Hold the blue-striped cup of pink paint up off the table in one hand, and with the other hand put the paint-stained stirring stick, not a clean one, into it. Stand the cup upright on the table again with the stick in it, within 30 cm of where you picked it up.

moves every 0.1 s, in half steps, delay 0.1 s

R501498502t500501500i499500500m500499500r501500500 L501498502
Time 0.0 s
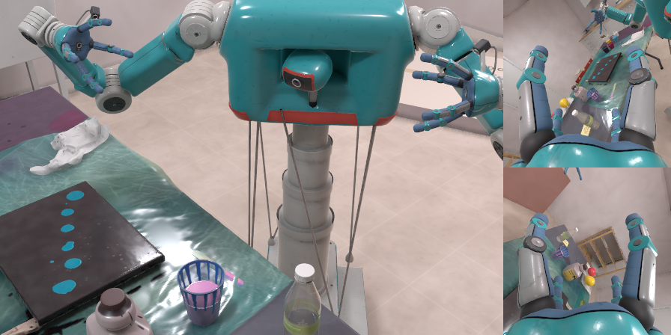C535 R424630540578508438442473423126t500427623i572500623m500572623r428500623e409683607 L579628492401507511510494599126t500573623i573500623m500427623r427500623e649677531

R504502498501500502500t500509500i491500500m500491500r509500500
R509508495501500506500t500512500i488500500m500488500r512500500
R519518485503498514500t500511500i489500500m500489500r511500500
R531530477507498521500t500508499i490500499m500490499r510500499
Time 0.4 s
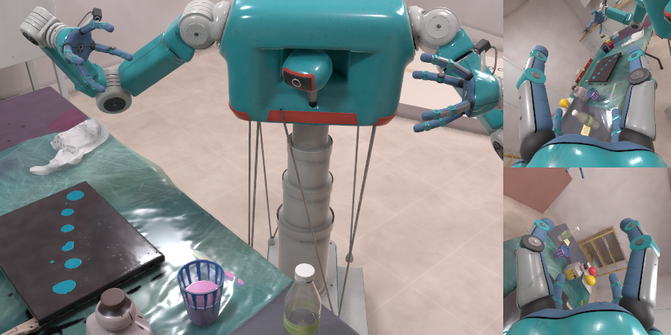C535 R425631539578511439443471423112t500437624i563500624m500563624r437500624e409683607 L580628492401507511510494599126t500573623i573500623m500427623r427500623e649677532

R541542467508498528500t500506500i490500500m500490500r510500500
R548550463510496531500t500505500i489500500m500489500r511500500
R551554459510496536500t500506500i495500500m500495500r505500500
R552556458510498536500t500507500i496500500m500496500r504500500
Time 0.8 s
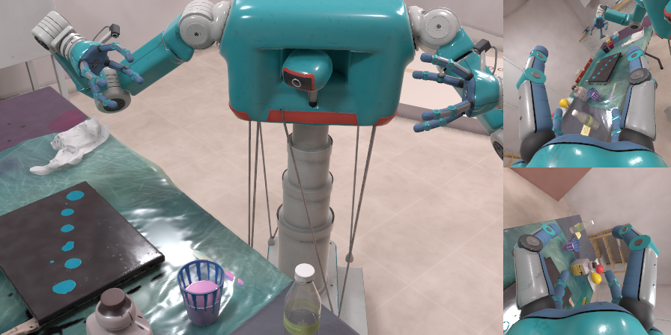C535 R434642532575531442452466419093t500445623i551500623m500551623r449500623e408682605 L580628492401507511510494599126t500573623i573500623m500427623r427500623e649677532

R554556457510498536500t500508500i496500500m500496500r504500500
R553554460510496536500t500501501i492500500m500492500r508500500
R553556460510496536500t500513499i473500495m500473495r527500495
R552556458510498536500t500501500i499500500m500499500r501500500
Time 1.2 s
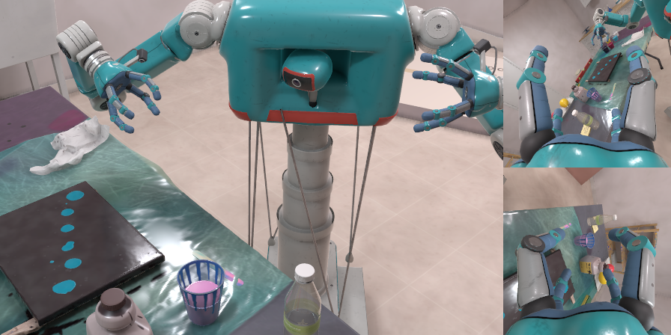C535 R446655523565555447465460415081t500451624i546500623m500546623r454500623e405678601 L580628492401507511510494599126t500573623i573500623m500427623r427500623e649677532

R552554458510498536500t500504499i497500499m500497499r503500499
R552554458512498535500t500496500i513500502m500513502r487500502
R555556459512496535500
R555556459510496536500
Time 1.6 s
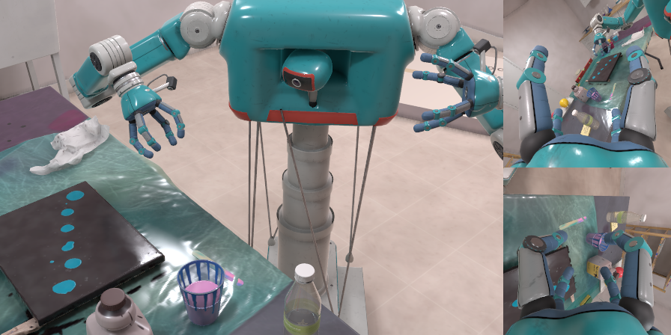C535 R456667515551572453475459412071t500455623i540500623m500540623r460500623e401671591 L580628492401507511510494599126t500573623i573500623m500427623r427500623e649677532

R553558460511496537500i503500500m500503500r497500500
R553558460510496536500e530494400
R555558459512498535500e544508397
R555558459512498535500e555510400
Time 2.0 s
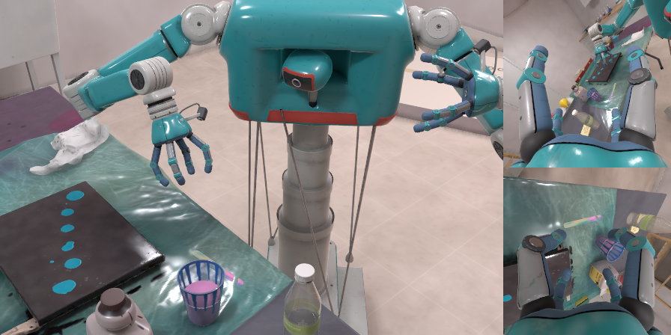C535 R468682504528588461491462408080t500453623i547500624m500547624r453500624e404667571 L580628492401507511510494599126t500573623i573500623m500427623r427500623e649677532

R551554464509496534500
R547546468509496529500
R535534477507498521500
R521522484503498514500e527494465
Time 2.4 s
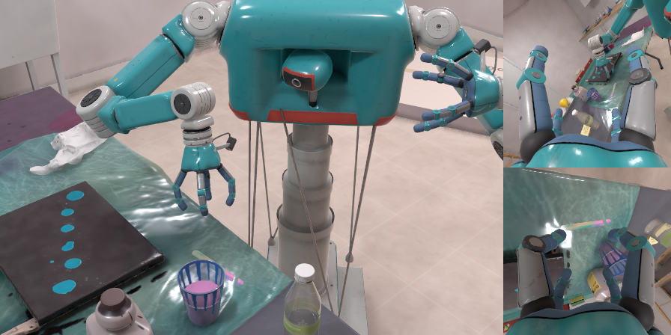C535 R478693496508594468501468405080t500453623i547500624m500547624r453500624e416668552 L580628492401507511510494599126t500573623i573500623m500427623r427500623e649677532

R510510493502500508500e510492481
R504502500 L499496503
R501498502500500500500
hold
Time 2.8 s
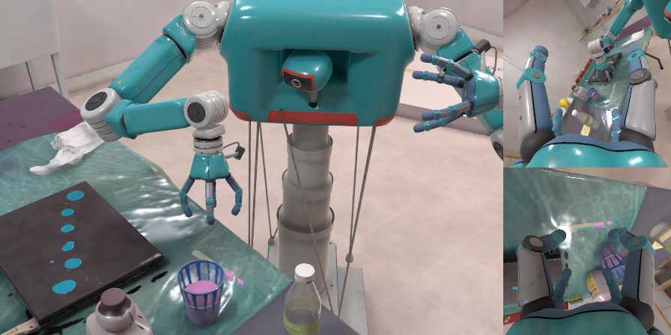C535 R480696495503595469503469405080t500453623i547500624m500547624r453500624e420667547 L580628492401507511510494599126t500573623i573500623m500427623r427500623e649677531

hold
hold
hold
R500496504
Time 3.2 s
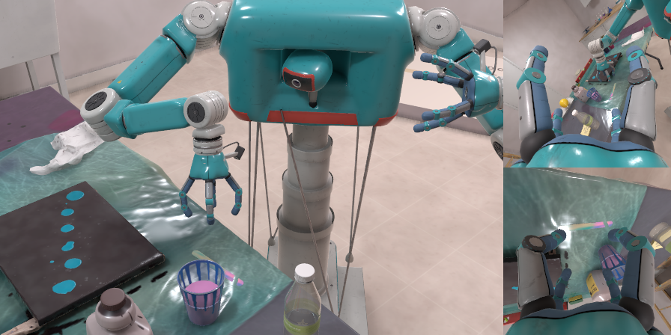C535 R480696495503595469503469405080t500453623i547500624m500547624r453500624e420667547 L580628492401507511510494599126t500573623i573500623m500427623r427500623e649677531

hold
hold
R500498500t500501500
R501504497503500501500t500509500i491500500m500491500r509500500
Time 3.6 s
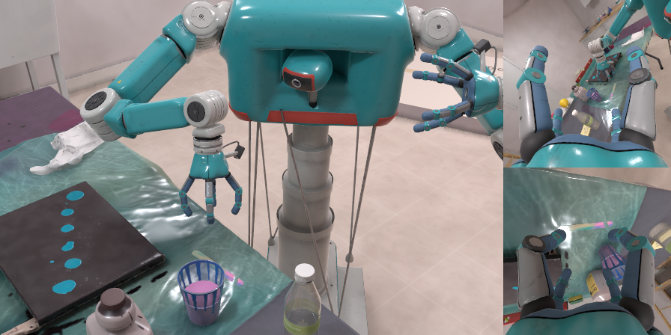C535 R480695495503595469503469405080t500453623i547500624m500547624r453500624e420667547 L580628492401507511510494599126t500573623i573500623m500427623r427500623e649677531

R502514495507500501500t500512500i489500500m500489500r511500500
R503528489512500501500t500512500i488500500m500488500r512500500
R504544482517500502500t500512500i488500500m500488500r512500500
R505558475523498501500t500502499i496500499m500496499r504500499
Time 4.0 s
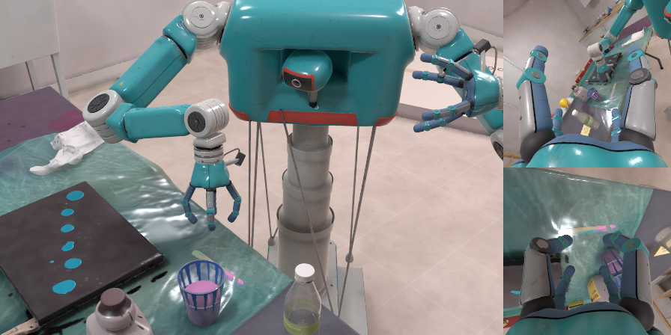C535 R480701493502597476503475403058t500465623i537500624m500537624r463500624e421668546 L579628492401507511510494599126t500573623i573500623m500427623r427500623e649677531

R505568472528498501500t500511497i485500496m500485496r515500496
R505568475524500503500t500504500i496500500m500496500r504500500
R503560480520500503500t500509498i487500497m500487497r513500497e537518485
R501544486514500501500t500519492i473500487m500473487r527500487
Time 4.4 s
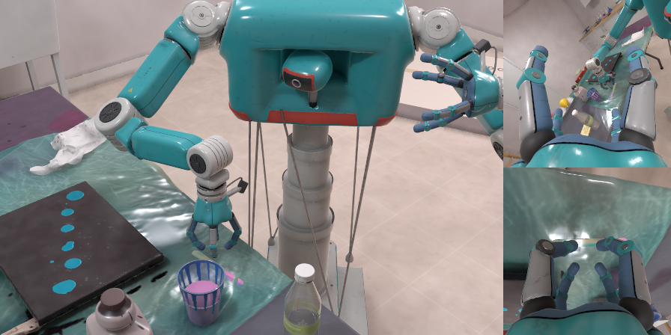C535 R481715488500600494504494400039t500474622i527500622m500527622r473500622e428670541 L579628492401507511510494599126t500573623i573500623m500427623r427500623e649677531

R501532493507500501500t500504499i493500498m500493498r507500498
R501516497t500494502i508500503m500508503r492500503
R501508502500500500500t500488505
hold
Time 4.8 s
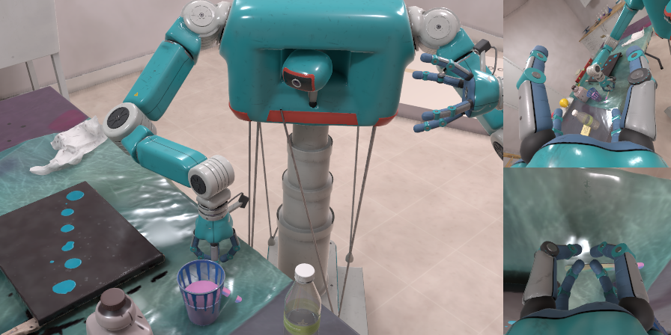C535 R482722486500600500504500400027t500478621i519500620m500519620r481500620e433672540 L579628492401507511510494599126t500573623i573500623m500427623r427500623e649677532

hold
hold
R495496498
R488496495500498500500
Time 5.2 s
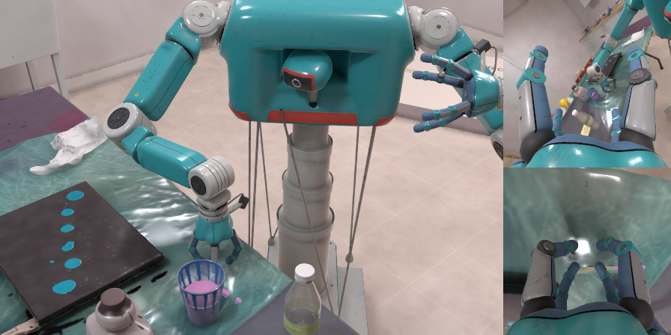C535 R482722486500600500504500400039t500474623i527500623m500527623r474500623e433673540 L580628492401507511510494599126t500573623i573500623m500427623r427500623e649677532

R481496490
R475496486500496500500
R469496485500496500500
R467498486500496500500
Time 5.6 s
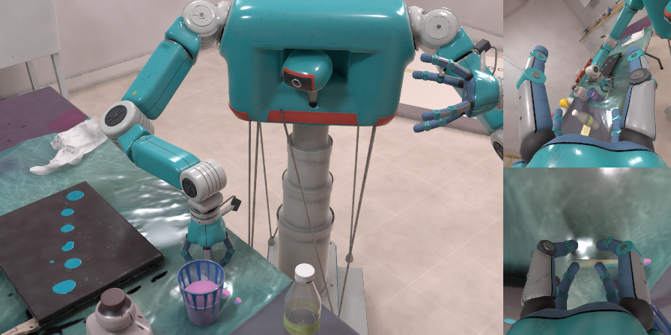C535 R478722484500600500506500400039t500474623i527500623m500527623r473500623e432671540 L580628492401507511510494599126t500573623i573500623m500427623r427500623e649677532

R476498490
R487496493
R495496498
hold
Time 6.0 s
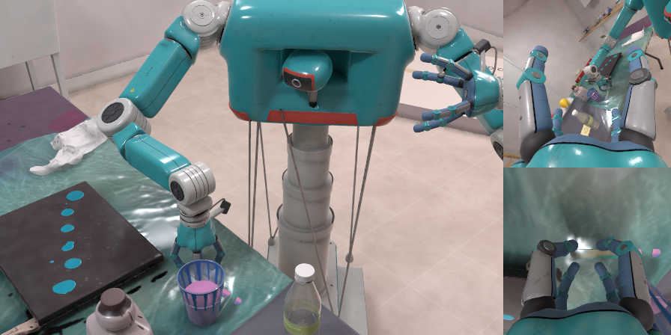C535 R473722481500600500508500400039t500474623i527500623m500527623r473500623e430670540 L580628492401507511510494599126t500573623i573500623m500427623r427500623e649677532

hold
hold
R497498499
R496500497
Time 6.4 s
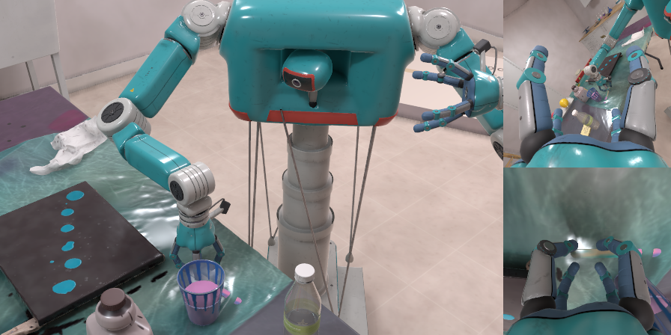C535 R473722481500600500508500400039t500474623i527500623m500527623r473500623e430670540 L580628492401507511510494599126t500573623i573500623m500427623r427500623e649677532

R496504497
R499506498
R500508500
R501508502
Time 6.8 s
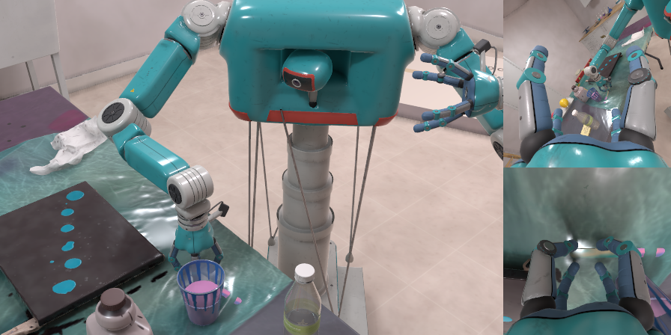C535 R472724481500600500508500400039t500474623i527500623m500527623r473500623e430670540 L579628492401507511510494599126t500573623i573500623m500427623r427500623e649677532

R499508503
R501506502
R501498502
hold
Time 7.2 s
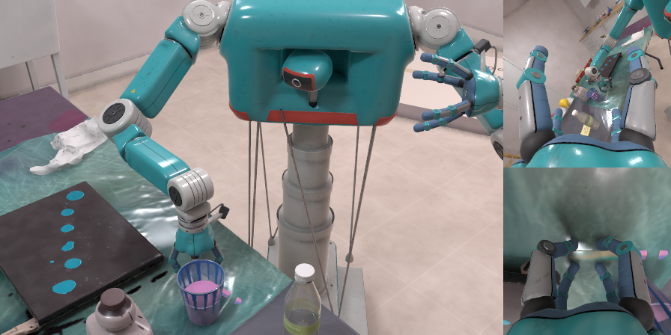C535 R472725481500600500508500400039t500474623i527500623m500527623r473500623e430670540 L580628492401507511510494599126t500573623i573500623m500427623r427500623e649677532

Rr500500501
hold
hold
hold
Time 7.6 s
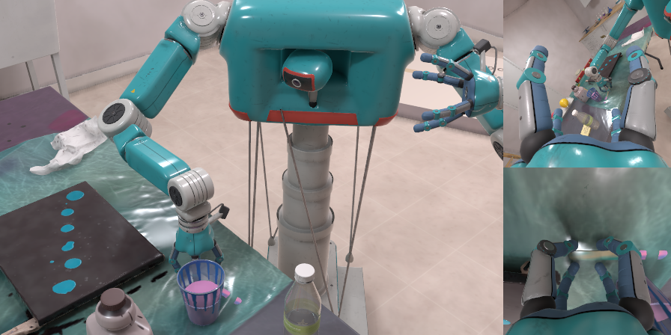C535 R472725481500600500508500400040t500474623i527500623m500527623r473500623e430670540 L580628492401507511510494599126t500573623i573500623m500427623r427500623e649677532

Rt500502500i498500500m500498500r503500500
Rt500510500i490500500m500490500r511500500
Rt500511500i489500500m500489500r512500500
Rt500511500i489500500m500489500r512500500
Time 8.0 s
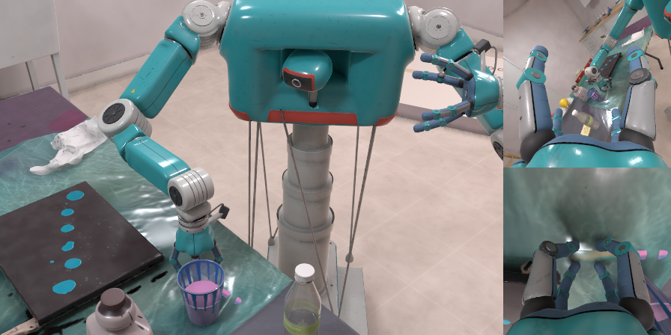C535 R472725481500600500508500400031t500478623i523500623m500523623r478500623e430670540 L580628492401507511510494599126t500573623i573500623m500427623r427500623e649677532

Rt500508500i491500500m500491500r506500500
Rt500503498i494500497m500494497r506500497
Rt500507496i489500494m500489494r512500494
Rt500510494i485500491m500485491r516500491
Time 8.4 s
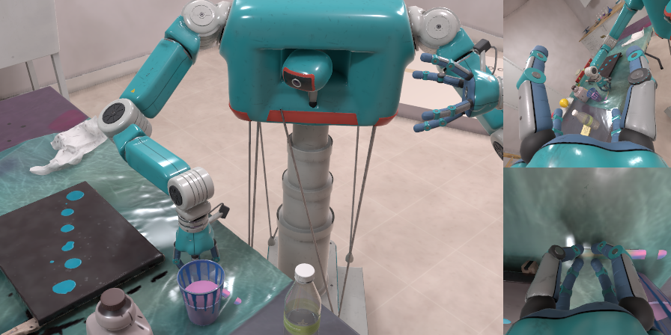C535 R472725481500600500508500400020t500484624i517500624m500518624r483500624e430670540 L580628492401507511510494599126t500573623i573500623m500427623r427500623e649677532

Rt500510495
hold
hold
R500498513
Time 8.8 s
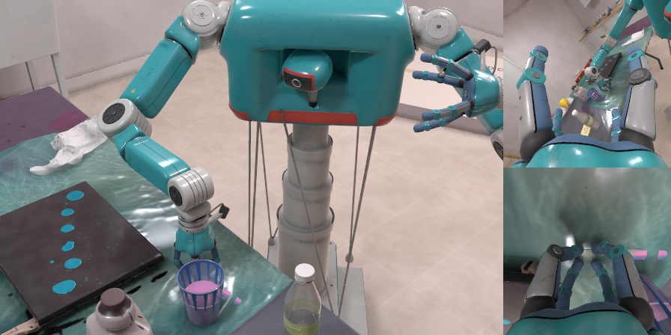C535 R472725481500600500508500400020t500484623i518500623m500518623r483500624e430670540 L580628492401507511510494599126t500573623i573500623m500427623r427500623e649677532

R503496526
R504496541
R504496550
R503496544
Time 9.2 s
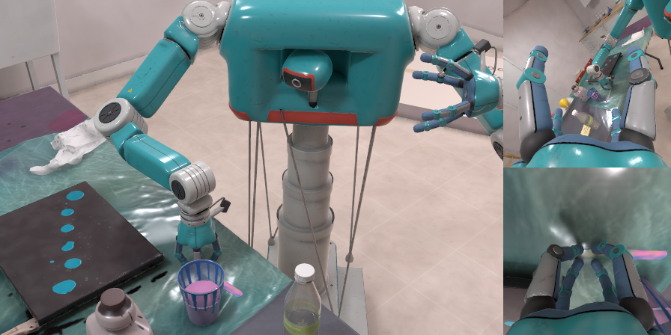C535 R473725487500600500508500400020t500484623i518500623m500518623r483500624e428671542 L579628492401507511510494599126t500573623i573500623m500427623r427500623e649677532

R503498530
R501500515t500507496i488500494m500488494r512500494
R501498506t500500498i497500497m500497497r503500497
Rt500494500i505500499m500505499r495500499
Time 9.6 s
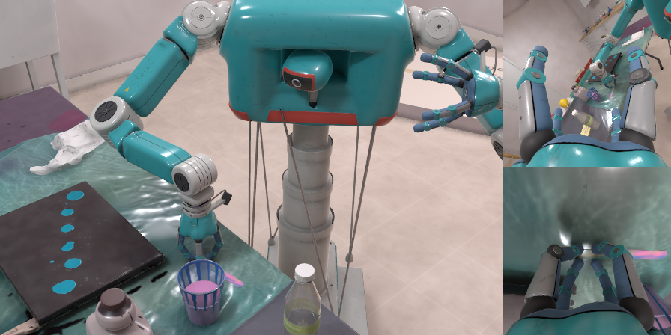C535 R473725492500600500508500400020t500484623i518500623m500518623r483500624e424672546 L580628492401507511510494599126t500573623i573500623m500427623r427500623e649677531

Rt500492501i506500500m500506500r493500500
Rt500492501i507500501m500507501r492500501
Rt500496501i504500501m500504501r495500501
Rt500499500r498500500
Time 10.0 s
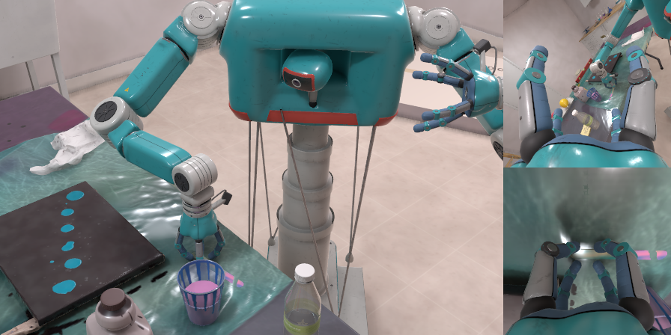C535 R473725493500600500508500400033t500476623i523500623m500523623r477500623e424672546 L579628492401507511510494599126t500573623i573500623m500427623r427500623e649677532

R502496499t500499500i502500500m500502500r498500500
R517494486
R538492468
R542492464t500499500
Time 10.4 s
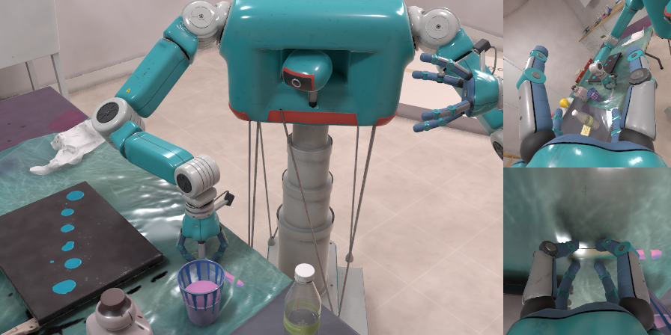C535 R476724490500600500508500400036t500475623i525500623m500525623r475500623e426672545 L579628492401507511510494599126t500573623i573500623m500427623r427500623e649677532

R535494472
R519496485
hold
hold
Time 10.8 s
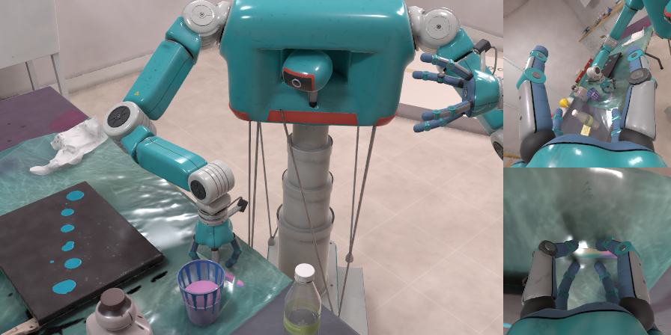C535 R482724485500600500508500400038t500474623i526500623m500525623r475500623e433671539 L580628492401507511510494599126t500573623i573500623m500427623r427500623e649677532

hold
R501498502
R501502502
R501506502e505510504
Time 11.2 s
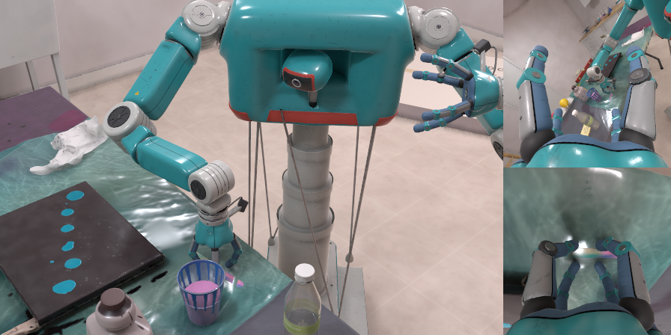C535 R482724485500600500508500400038t500474623i526500623m500525623r475500623e433671539 L580628492401507511510494599126t500573623i573500623m500427623r427500623e649677532

R501506502
R499506503
R499498503
hold
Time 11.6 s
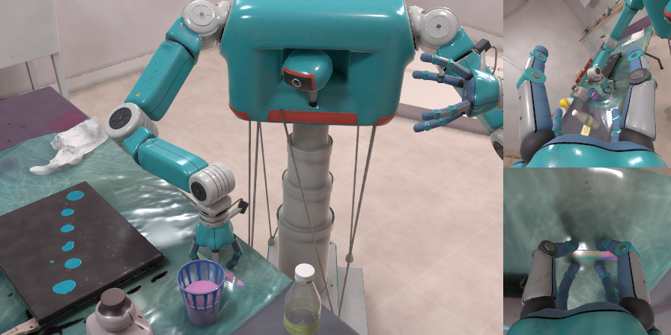C535 R482725485500600500508500400037t500474623i525500623m500525623r474500623e434672539 L580628492401507511510494599126t500573623i573500623m500427623r427500623e649677532

hold
R500496500
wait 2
Rt500507500i493500500m500493500r507500500
R499498503t500512500i488500500m500488500r512500500
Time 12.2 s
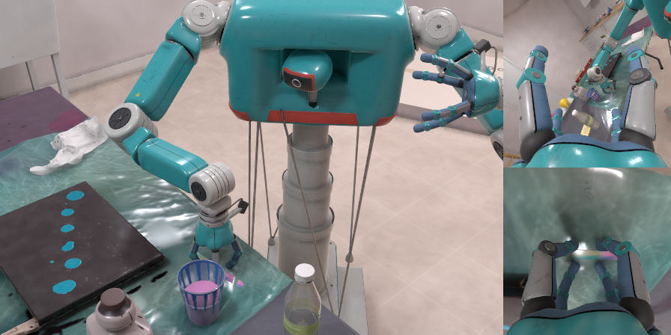C535 R482725485500600500508500400037t500474623i525500623m500525623r475500623e434672539 L579628492401507511510494599126t500573623i573500623m500427623r427500623e649677532

Rt500513500i488500500m500488500r512500500
Rt500509500i490500500m500490500r510500500
Rt500505497i492500496m500492496r508500496
Rt500509494i485500491m500485491r515500491
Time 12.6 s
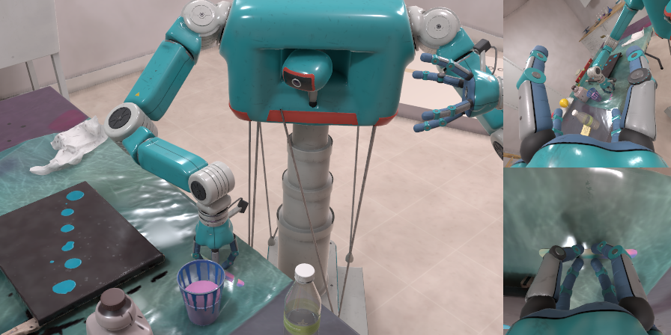C535 R482724485500600500508500400019t500484625i517500625m500517625r483500625e434672539 L580628492401507511510494599126t500573623i573500623m500427623r427500623e649677532

R500502500t500514491i479500487m500479487r520500487
Ri479500488
Rm500479488
Rt500513492
R501498502
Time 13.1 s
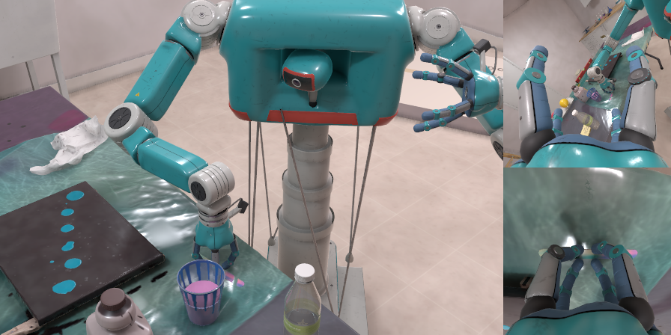C535 R482725485500600500508500400020t500484623i518500624m500517624r483500624e434672539 L580628492401507511510494599126t500573623i573500623m500427623r427500623e649677532

R501492502
R499484503
R500476500
R500472500
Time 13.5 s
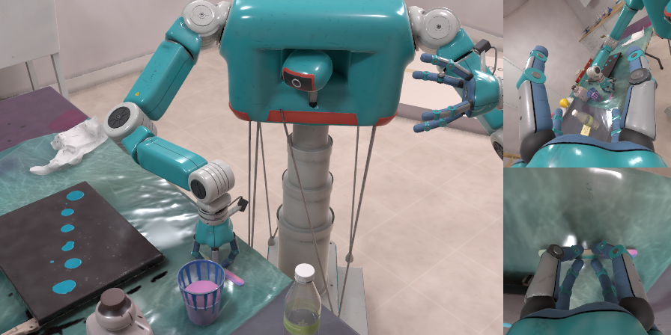C535 R482723485500600500508500400020t500484623i518500624m500517624r483500624e433672539 L579628492401507511510494599126t500573623i573500623m500427623r427500623e649677532

R501468502
R501470502
hold
R499494503
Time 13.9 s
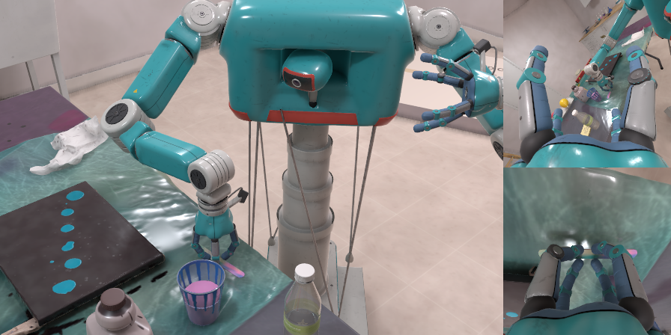C535 R482717485500600500508500400020t500484623i518500624m500517624r483500624e433669538 L580628492401507511510494599126t500573623i573500623m500427623r427500623e649677532

hold
hold
R500496500502502499500 L499498503t500493500i493500500m500507500r507500500
R502492499502506499500 L496500502497500499500t500488500i488500500m500512500r512500500
R503486501504514498500 L491502500496500497500t500488500i488500500m500512500r512500500
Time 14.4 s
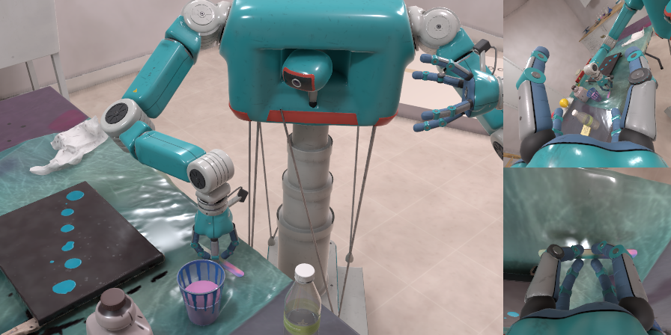C535 R482717485500600501506501400020t500484623i518500624m500517624r483500624e433669538 L579628492401507511510494599125t500569623i569500624m500431624r431500624e649677532

R505482502507522496500 L489502501496502497500t500491500i489500500m500511500r511500500
R507480501510528497500 L485506501494502497500t500494500i489500500m500511500r511500500
R507478501512532496500 L481508499491502496500t500495500i489500500m500511500r511500500
R506476499511534494500e501482488 L477510499490502494500t500495500i489500500m500511500r511500500
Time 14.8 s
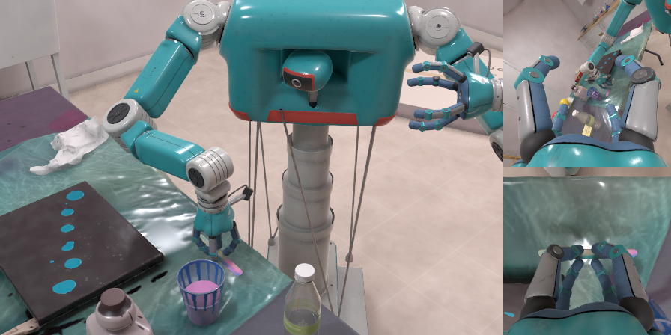C535 R483714485503600506489507401020t500484623i518500624m500517624r483500624e434668536 L577630492401510511511498599099t500557624i555500624m500445624r445500624e648677531

R504474500511534494500e495472487 L472512499489502492500t500494500i489500500m500511500r511500500
R504474500512534496500e496472488 L468514499487502493500t500493500i489500500m500511500r511500500
R507476501512534496500e500482491 L468516499486502491500t500492500i488500500m500512500r512500500
R507476501512534496500 L465518498486502491500t500491500i488500500m500512500r512500500
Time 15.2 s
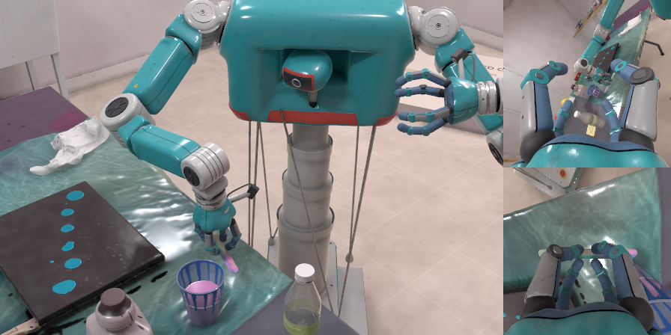C535 R484709485509599513464516408020t500484623i518500624m500517624r483500624e434664534 L570633491402516512513506599079t500550624i543500624m500457624r457500624e646676529

R505476502511534494500e499488494 L463516499486504491500t500491500i488500500m500512500r512500500
R505474502511534494500e494480494 L463516499485504492500t500490500i487500500m500513500r513500500
R505474502512534496500 L465518498484502491500t500488500i494500500m500506500r506500500
R507476501513534495500 L465518498485502490500t500487500i494500500m500506500r506500500
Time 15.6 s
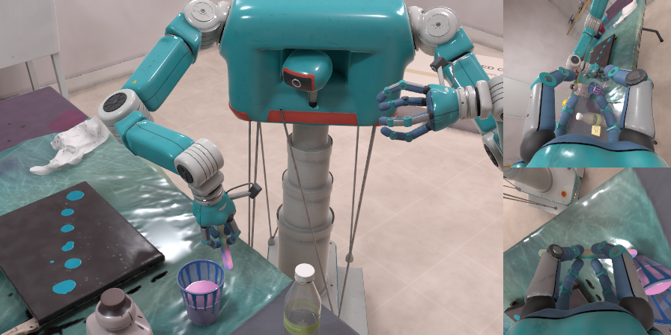C535 R486705485515597518445523420020t500484623i518500624m500517624r483500624e433660532 L563637490403523512516514598058t500540624i531500624m500469624r469500624e642676526

R507476501512532493500 L465516498486502491500i498500499m500502499r502500499
R505476502511532494500 L464516497486502491500t500492497i484500495m500516495r516500495
R505476502512534496500 L463516499486504491500t500496500i498500500m500502500r502500500
R505476502512534496500 L465518498485504492500t500491497i489500496m500511496r511500496
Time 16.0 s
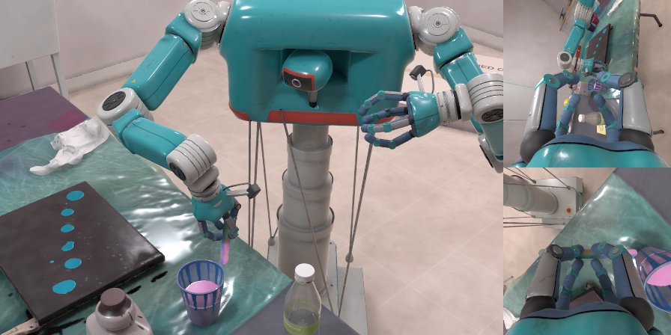C535 R487699485525594522426533441020t500484623i518500624m500517624r483500624e433659532 L555642489406532511519524595034t500526622i521500622m500479622r479500622e639675523

R507476501511534494500 L465518498485502492500t500484494i482500491m500518491r518500491
R505476502511534494500 L465518498485502490500t500500501i505500501m500495501r495500501
R505476502512534496500 L463516499485502490500
R505476502512534496500 L464516497486502491500
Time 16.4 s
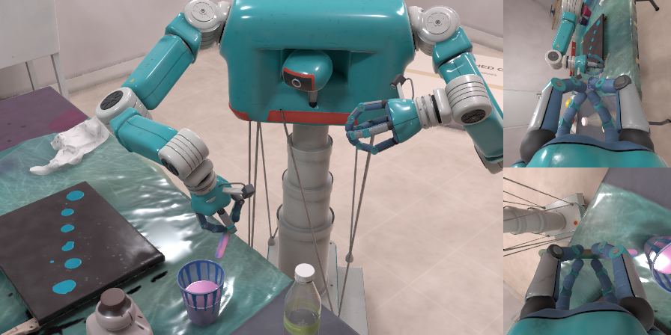C535 R489695485534591522415540465020t500484623i518500624m500517624r483500624e432659533 L547647488408539509524533591018t500518621i513500619m500487619r487500619e635674521

R507478501511532494500 L465516498485504492500t500504501
R508478502511532494500 L463518499485504492500
R506478503512534496500 L463518499486502491500
R505476502512534496500 L465518498486502491500
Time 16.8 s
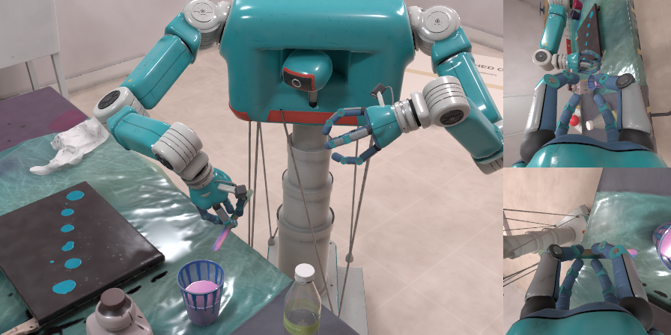C535 R491690485542588520411545490020t500484623i518500624m500517624r483500624e431660533 L539651487411545507528541587035t500524623i524500623m500476623r476500623e630672518

R508478502512534496500 L465516498485502492500
R508478502511534494500 L465516498485502492500
R508478502511534494500 L465516498485504490500
R507478501513534495500 L465516498485504490500
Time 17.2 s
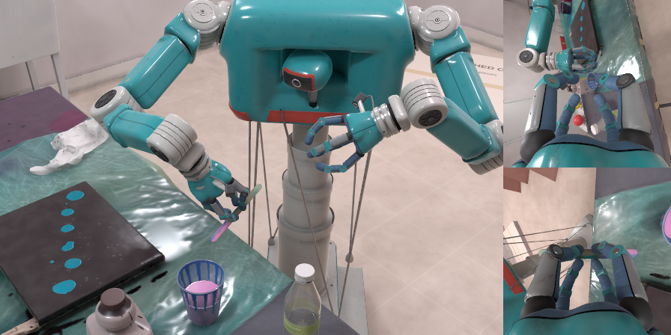C535 R492686485549586516413547514020t500484623i518500624m500517624r483500624e429660535 L532655487414551504532548582036t500524623i524500623m500476623r476500623e626671516

R507476501513534495500e497508506 L465518498486502491500
R508476502511534494500 L468516499487502493500
R508478502511534494500 L470512500487502493500e475500495
R506478503512532496500 L475510500490502494500
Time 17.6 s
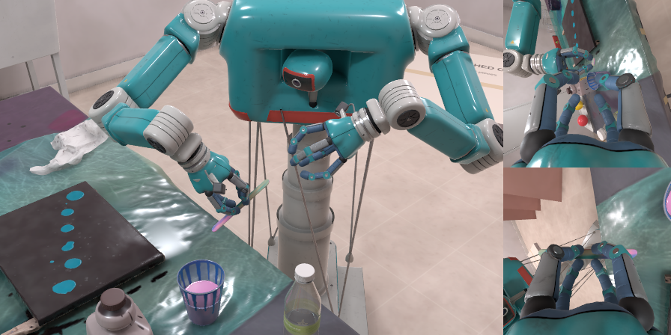C535 R494681484556582509423548543020t500484623i518500624m500517624r483500624e428661537 L524660486418557500538554575036t500524623i524500623m500476623r476500623e621669514

R506478503512532496500 L479508500493502495500
R508480502510530497500 L485506501494500497500
R505484502507524496500 L488506502494500497500
R504486503505518497500 L492502502
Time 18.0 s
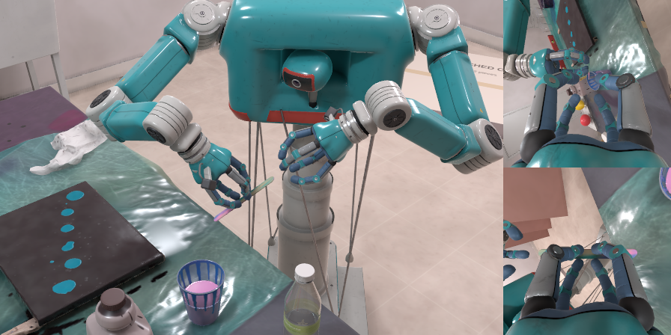C535 R496678484560580502437545563020t500484623i518500624m500517624r483500624e426661538 L520663485420560498540557572036t500524623i524500623m500476623r476500623e617669513

R501490502504512498500 L496500500497500499500
hold
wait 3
L499496503
L500494504
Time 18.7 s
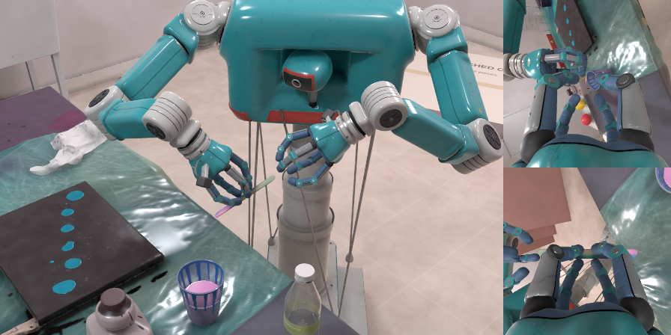C535 R496676484561579500442545568020t500484623i518500624m500517624r483500624e425662539 L519663485421561497541558571036t500524623i524500623m500476623r476500623e616668513

hold
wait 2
L498498501t500498499i498500499m500502499r502500499
L493500499t500494498i492500497m500508497r508500497
L487504498t500496500i496500500m500504500r504500500
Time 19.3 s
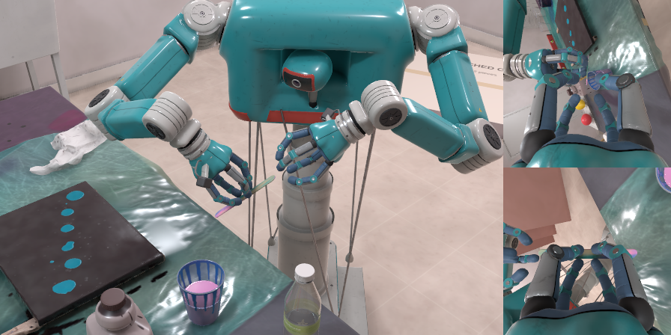C535 R496676484561579500442545568020t500484623i518500624m500517624r483500624e425662539 L519663485421561497541558571035t500524623i524500623m500476623r476500623e616668513

L483508498t500497501i498500501m500502501r502500501
L478512498t500501501i501500501m500499501r499500501
L478514498t500494498i492500497m500508497r508500497
L479514500t500498499i497500499m500503499r503500499
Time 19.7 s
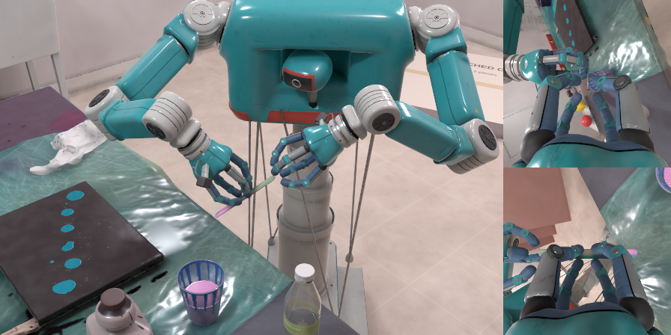C535 R496676484561579500442545568020t500484623i518500624m500517624r483500624e425662539 L515665484421561497541558571027t500520623i521500623m500479623r479500623e613668513

L480512501t500493498i491500497m500509497r509500497
L487506500t500503501i504500502m500496502r496500502
L492502502t500498499i497500499m500503499r503500499
L496500502t500504502i505500503m500495503r495500503
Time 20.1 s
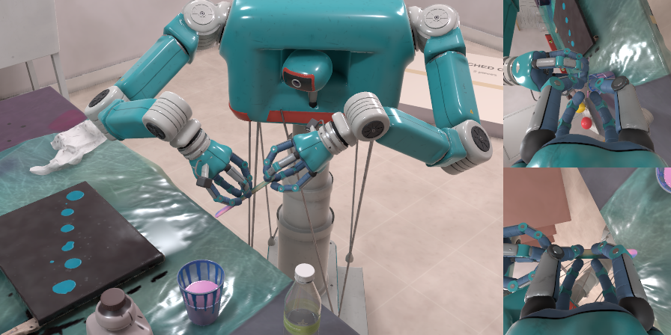C535 R496676484561579500442545568020t500484623i518500624m500517624r483500624e425662539 L511668484421561497541558571017t500515621i515500621m500485621r485500621e611669513

hold
Li504500502m500496502r496500502
Lt500497501i497500501m500503501r503500501
Lt500495500i495500500m500505500r505500500
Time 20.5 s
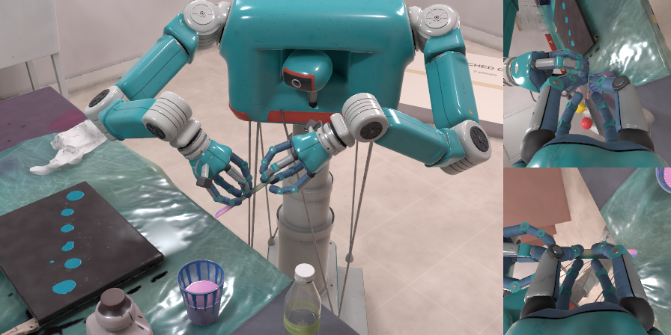C535 R496676484561579500442545568020t500484623i518500624m500517624r483500624e425662539 L511668484420561497541558571025t500519623i519500623m500481623r481500623e610669513

Lt500495500
Lt500494500i494500500m500506500r506500500
Lt500495500i495500500m500505500r505500500
Lt500495500i495500500m500505500r505500500
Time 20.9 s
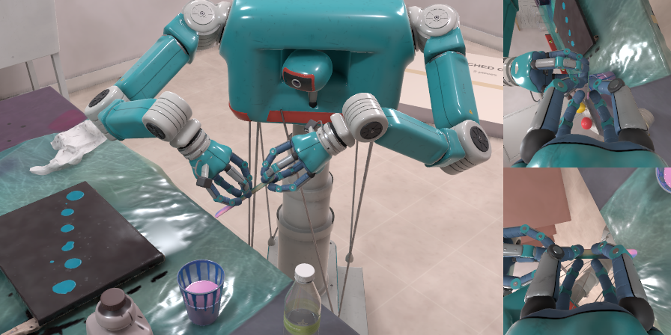C535 R496676484561579500442545568020t500484623i518500624m500517624r483500624e425662539 L511668484420561497541558571013t500513623i513500624m500487624r487500624e610669513

Lt500499500i494500500m500506500r506500500
Li494500500m500506500r506500500
Li494500499m500506499r503500499
Lt500496498i495500497m500505497r505500497
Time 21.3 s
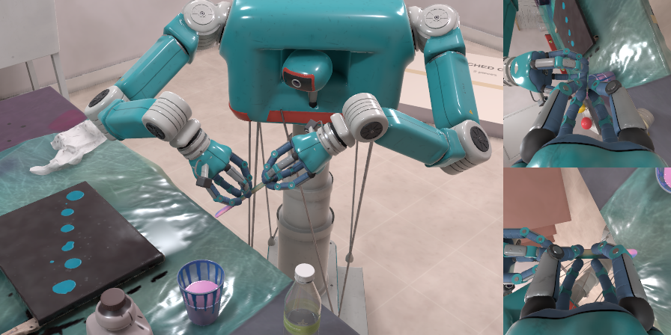C535 R496676484561579500442545568020t500484623i518500624m500517624r483500623e425662539 L511668484421561497541558571006t500511624i508500624m500491624r491500625e610669513

Lt500491495i488500492m500512492r513500492
Lt500486493i482500488m500518488r520500488
R501498502 Lt500490495i485500491m500515491r516500491
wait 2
Rt500512494i481500490m500481490r518500490 Lt500492495
Rt500505497i490500494m500490494r510500495
Rt500497499i500500498m500500498r499500498
Rt500494500i504500499m500504499r496500499
Rt500493501i505500500m500505500r495500500
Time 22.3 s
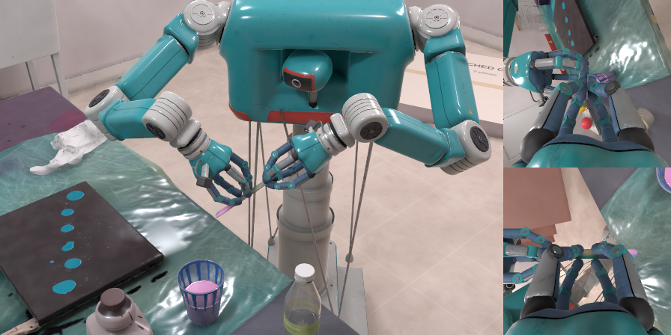C535 R496676484561579500442545568020t500484623i518500623m500517624r483500623e425662539 L511669484421561497541558571002t500508622i507500623m500493623r492500623e610669513

Rt500495501r495500501
R499494503t500492501i509500501m500509501r491500501
R496490502t500485500i515500500m500516500r484500500
R492484502m500514500r486500500 L501496502t500492496i486499491r515499491
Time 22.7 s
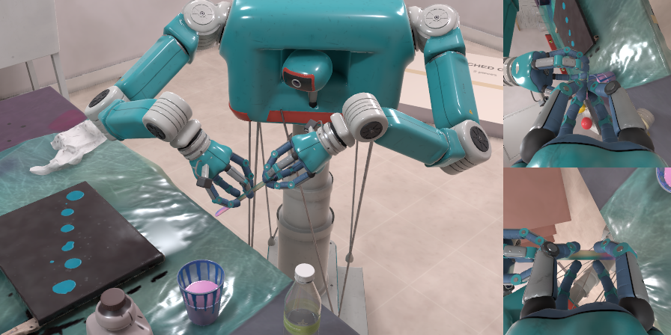C535 R496676484561579500442545568031t500477623i522500623m500522623r478500623e425662539 L511668484420561497541558571002t500508622i507500623m500493623r492500623e610669513

R485478501t500491500 L502494499501500497500i486499491r515499491
R480476497501504502500t500498500i504500500m500504500r496500500 L503490496502500495500i486499491r515499491
R476478493501510502500t500492500i510500500m500509500r491500500 L502486495503498494500i486498491r515498491
R475484488501516502500t500484500i517500500m500517500r483500500 L505480493505496493500i486498491r515498491
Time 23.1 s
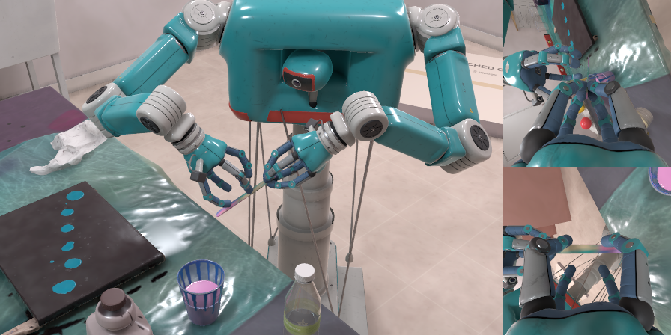C535 R493673484560580499443544569059t500464623i536500623m500536623r464500623e424659539 L511668483422562497542556571002t500508623i507500623m500493623r492500623e610668513

R477494483502520504500t500476500i524500500m500524500r476500500 L506476490506496490500i486498491r515498491
R479504477502526504500t500476500i527500500m500527500r473500500 L508472485507496487500i486498492r515498491
R480510475502528504500 L508468482508496485500i486498492m501514491r515498491
R479512473504530503500t500490499m500511499 L508464482508494482500i486498492m501514491r515498491
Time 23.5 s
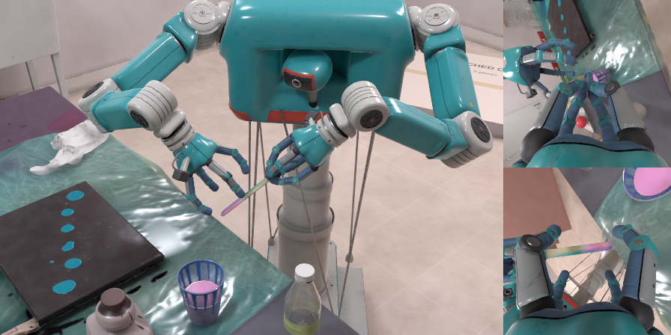C535 R488672480558581491453542577103t500442624i558500624m500558624r442500624e421658540 L512664481427568498544550575002t500508623i507500623m500493623r492500623e608661510

R480512472505530504500 L509462479510494481500i486498491m501514491r515498491
R483512473503530505500t500497500 L509462479510494481500i486498491m501514491r515498491
R483512473501530506500t500499500 L509462479508494482500i486498491m501514491r515498491
R481512474502530504500 L508464482508492482500i486498492m501514492r515498491e471450493
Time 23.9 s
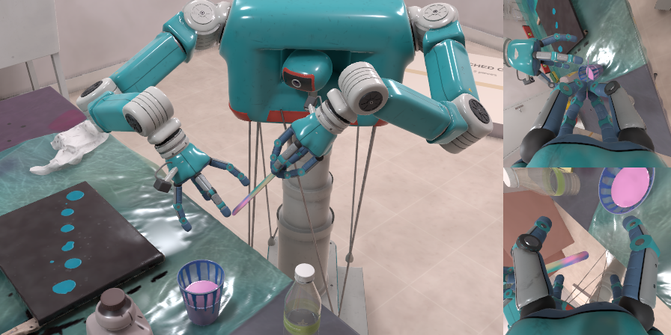C535 R484675474553583483468539586123t500432623i568500623m500568623r432500623e421657540 L514657476435576500547539579002t500508623i507500623m500493623r492500623e604649506

R481512474502530504500 L508464482508492482500i486498492m501514492r515498491e469452496
R480512472503530505500e507506496 L509464479508494482500i486498492m501514492r515498491
R481512474503530505500 L509464479508494482500i486497491m501515491r515497491
R483512473502530504500 L508466482509494484500i486497491m501515491r515497491
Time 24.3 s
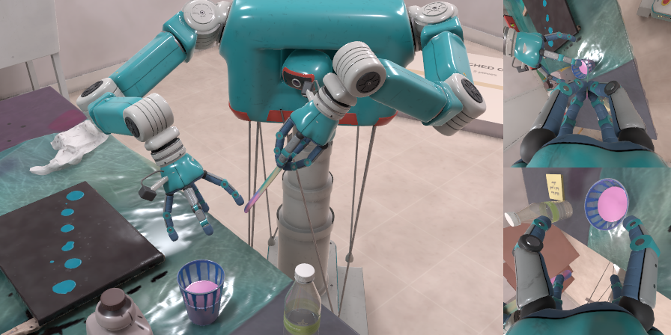C535 R480678467545585473487537592123t500432623i569500623m500569623r432500623e421658540 L516650472446584503547527584002t500508623i507500623m500493623r492500623e597638505

R483512473502530504500 L508468485509494486500i486497491m501515491r515497491
R485510476502526504500 L507474487505496488500i486497492m501515491r515497491
R488508482502522504500 L506480490503498489500i486497492m501515491r515497491
R491506487502518504500 L503484494502498492500i486497492m501515491r515497491
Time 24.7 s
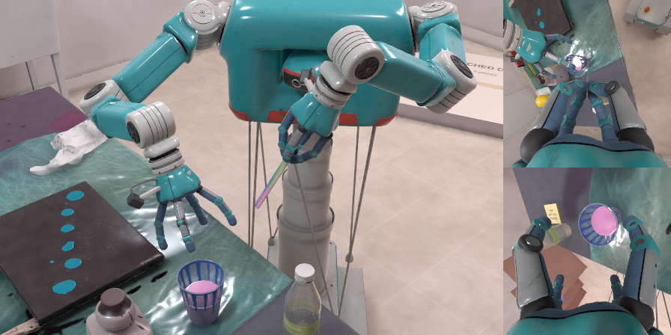C535 R476682461536587465507535594123t500432623i569500623m500569623r432500623e423658539 L518644468456589507546516587002t500508623i507500623m500493623r492500623e591627506

R494502492501512502500 L503488496503498496500i486497492m501515491r515497491
R498498496 L502492499i486497492m501515491r515497491
R499498498 Li486497492m501515491r515497491
Li486497491m501515491r515497491
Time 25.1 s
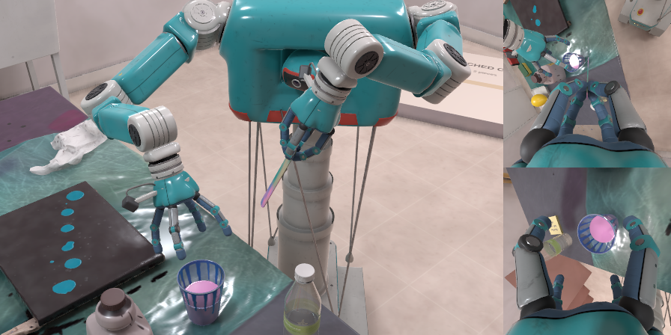C535 R474683458530588463517534593123t500432623i569500623m500569623r432500623e424658538 L519641466460591509546511588002t500508623i507500623m500493623r492500623e588622507

Li486497491m501515491r515497491
Li486497492m501515491r515497491
Li486497492m501515491r515497491
Rt500501500i499500500 Li486497492m501515491r515497491
R503502501t500505501i493500502m500493502r507500502 Li486497491m501515491r515497491
R504512498t500502500i498500500m500498500r502500500 Li486497491m501515491r515497491
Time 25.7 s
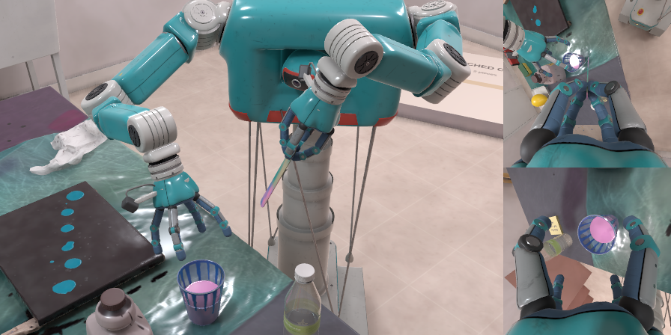C535 R474683457530588463517534593123t500432623i568500623m500569623r432500623e424658538 L519641466460591509546512588002t500508623i507500623m500493623r492500623e588622507

R506526494t500506501i493500502m500492502r508500502 Li486496491m501515491r515496491
R509538491t500501500i500500499m500500499r500500499 Li486496492m501515491r515496491
R509550488i498500500m500498500r502500500 Li486496492m501515491r515496491
R510556490t500505501i492500501m500492501r508500501 Li486496492m501516491r515496491
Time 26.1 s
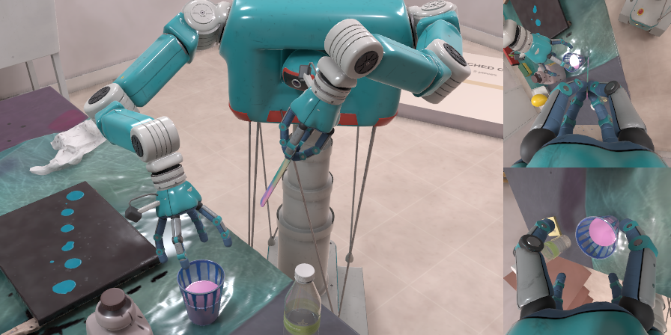C535 R475689456530588463516534593113t500437624i563500625m500563625r437500625e425660538 L519641466460591509546512588002t500508623i507500623m500493623r492500623e588622507

R507554492t500500499i502500499m500501499r499500499 Lt500493496i486496492m501516491r515496491
R506550494t500505501i494500501m500493501r507500501 Li486496491m501516490r515496491
R504542498t500498499i503500498m500503498r497500498 Li486496491m501515490r515496491
R500534500t500504500i495500500m500494500r505500500 Li486496491m501515490r515496491
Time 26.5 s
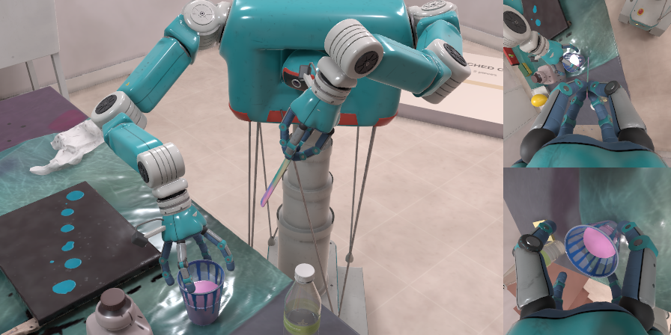C535 R477701454530588463516534593109t500438624i561500624m500561624r440500624e429665538 L519641466460591509546512588002t500508623i507500623m500493623r492500623e588622507

R500522500t500498499i503500499m500504499r496500499 Li486496492m501514492r515496491
R501512502i503500499 Li486496492m501514491r515496491
Rr496500499 Li486496492m501515491r515496491
Li486496491m501516490r515496491
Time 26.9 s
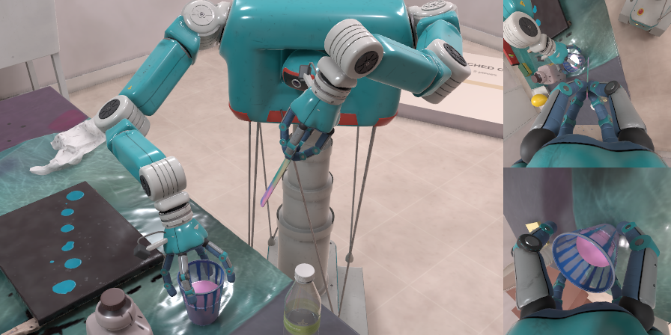C535 R477707453530588463516534593108t500439623i561500624m500560624r439500624e430667538 L519641466460591509546512588002t500508623i507500623m500493623r492500623e588622507

Li486496491m501516490r515496491
Li486496491m501515491r515496491
Rt500506500i496500500m500497500r504500500 Li486496492m501515491r515496491
Rt500513500i488500500m500489500r512500500 Li486496492m502515491r515496491
Ri488500500r512500500 Li486496492m502515491r515496491
Rt500508500i488500500m500489500r512500500 Li486496491m502515490r515496491
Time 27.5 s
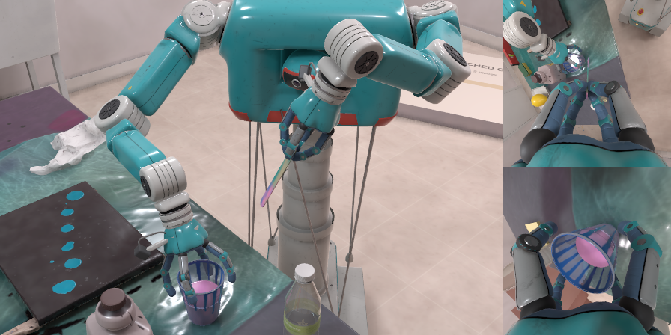C535 R477707454530588463517534593103t500443623i559500623m500559624r441500623e430667538 L519641466460591509546512588002t500508623i507500623m500493623r492500623e588622507

Rt500502500i488500500m500489500r512500500 Li486496491m502515490r515496491
Rt500491500i488500500m500489500r503500500 Li486496491m502515491r515496491
Ri489500500m500489500r499500500 Li486495491m502514491r515495491
Rt500499500i496500500m500497500r504500500 Li486495491m502515491r515495491
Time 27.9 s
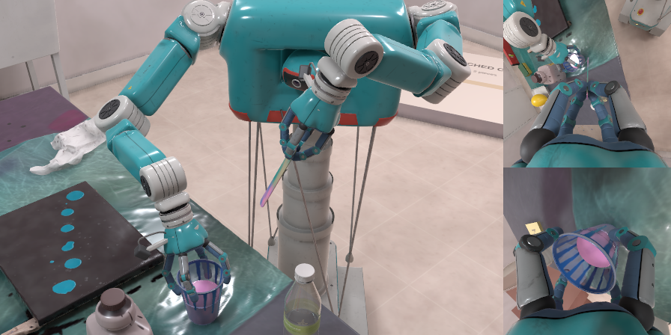C535 R477707454530588463517534593086t500448623i547500623m500547624r451500623e430667538 L519641466460591509546512588002t500508623i507500623m500493623r492500623e588622507

Rt500510500i489500499m500489499r514500499 Li486495492m502515491r515495491
Rt500517499i481500496m500481496r523500497 Li486495492m502515491r515495491
Rt500516500i478500496m500479496r524500497 Li486495492m502515491r515495491
Rt500512500i477500496m500479496 Li486495491m502515491r515495491
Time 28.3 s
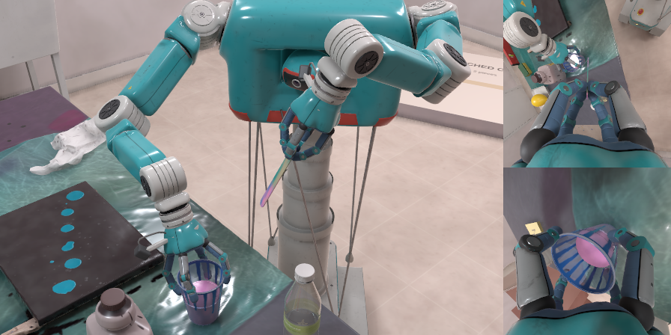C535 R477707454530588463517534593084t500448623i545500623m500545624r452500623e430667538 L519641466460591509546512588002t500508623i507500623m500493623r492500623e588622507

Ri478500496m500479496 Li486495491m502515491r515495491
R499492503 Li486495491m502515491r515495491
R499488503 Li486495492m502515491r515495491
R504476503498498501500 Li486495492m502515491r514495491
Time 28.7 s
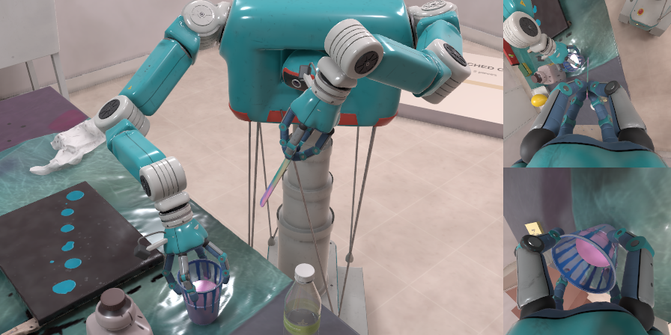C535 R477707454530588463516534593081t500450623i544500623m500544623r454500623e430667538 L519641466460591509546512588002t500508623i507500623m500493623r492500623e588622507

R508468507498494501500 Li486495492m502515491r514495491
R514462513500486500500 Li486495491m502515491r514495491
R520460521500480500500 Li486495491m502515491r514495491
R528460526500472500500i478501496m501479496r521501497 Li486495491m502515491r514495491
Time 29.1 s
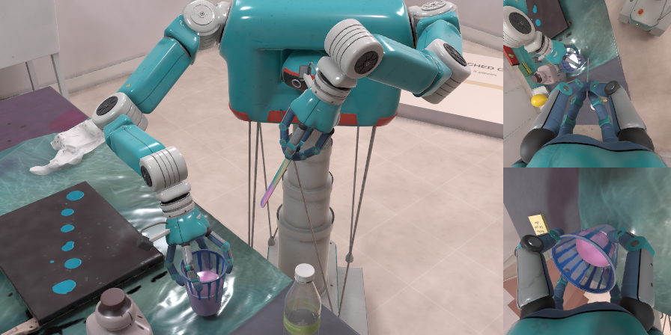C535 R479701455533588465510534594080t500450623i544500623m500544623r454500623e429665538 L519641466460591509546512588002t500508623i507500623m500493623r492500623e588622507

R533464532500466500500i478501496m501479496r521501497 Li486495491m502515491r514495491
R535466536500464500500i478502496m501479496r521502497 Li486495491m502515491r514495491
R537466535500464500500i478502496m501479496r521502497 Li486495491m502515491r514495492
R537468535500464500500i478502496m501479496r521502497 Li486495491m502515491r514495492
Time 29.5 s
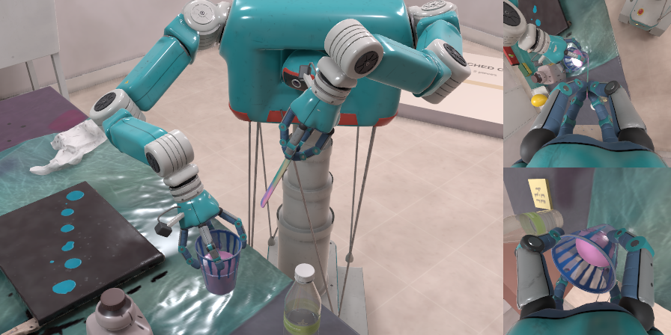C535 R486694462540588474486534593080t500450623i544500623m500544623r454500623e428662537 L519641466460591509546512588002t500508623i507500623m500493623r492500623e588622507

R537470535500464500500i478502496m501479496r521502497 Li486495492m502515491r514495492
R531474529500470500500i478502496m501479496r521502497 Li486495492m502515491r514495492
R526476523500476500500i478502496m501479496r521502497 Li486495492m502515491r514495492
R517484516500484500500i478502496m501479496r521502497 Li485495491m502515491r514495492
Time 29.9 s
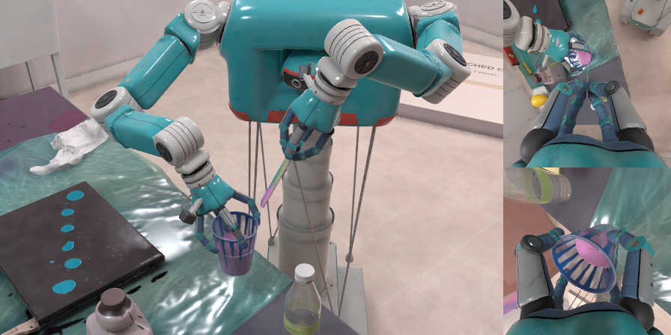C535 R493689469545588484464534587080t500450623i544500623m500544623r454500623e429660535 L519641466460591509546512588002t500508623i507500623m500493623r492500623e588622507

R510488510500490500500i478502496m501479496r521503497 Li485495491m502515491r514495492
R504492507i478503496m501479496r521503497 Li485495491m502515491r514495492
Ri478503496m501479496r521503497 Li486495491m502515491r514495492
Ri478503496m502479496r521503497 Li486495491m502515491r514495492
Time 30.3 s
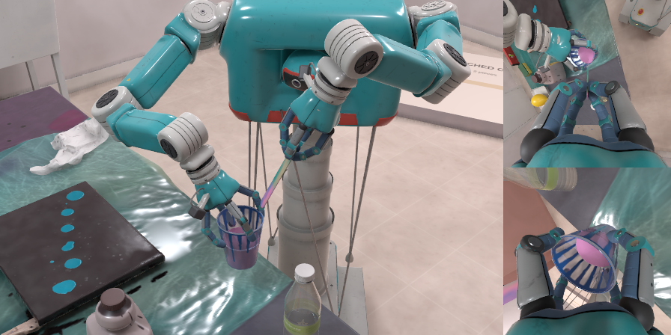C535 R495687471546588487459534584080t500450623i544500623m500544623r454500623e430659534 L519641466460591509546512588002t500508623i507500623m500493623r492500623e588622507

Ri478503496m502479496r521503497 Li485495491m502515491r514495492
Ri478503496m502479496r521503497 Li486495492m502515491r514495492
Ri478503496m502479496r521503497 L499502503i486495491m502515491r514495492
Ri478503496m502479496r521503497 L496508502i486495491m502515491r514495492
Ri478504496m502479496r521504497 L492518502i485495491m502515491r514495492
Ri478504496m502479496r521504497 L488526502t501492495i486495491m502515491r514495492
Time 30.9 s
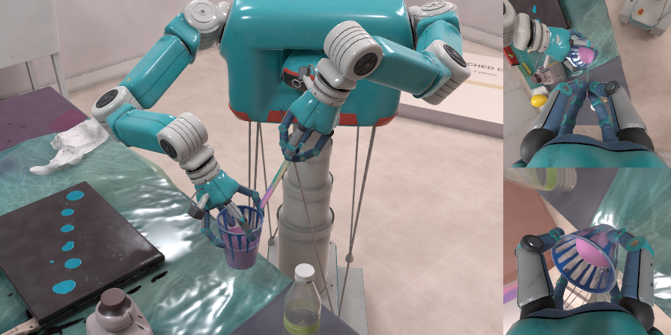C535 R495687471546588487459534585080t500450623i544500623m500544623r454500623e430659534 L519642466460591509546512588002t500508623i507500623m500493623r492500623e588623507

Ri478504496m502479496r521504497 L484536504t501492495i486495491m502515491r514495492
Ri478504496m502479496r521504497 L482542505i486495491m502515491r514495492
Ri478504496m502479496r521504497 L480546506t501492496i486495491m502515491r514495492
Ri478504496m502479496r521504497 L479546507t501492496i486495491m502515491r514495492
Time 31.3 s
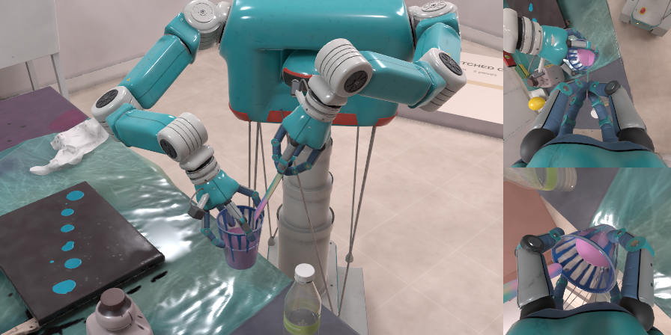C535 R495687471546588487459534585080t500450623i544500623m500544623r454500623e430659534 L515651466460591509546511588002t500508622i507500623m500493623r492500623e587628507

Ri478504496m502479496r521504497 L479548507t501492496i486495491m502515491r514495492
Ri478504496m502479496r521504497 L479548507i486495491m502515491r514495492
Ri478504495m502479495r521504496 L479548507t501492495i486495491m502515491r514495492
Rt500510499i478504495m502478495r521504496 L479544507t501492495i486495491m502515491r514495492
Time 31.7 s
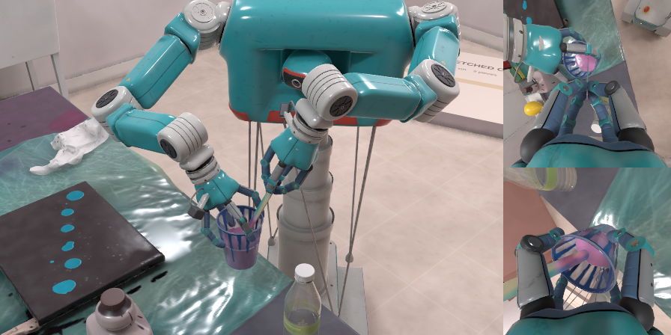C535 R495687471546588487459534585080t500450623i544500623m500544623r454500623e430659534 L511662467460591509546511588002t500508623i507500623m500493623r492500623e585634507

Ri478504495m502478495r521504496 L483540507t501492495i486496491m502515491r514495492
Ri478504496m502479496r521504497 L485532506i485496491m502515491r514495492
Rt500509500i478504496m502478496r521504497 L490520503t501492496i485496491m502515491r514495492
Ri478504496m502478496r521504497 L493512504t501492496i486496491m502515491r514495492
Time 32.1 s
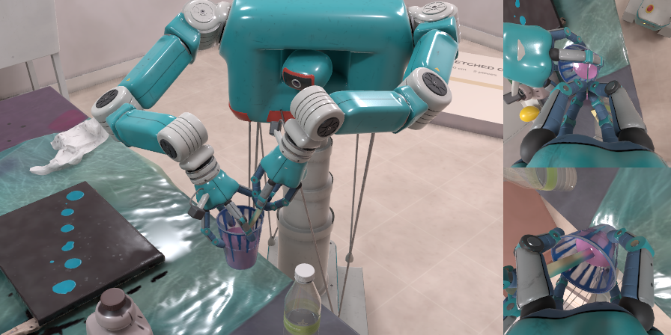C535 R495687471546588487459534585080t500451623i544500623m500544623r454500623e430659534 L507671468460591509546511588002t500508622i507500623m500493623r492500623e582638509

Ri478504496m502478496r521505497 Lt501492496i486496491m502515491r514495492
Ri478505496m502478496r520505497 Lt501492495i485496491m502515491r514495492
Ri477505495m503478495r520505497 Lt501492495i485496491m502515491r514495492
Ri477505495m503478495r520505497 Lt501492495i485496491m502515491r514495492
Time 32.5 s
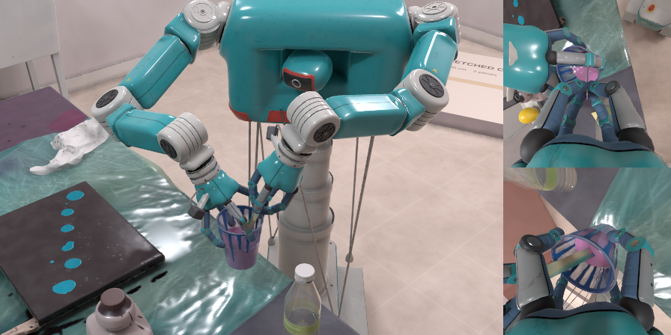C535 R495687471546588487459534585080t500450623i544500623m500544623r454500623e430659534 L506673469460591509546511588002t500508622i507500623m500493623r492500623e581639509

Ri477505495m503478495r520505497 Lt501494497i489497494m502511494r510497495
Ri478505495m503478495r520505497 Lt500498499i496499498m501504498r504499498
Ri478505495m503478495r520505497 Lt500501500i501500500m500499500r499500500
Ri478505495m503478495r520505497 Lt500502500i502500500m500498500r498500500
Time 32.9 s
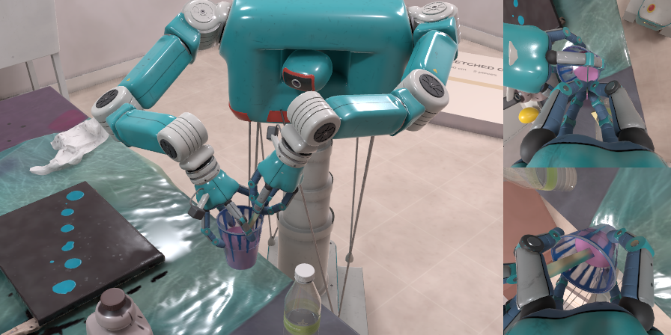C535 R495687471546588487459534585080t500450623i544500623m500544623r454500623e430659534 L506673469460591509546511588002t500508623i507500623m500493623r492500623e581639509

Ri478505495m503478495r520505497 Lt500503500i503500500m500497500r497500500
Ri478505495m503478495r520505497 Lt500503500i503500500m500497500r497500500
Rt500509500i478505495m503478495r520505497 Lt500503500
Ri478505495m503478495r520505497 Lt500501500i503500500m500497500r497500500
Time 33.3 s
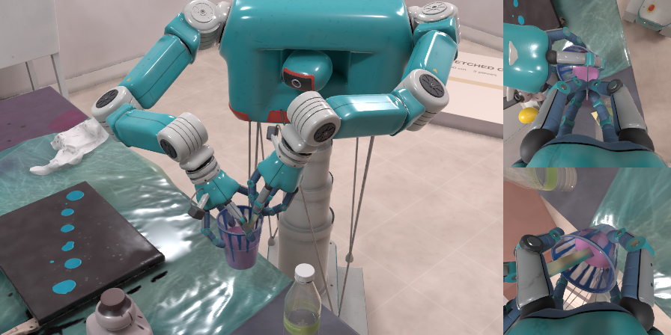C535 R495687471546588487459534585080t500450623i544500623m500544623r454500623e430659534 L506673469460591509546511588008t500512623i510500623m500490623r489500623e582639509

Ri478505495m503478495r520505497
Ri478505495m503478495r520505497 Li502500500
Ri478505495m503478495r520505497 Lt500501501
Rt500508500i478505495m503478495r520505497 L503492501m500499500
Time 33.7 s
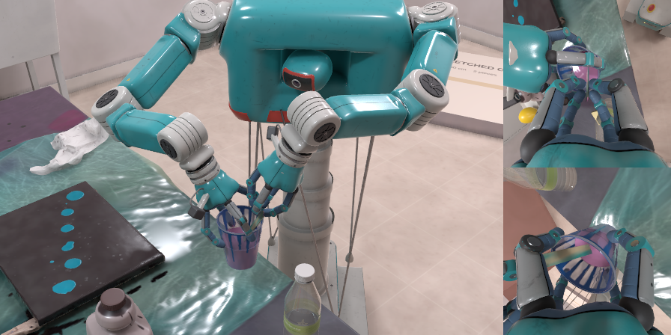C535 R495687471546588487459534585080t500450623i544500623m500544623r454500623e430659534 L506673468460591509546511588012t500513623i513500623m500487623r486500623e582639509

Ri478505495m503478495r520505497 L507484501t500501500
Ri478505495m503478495r520506497 L515472499
Ri478505495m503478495r519506497 L526460497t500503500i504500500m500496500r497500500
R497500499i478506495m503478495r519506497 L539450493t500512500i512500500m500488500r488500500
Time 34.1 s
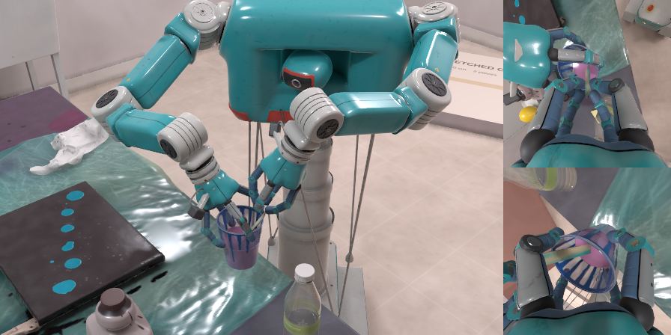C535 R495687471546588487459534585080t500450623i544500623m500544623r454500623e430659534 L507670468460591509546511588014t500514623i513500623m500486623r486500623e583637508

R493504495i478506495m503478495r519506497 L551442489t500520500i520500500m500480500r480500500
R484512488500502500500i478506495m503478495r519506497 L555444489t500520500i521500500m500480500r480500500e532484487
R479520482i478506495m503478495r519506497 L552454490i515500500
R472530477500504500500i478506495m503478495r519506497 L539468493
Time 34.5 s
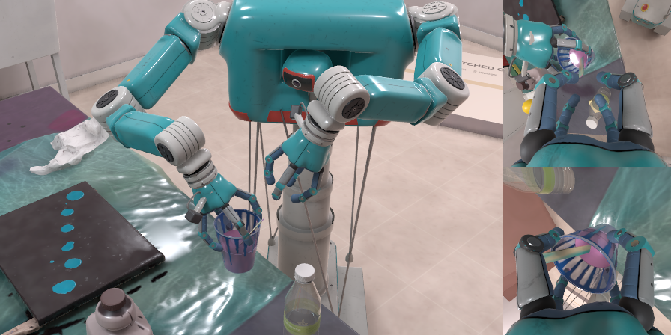C535 R494689469546588487459534585080t500450623i544500623m500544623r454500623e430660534 L516660466460591508546512588040t500527623i525500623m500474623r474500624e590634506

R470538473500504500500i478506495m503478495r519506497 L524478494
R471542475500504500500i478506495m503478495r519506497 L511488499
R476542481i478506495m503478495r519506497
R484536488498502501500i478506495m503478495r519506497e509520504
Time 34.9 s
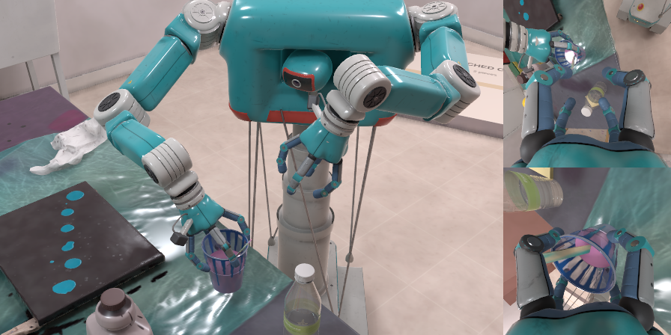C535 R487698463546588486461533586080t500450623i544500623m500544623r454500623e431662534 L523655464460591509546512588060t500537623i537500623m500464623r464500623e594632505

R491530496i478506495m503478495r519506497
R497522499i478506495m504478495r519506497
R498516501i478506495m504478495r519506497
R501506502i478506495m504478495r519506497
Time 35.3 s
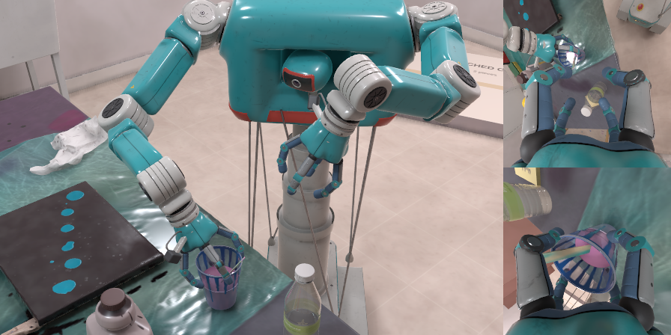C535 R485705461545588486462534586080t500450623i544500623m500544623r454500623e433665535 L523655464460591509546512588060t500537623i537500623m500464623r464500623e594632505

R501500502i478506495m504478495r519506497
Rt500507500i478506495m504478495r519506497
R499496503i478506495m504478495r519506497
Ri478506495m504478495r519506497
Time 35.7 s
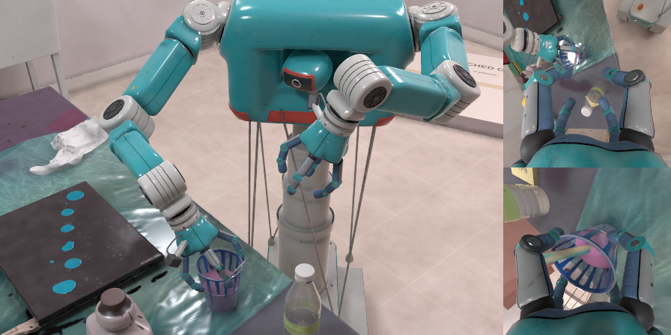C535 R485707461545588485462534586080t500450623i544500623m500544623r454500623e433666535 L523655464460591509546512588060t500537623i537500623m500464623r464500623e594632505

Ri478506495m504478495r519507497
R500498500t500506500i483503497m503483497r514503498
Rt500502500i494502500m501494500r505502500
Rt500499500i501500500m500501500r499500500
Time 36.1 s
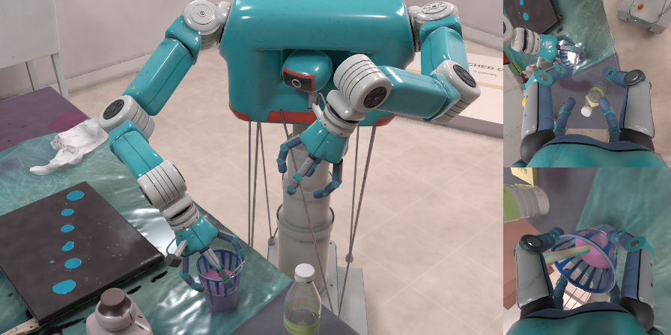C535 R485707461545588485462534586081t500450623i544500623m500544623r454500623e433666535 L523655464460591509546512588060t500537623i537500623m500464623r464500623e594632505

Rt500498500i502500500m500502500r498500500
Rt500497500i503500500m500503500r497500500
Rt500496500i504500500m500504500r497500500
Rt500489500i515500500m500514500r488500500
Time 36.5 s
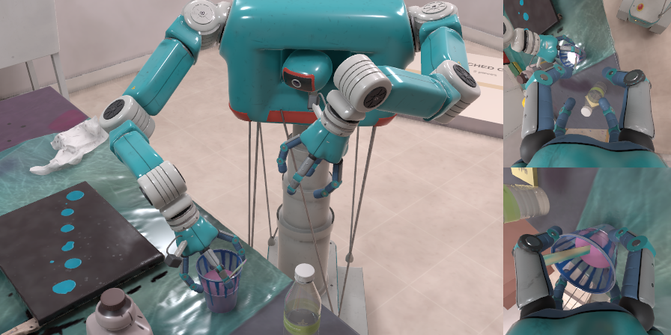C535 R485707461545588485462534586085t500447623i546500623m500546623r451500623e433666535 L523655464460591509546512588060t500537623i537500623m500464623r464500623e594632505

R499496503t500489500i513500500r490500500
Rt500494500i509500500
Rt500501500m500504499r498500500
Rt500504500
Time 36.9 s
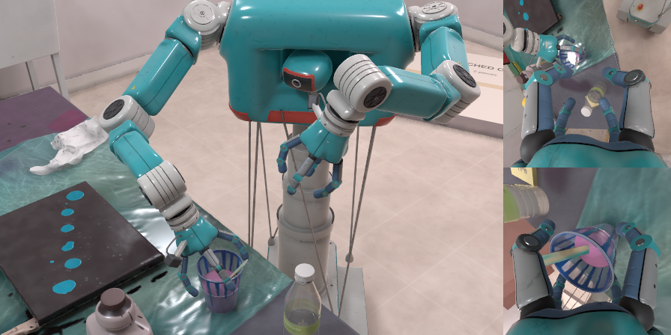C535 R485707461545588485462534586109t500436623i559500623m500559624r441500623e433666535 L523655464460591509546512588060t500537623i537500623m500464623r464500623e594632505

hold
R501496502t500498500i504500500m500503500r497500500
R501492502t500491500i510500500m500509500r490500500
R501486502m500509500
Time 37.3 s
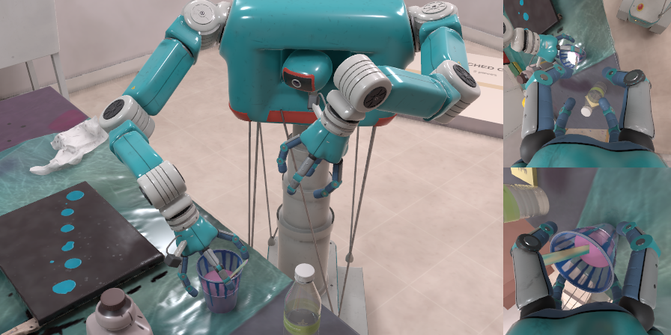C535 R485707461545588485462534586107t500440623i560500624m500560623r440500623e433666535 L523655464460591509546512588060t500537623i537500623m500464623r464500623e594632505

R499476503
R497464504r498500500
R493448504
R488436507
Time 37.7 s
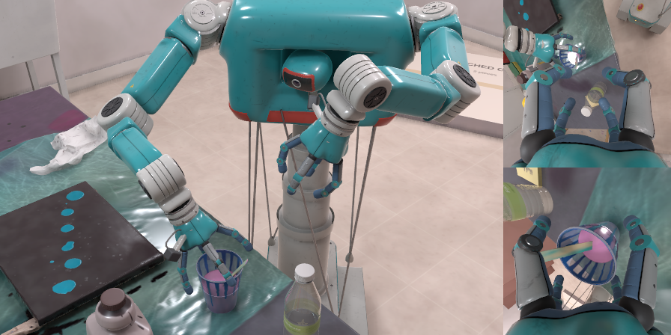C535 R485704461545588485462534586125t500431623i569500623m500569623r431500623e432664535 L523655464460591509546512588060t500537623i537500623m500464623r464500623e594632505

R480426509
R473420510
R470418512
R471418513
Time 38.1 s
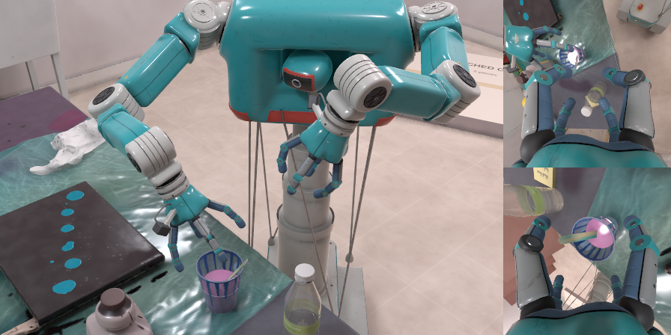C535 R481688462545588485462534586125t500431623i569500623m500569623r431500623e428657535 L523655464460591509546512588060t500537623i537500623m500464623r464500623e594632505

R474426511
R478438510
R485458506
R491474505
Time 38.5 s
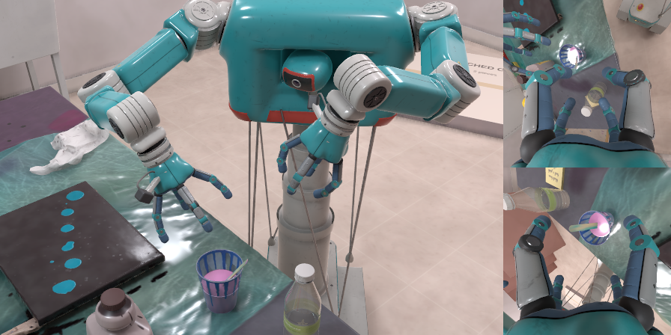C535 R475673464545588485462534586125t500431623i569500623m500569623r431500623e423649535 L523655464460591509546512588060t500537623i537500623m500464623r464500623e594632505

R496486505
hold
hold
hold
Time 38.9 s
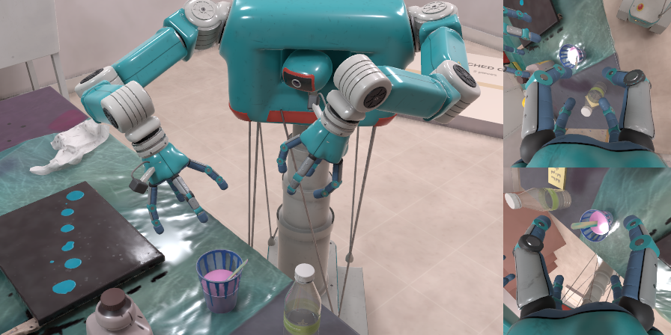C535 R473670465545588485462534586125t500431623i569500623m500569623r431500623e423648535 L523655464460591509546512588060t500537623i537500623m500464623r464500623e594632505

hold
hold
hold
hold
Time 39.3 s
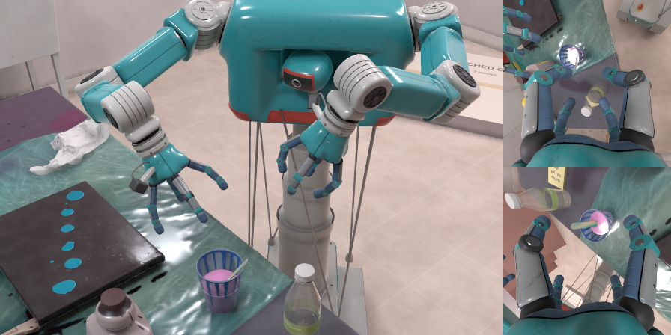C535 R473670465545588485462534586125t500431623i569500623m500569623r431500623e423648535 L523655464460591509546512588060t500537623i537500623m500464623r464500623e594632505

hold
hold
hold
hold
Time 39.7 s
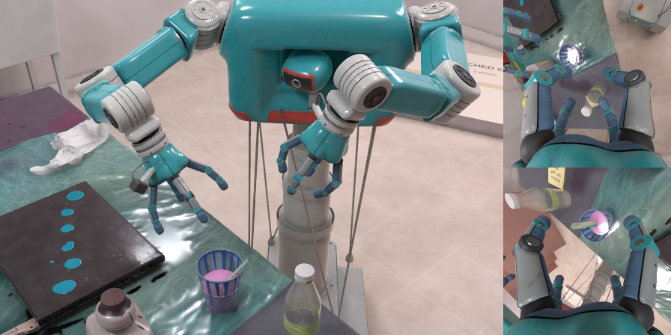C535 R473670465545588485462534586125t500431623i569500623m500569623r431500623e423648535 L523655464460591509546512588060t500537623i537500623m500464623r464500623e594632505

hold
hold
hold
hold
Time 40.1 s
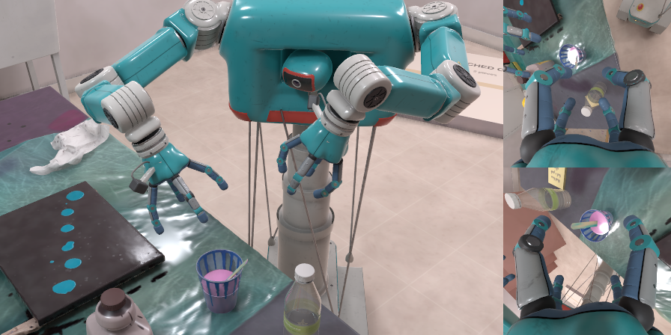C535 R473670465545588485462534586125t500431623i569500623m500569623r431500623e423648535 L523655464460591509546512588060t500537623i537500623m500464623r464500623e594632505

done
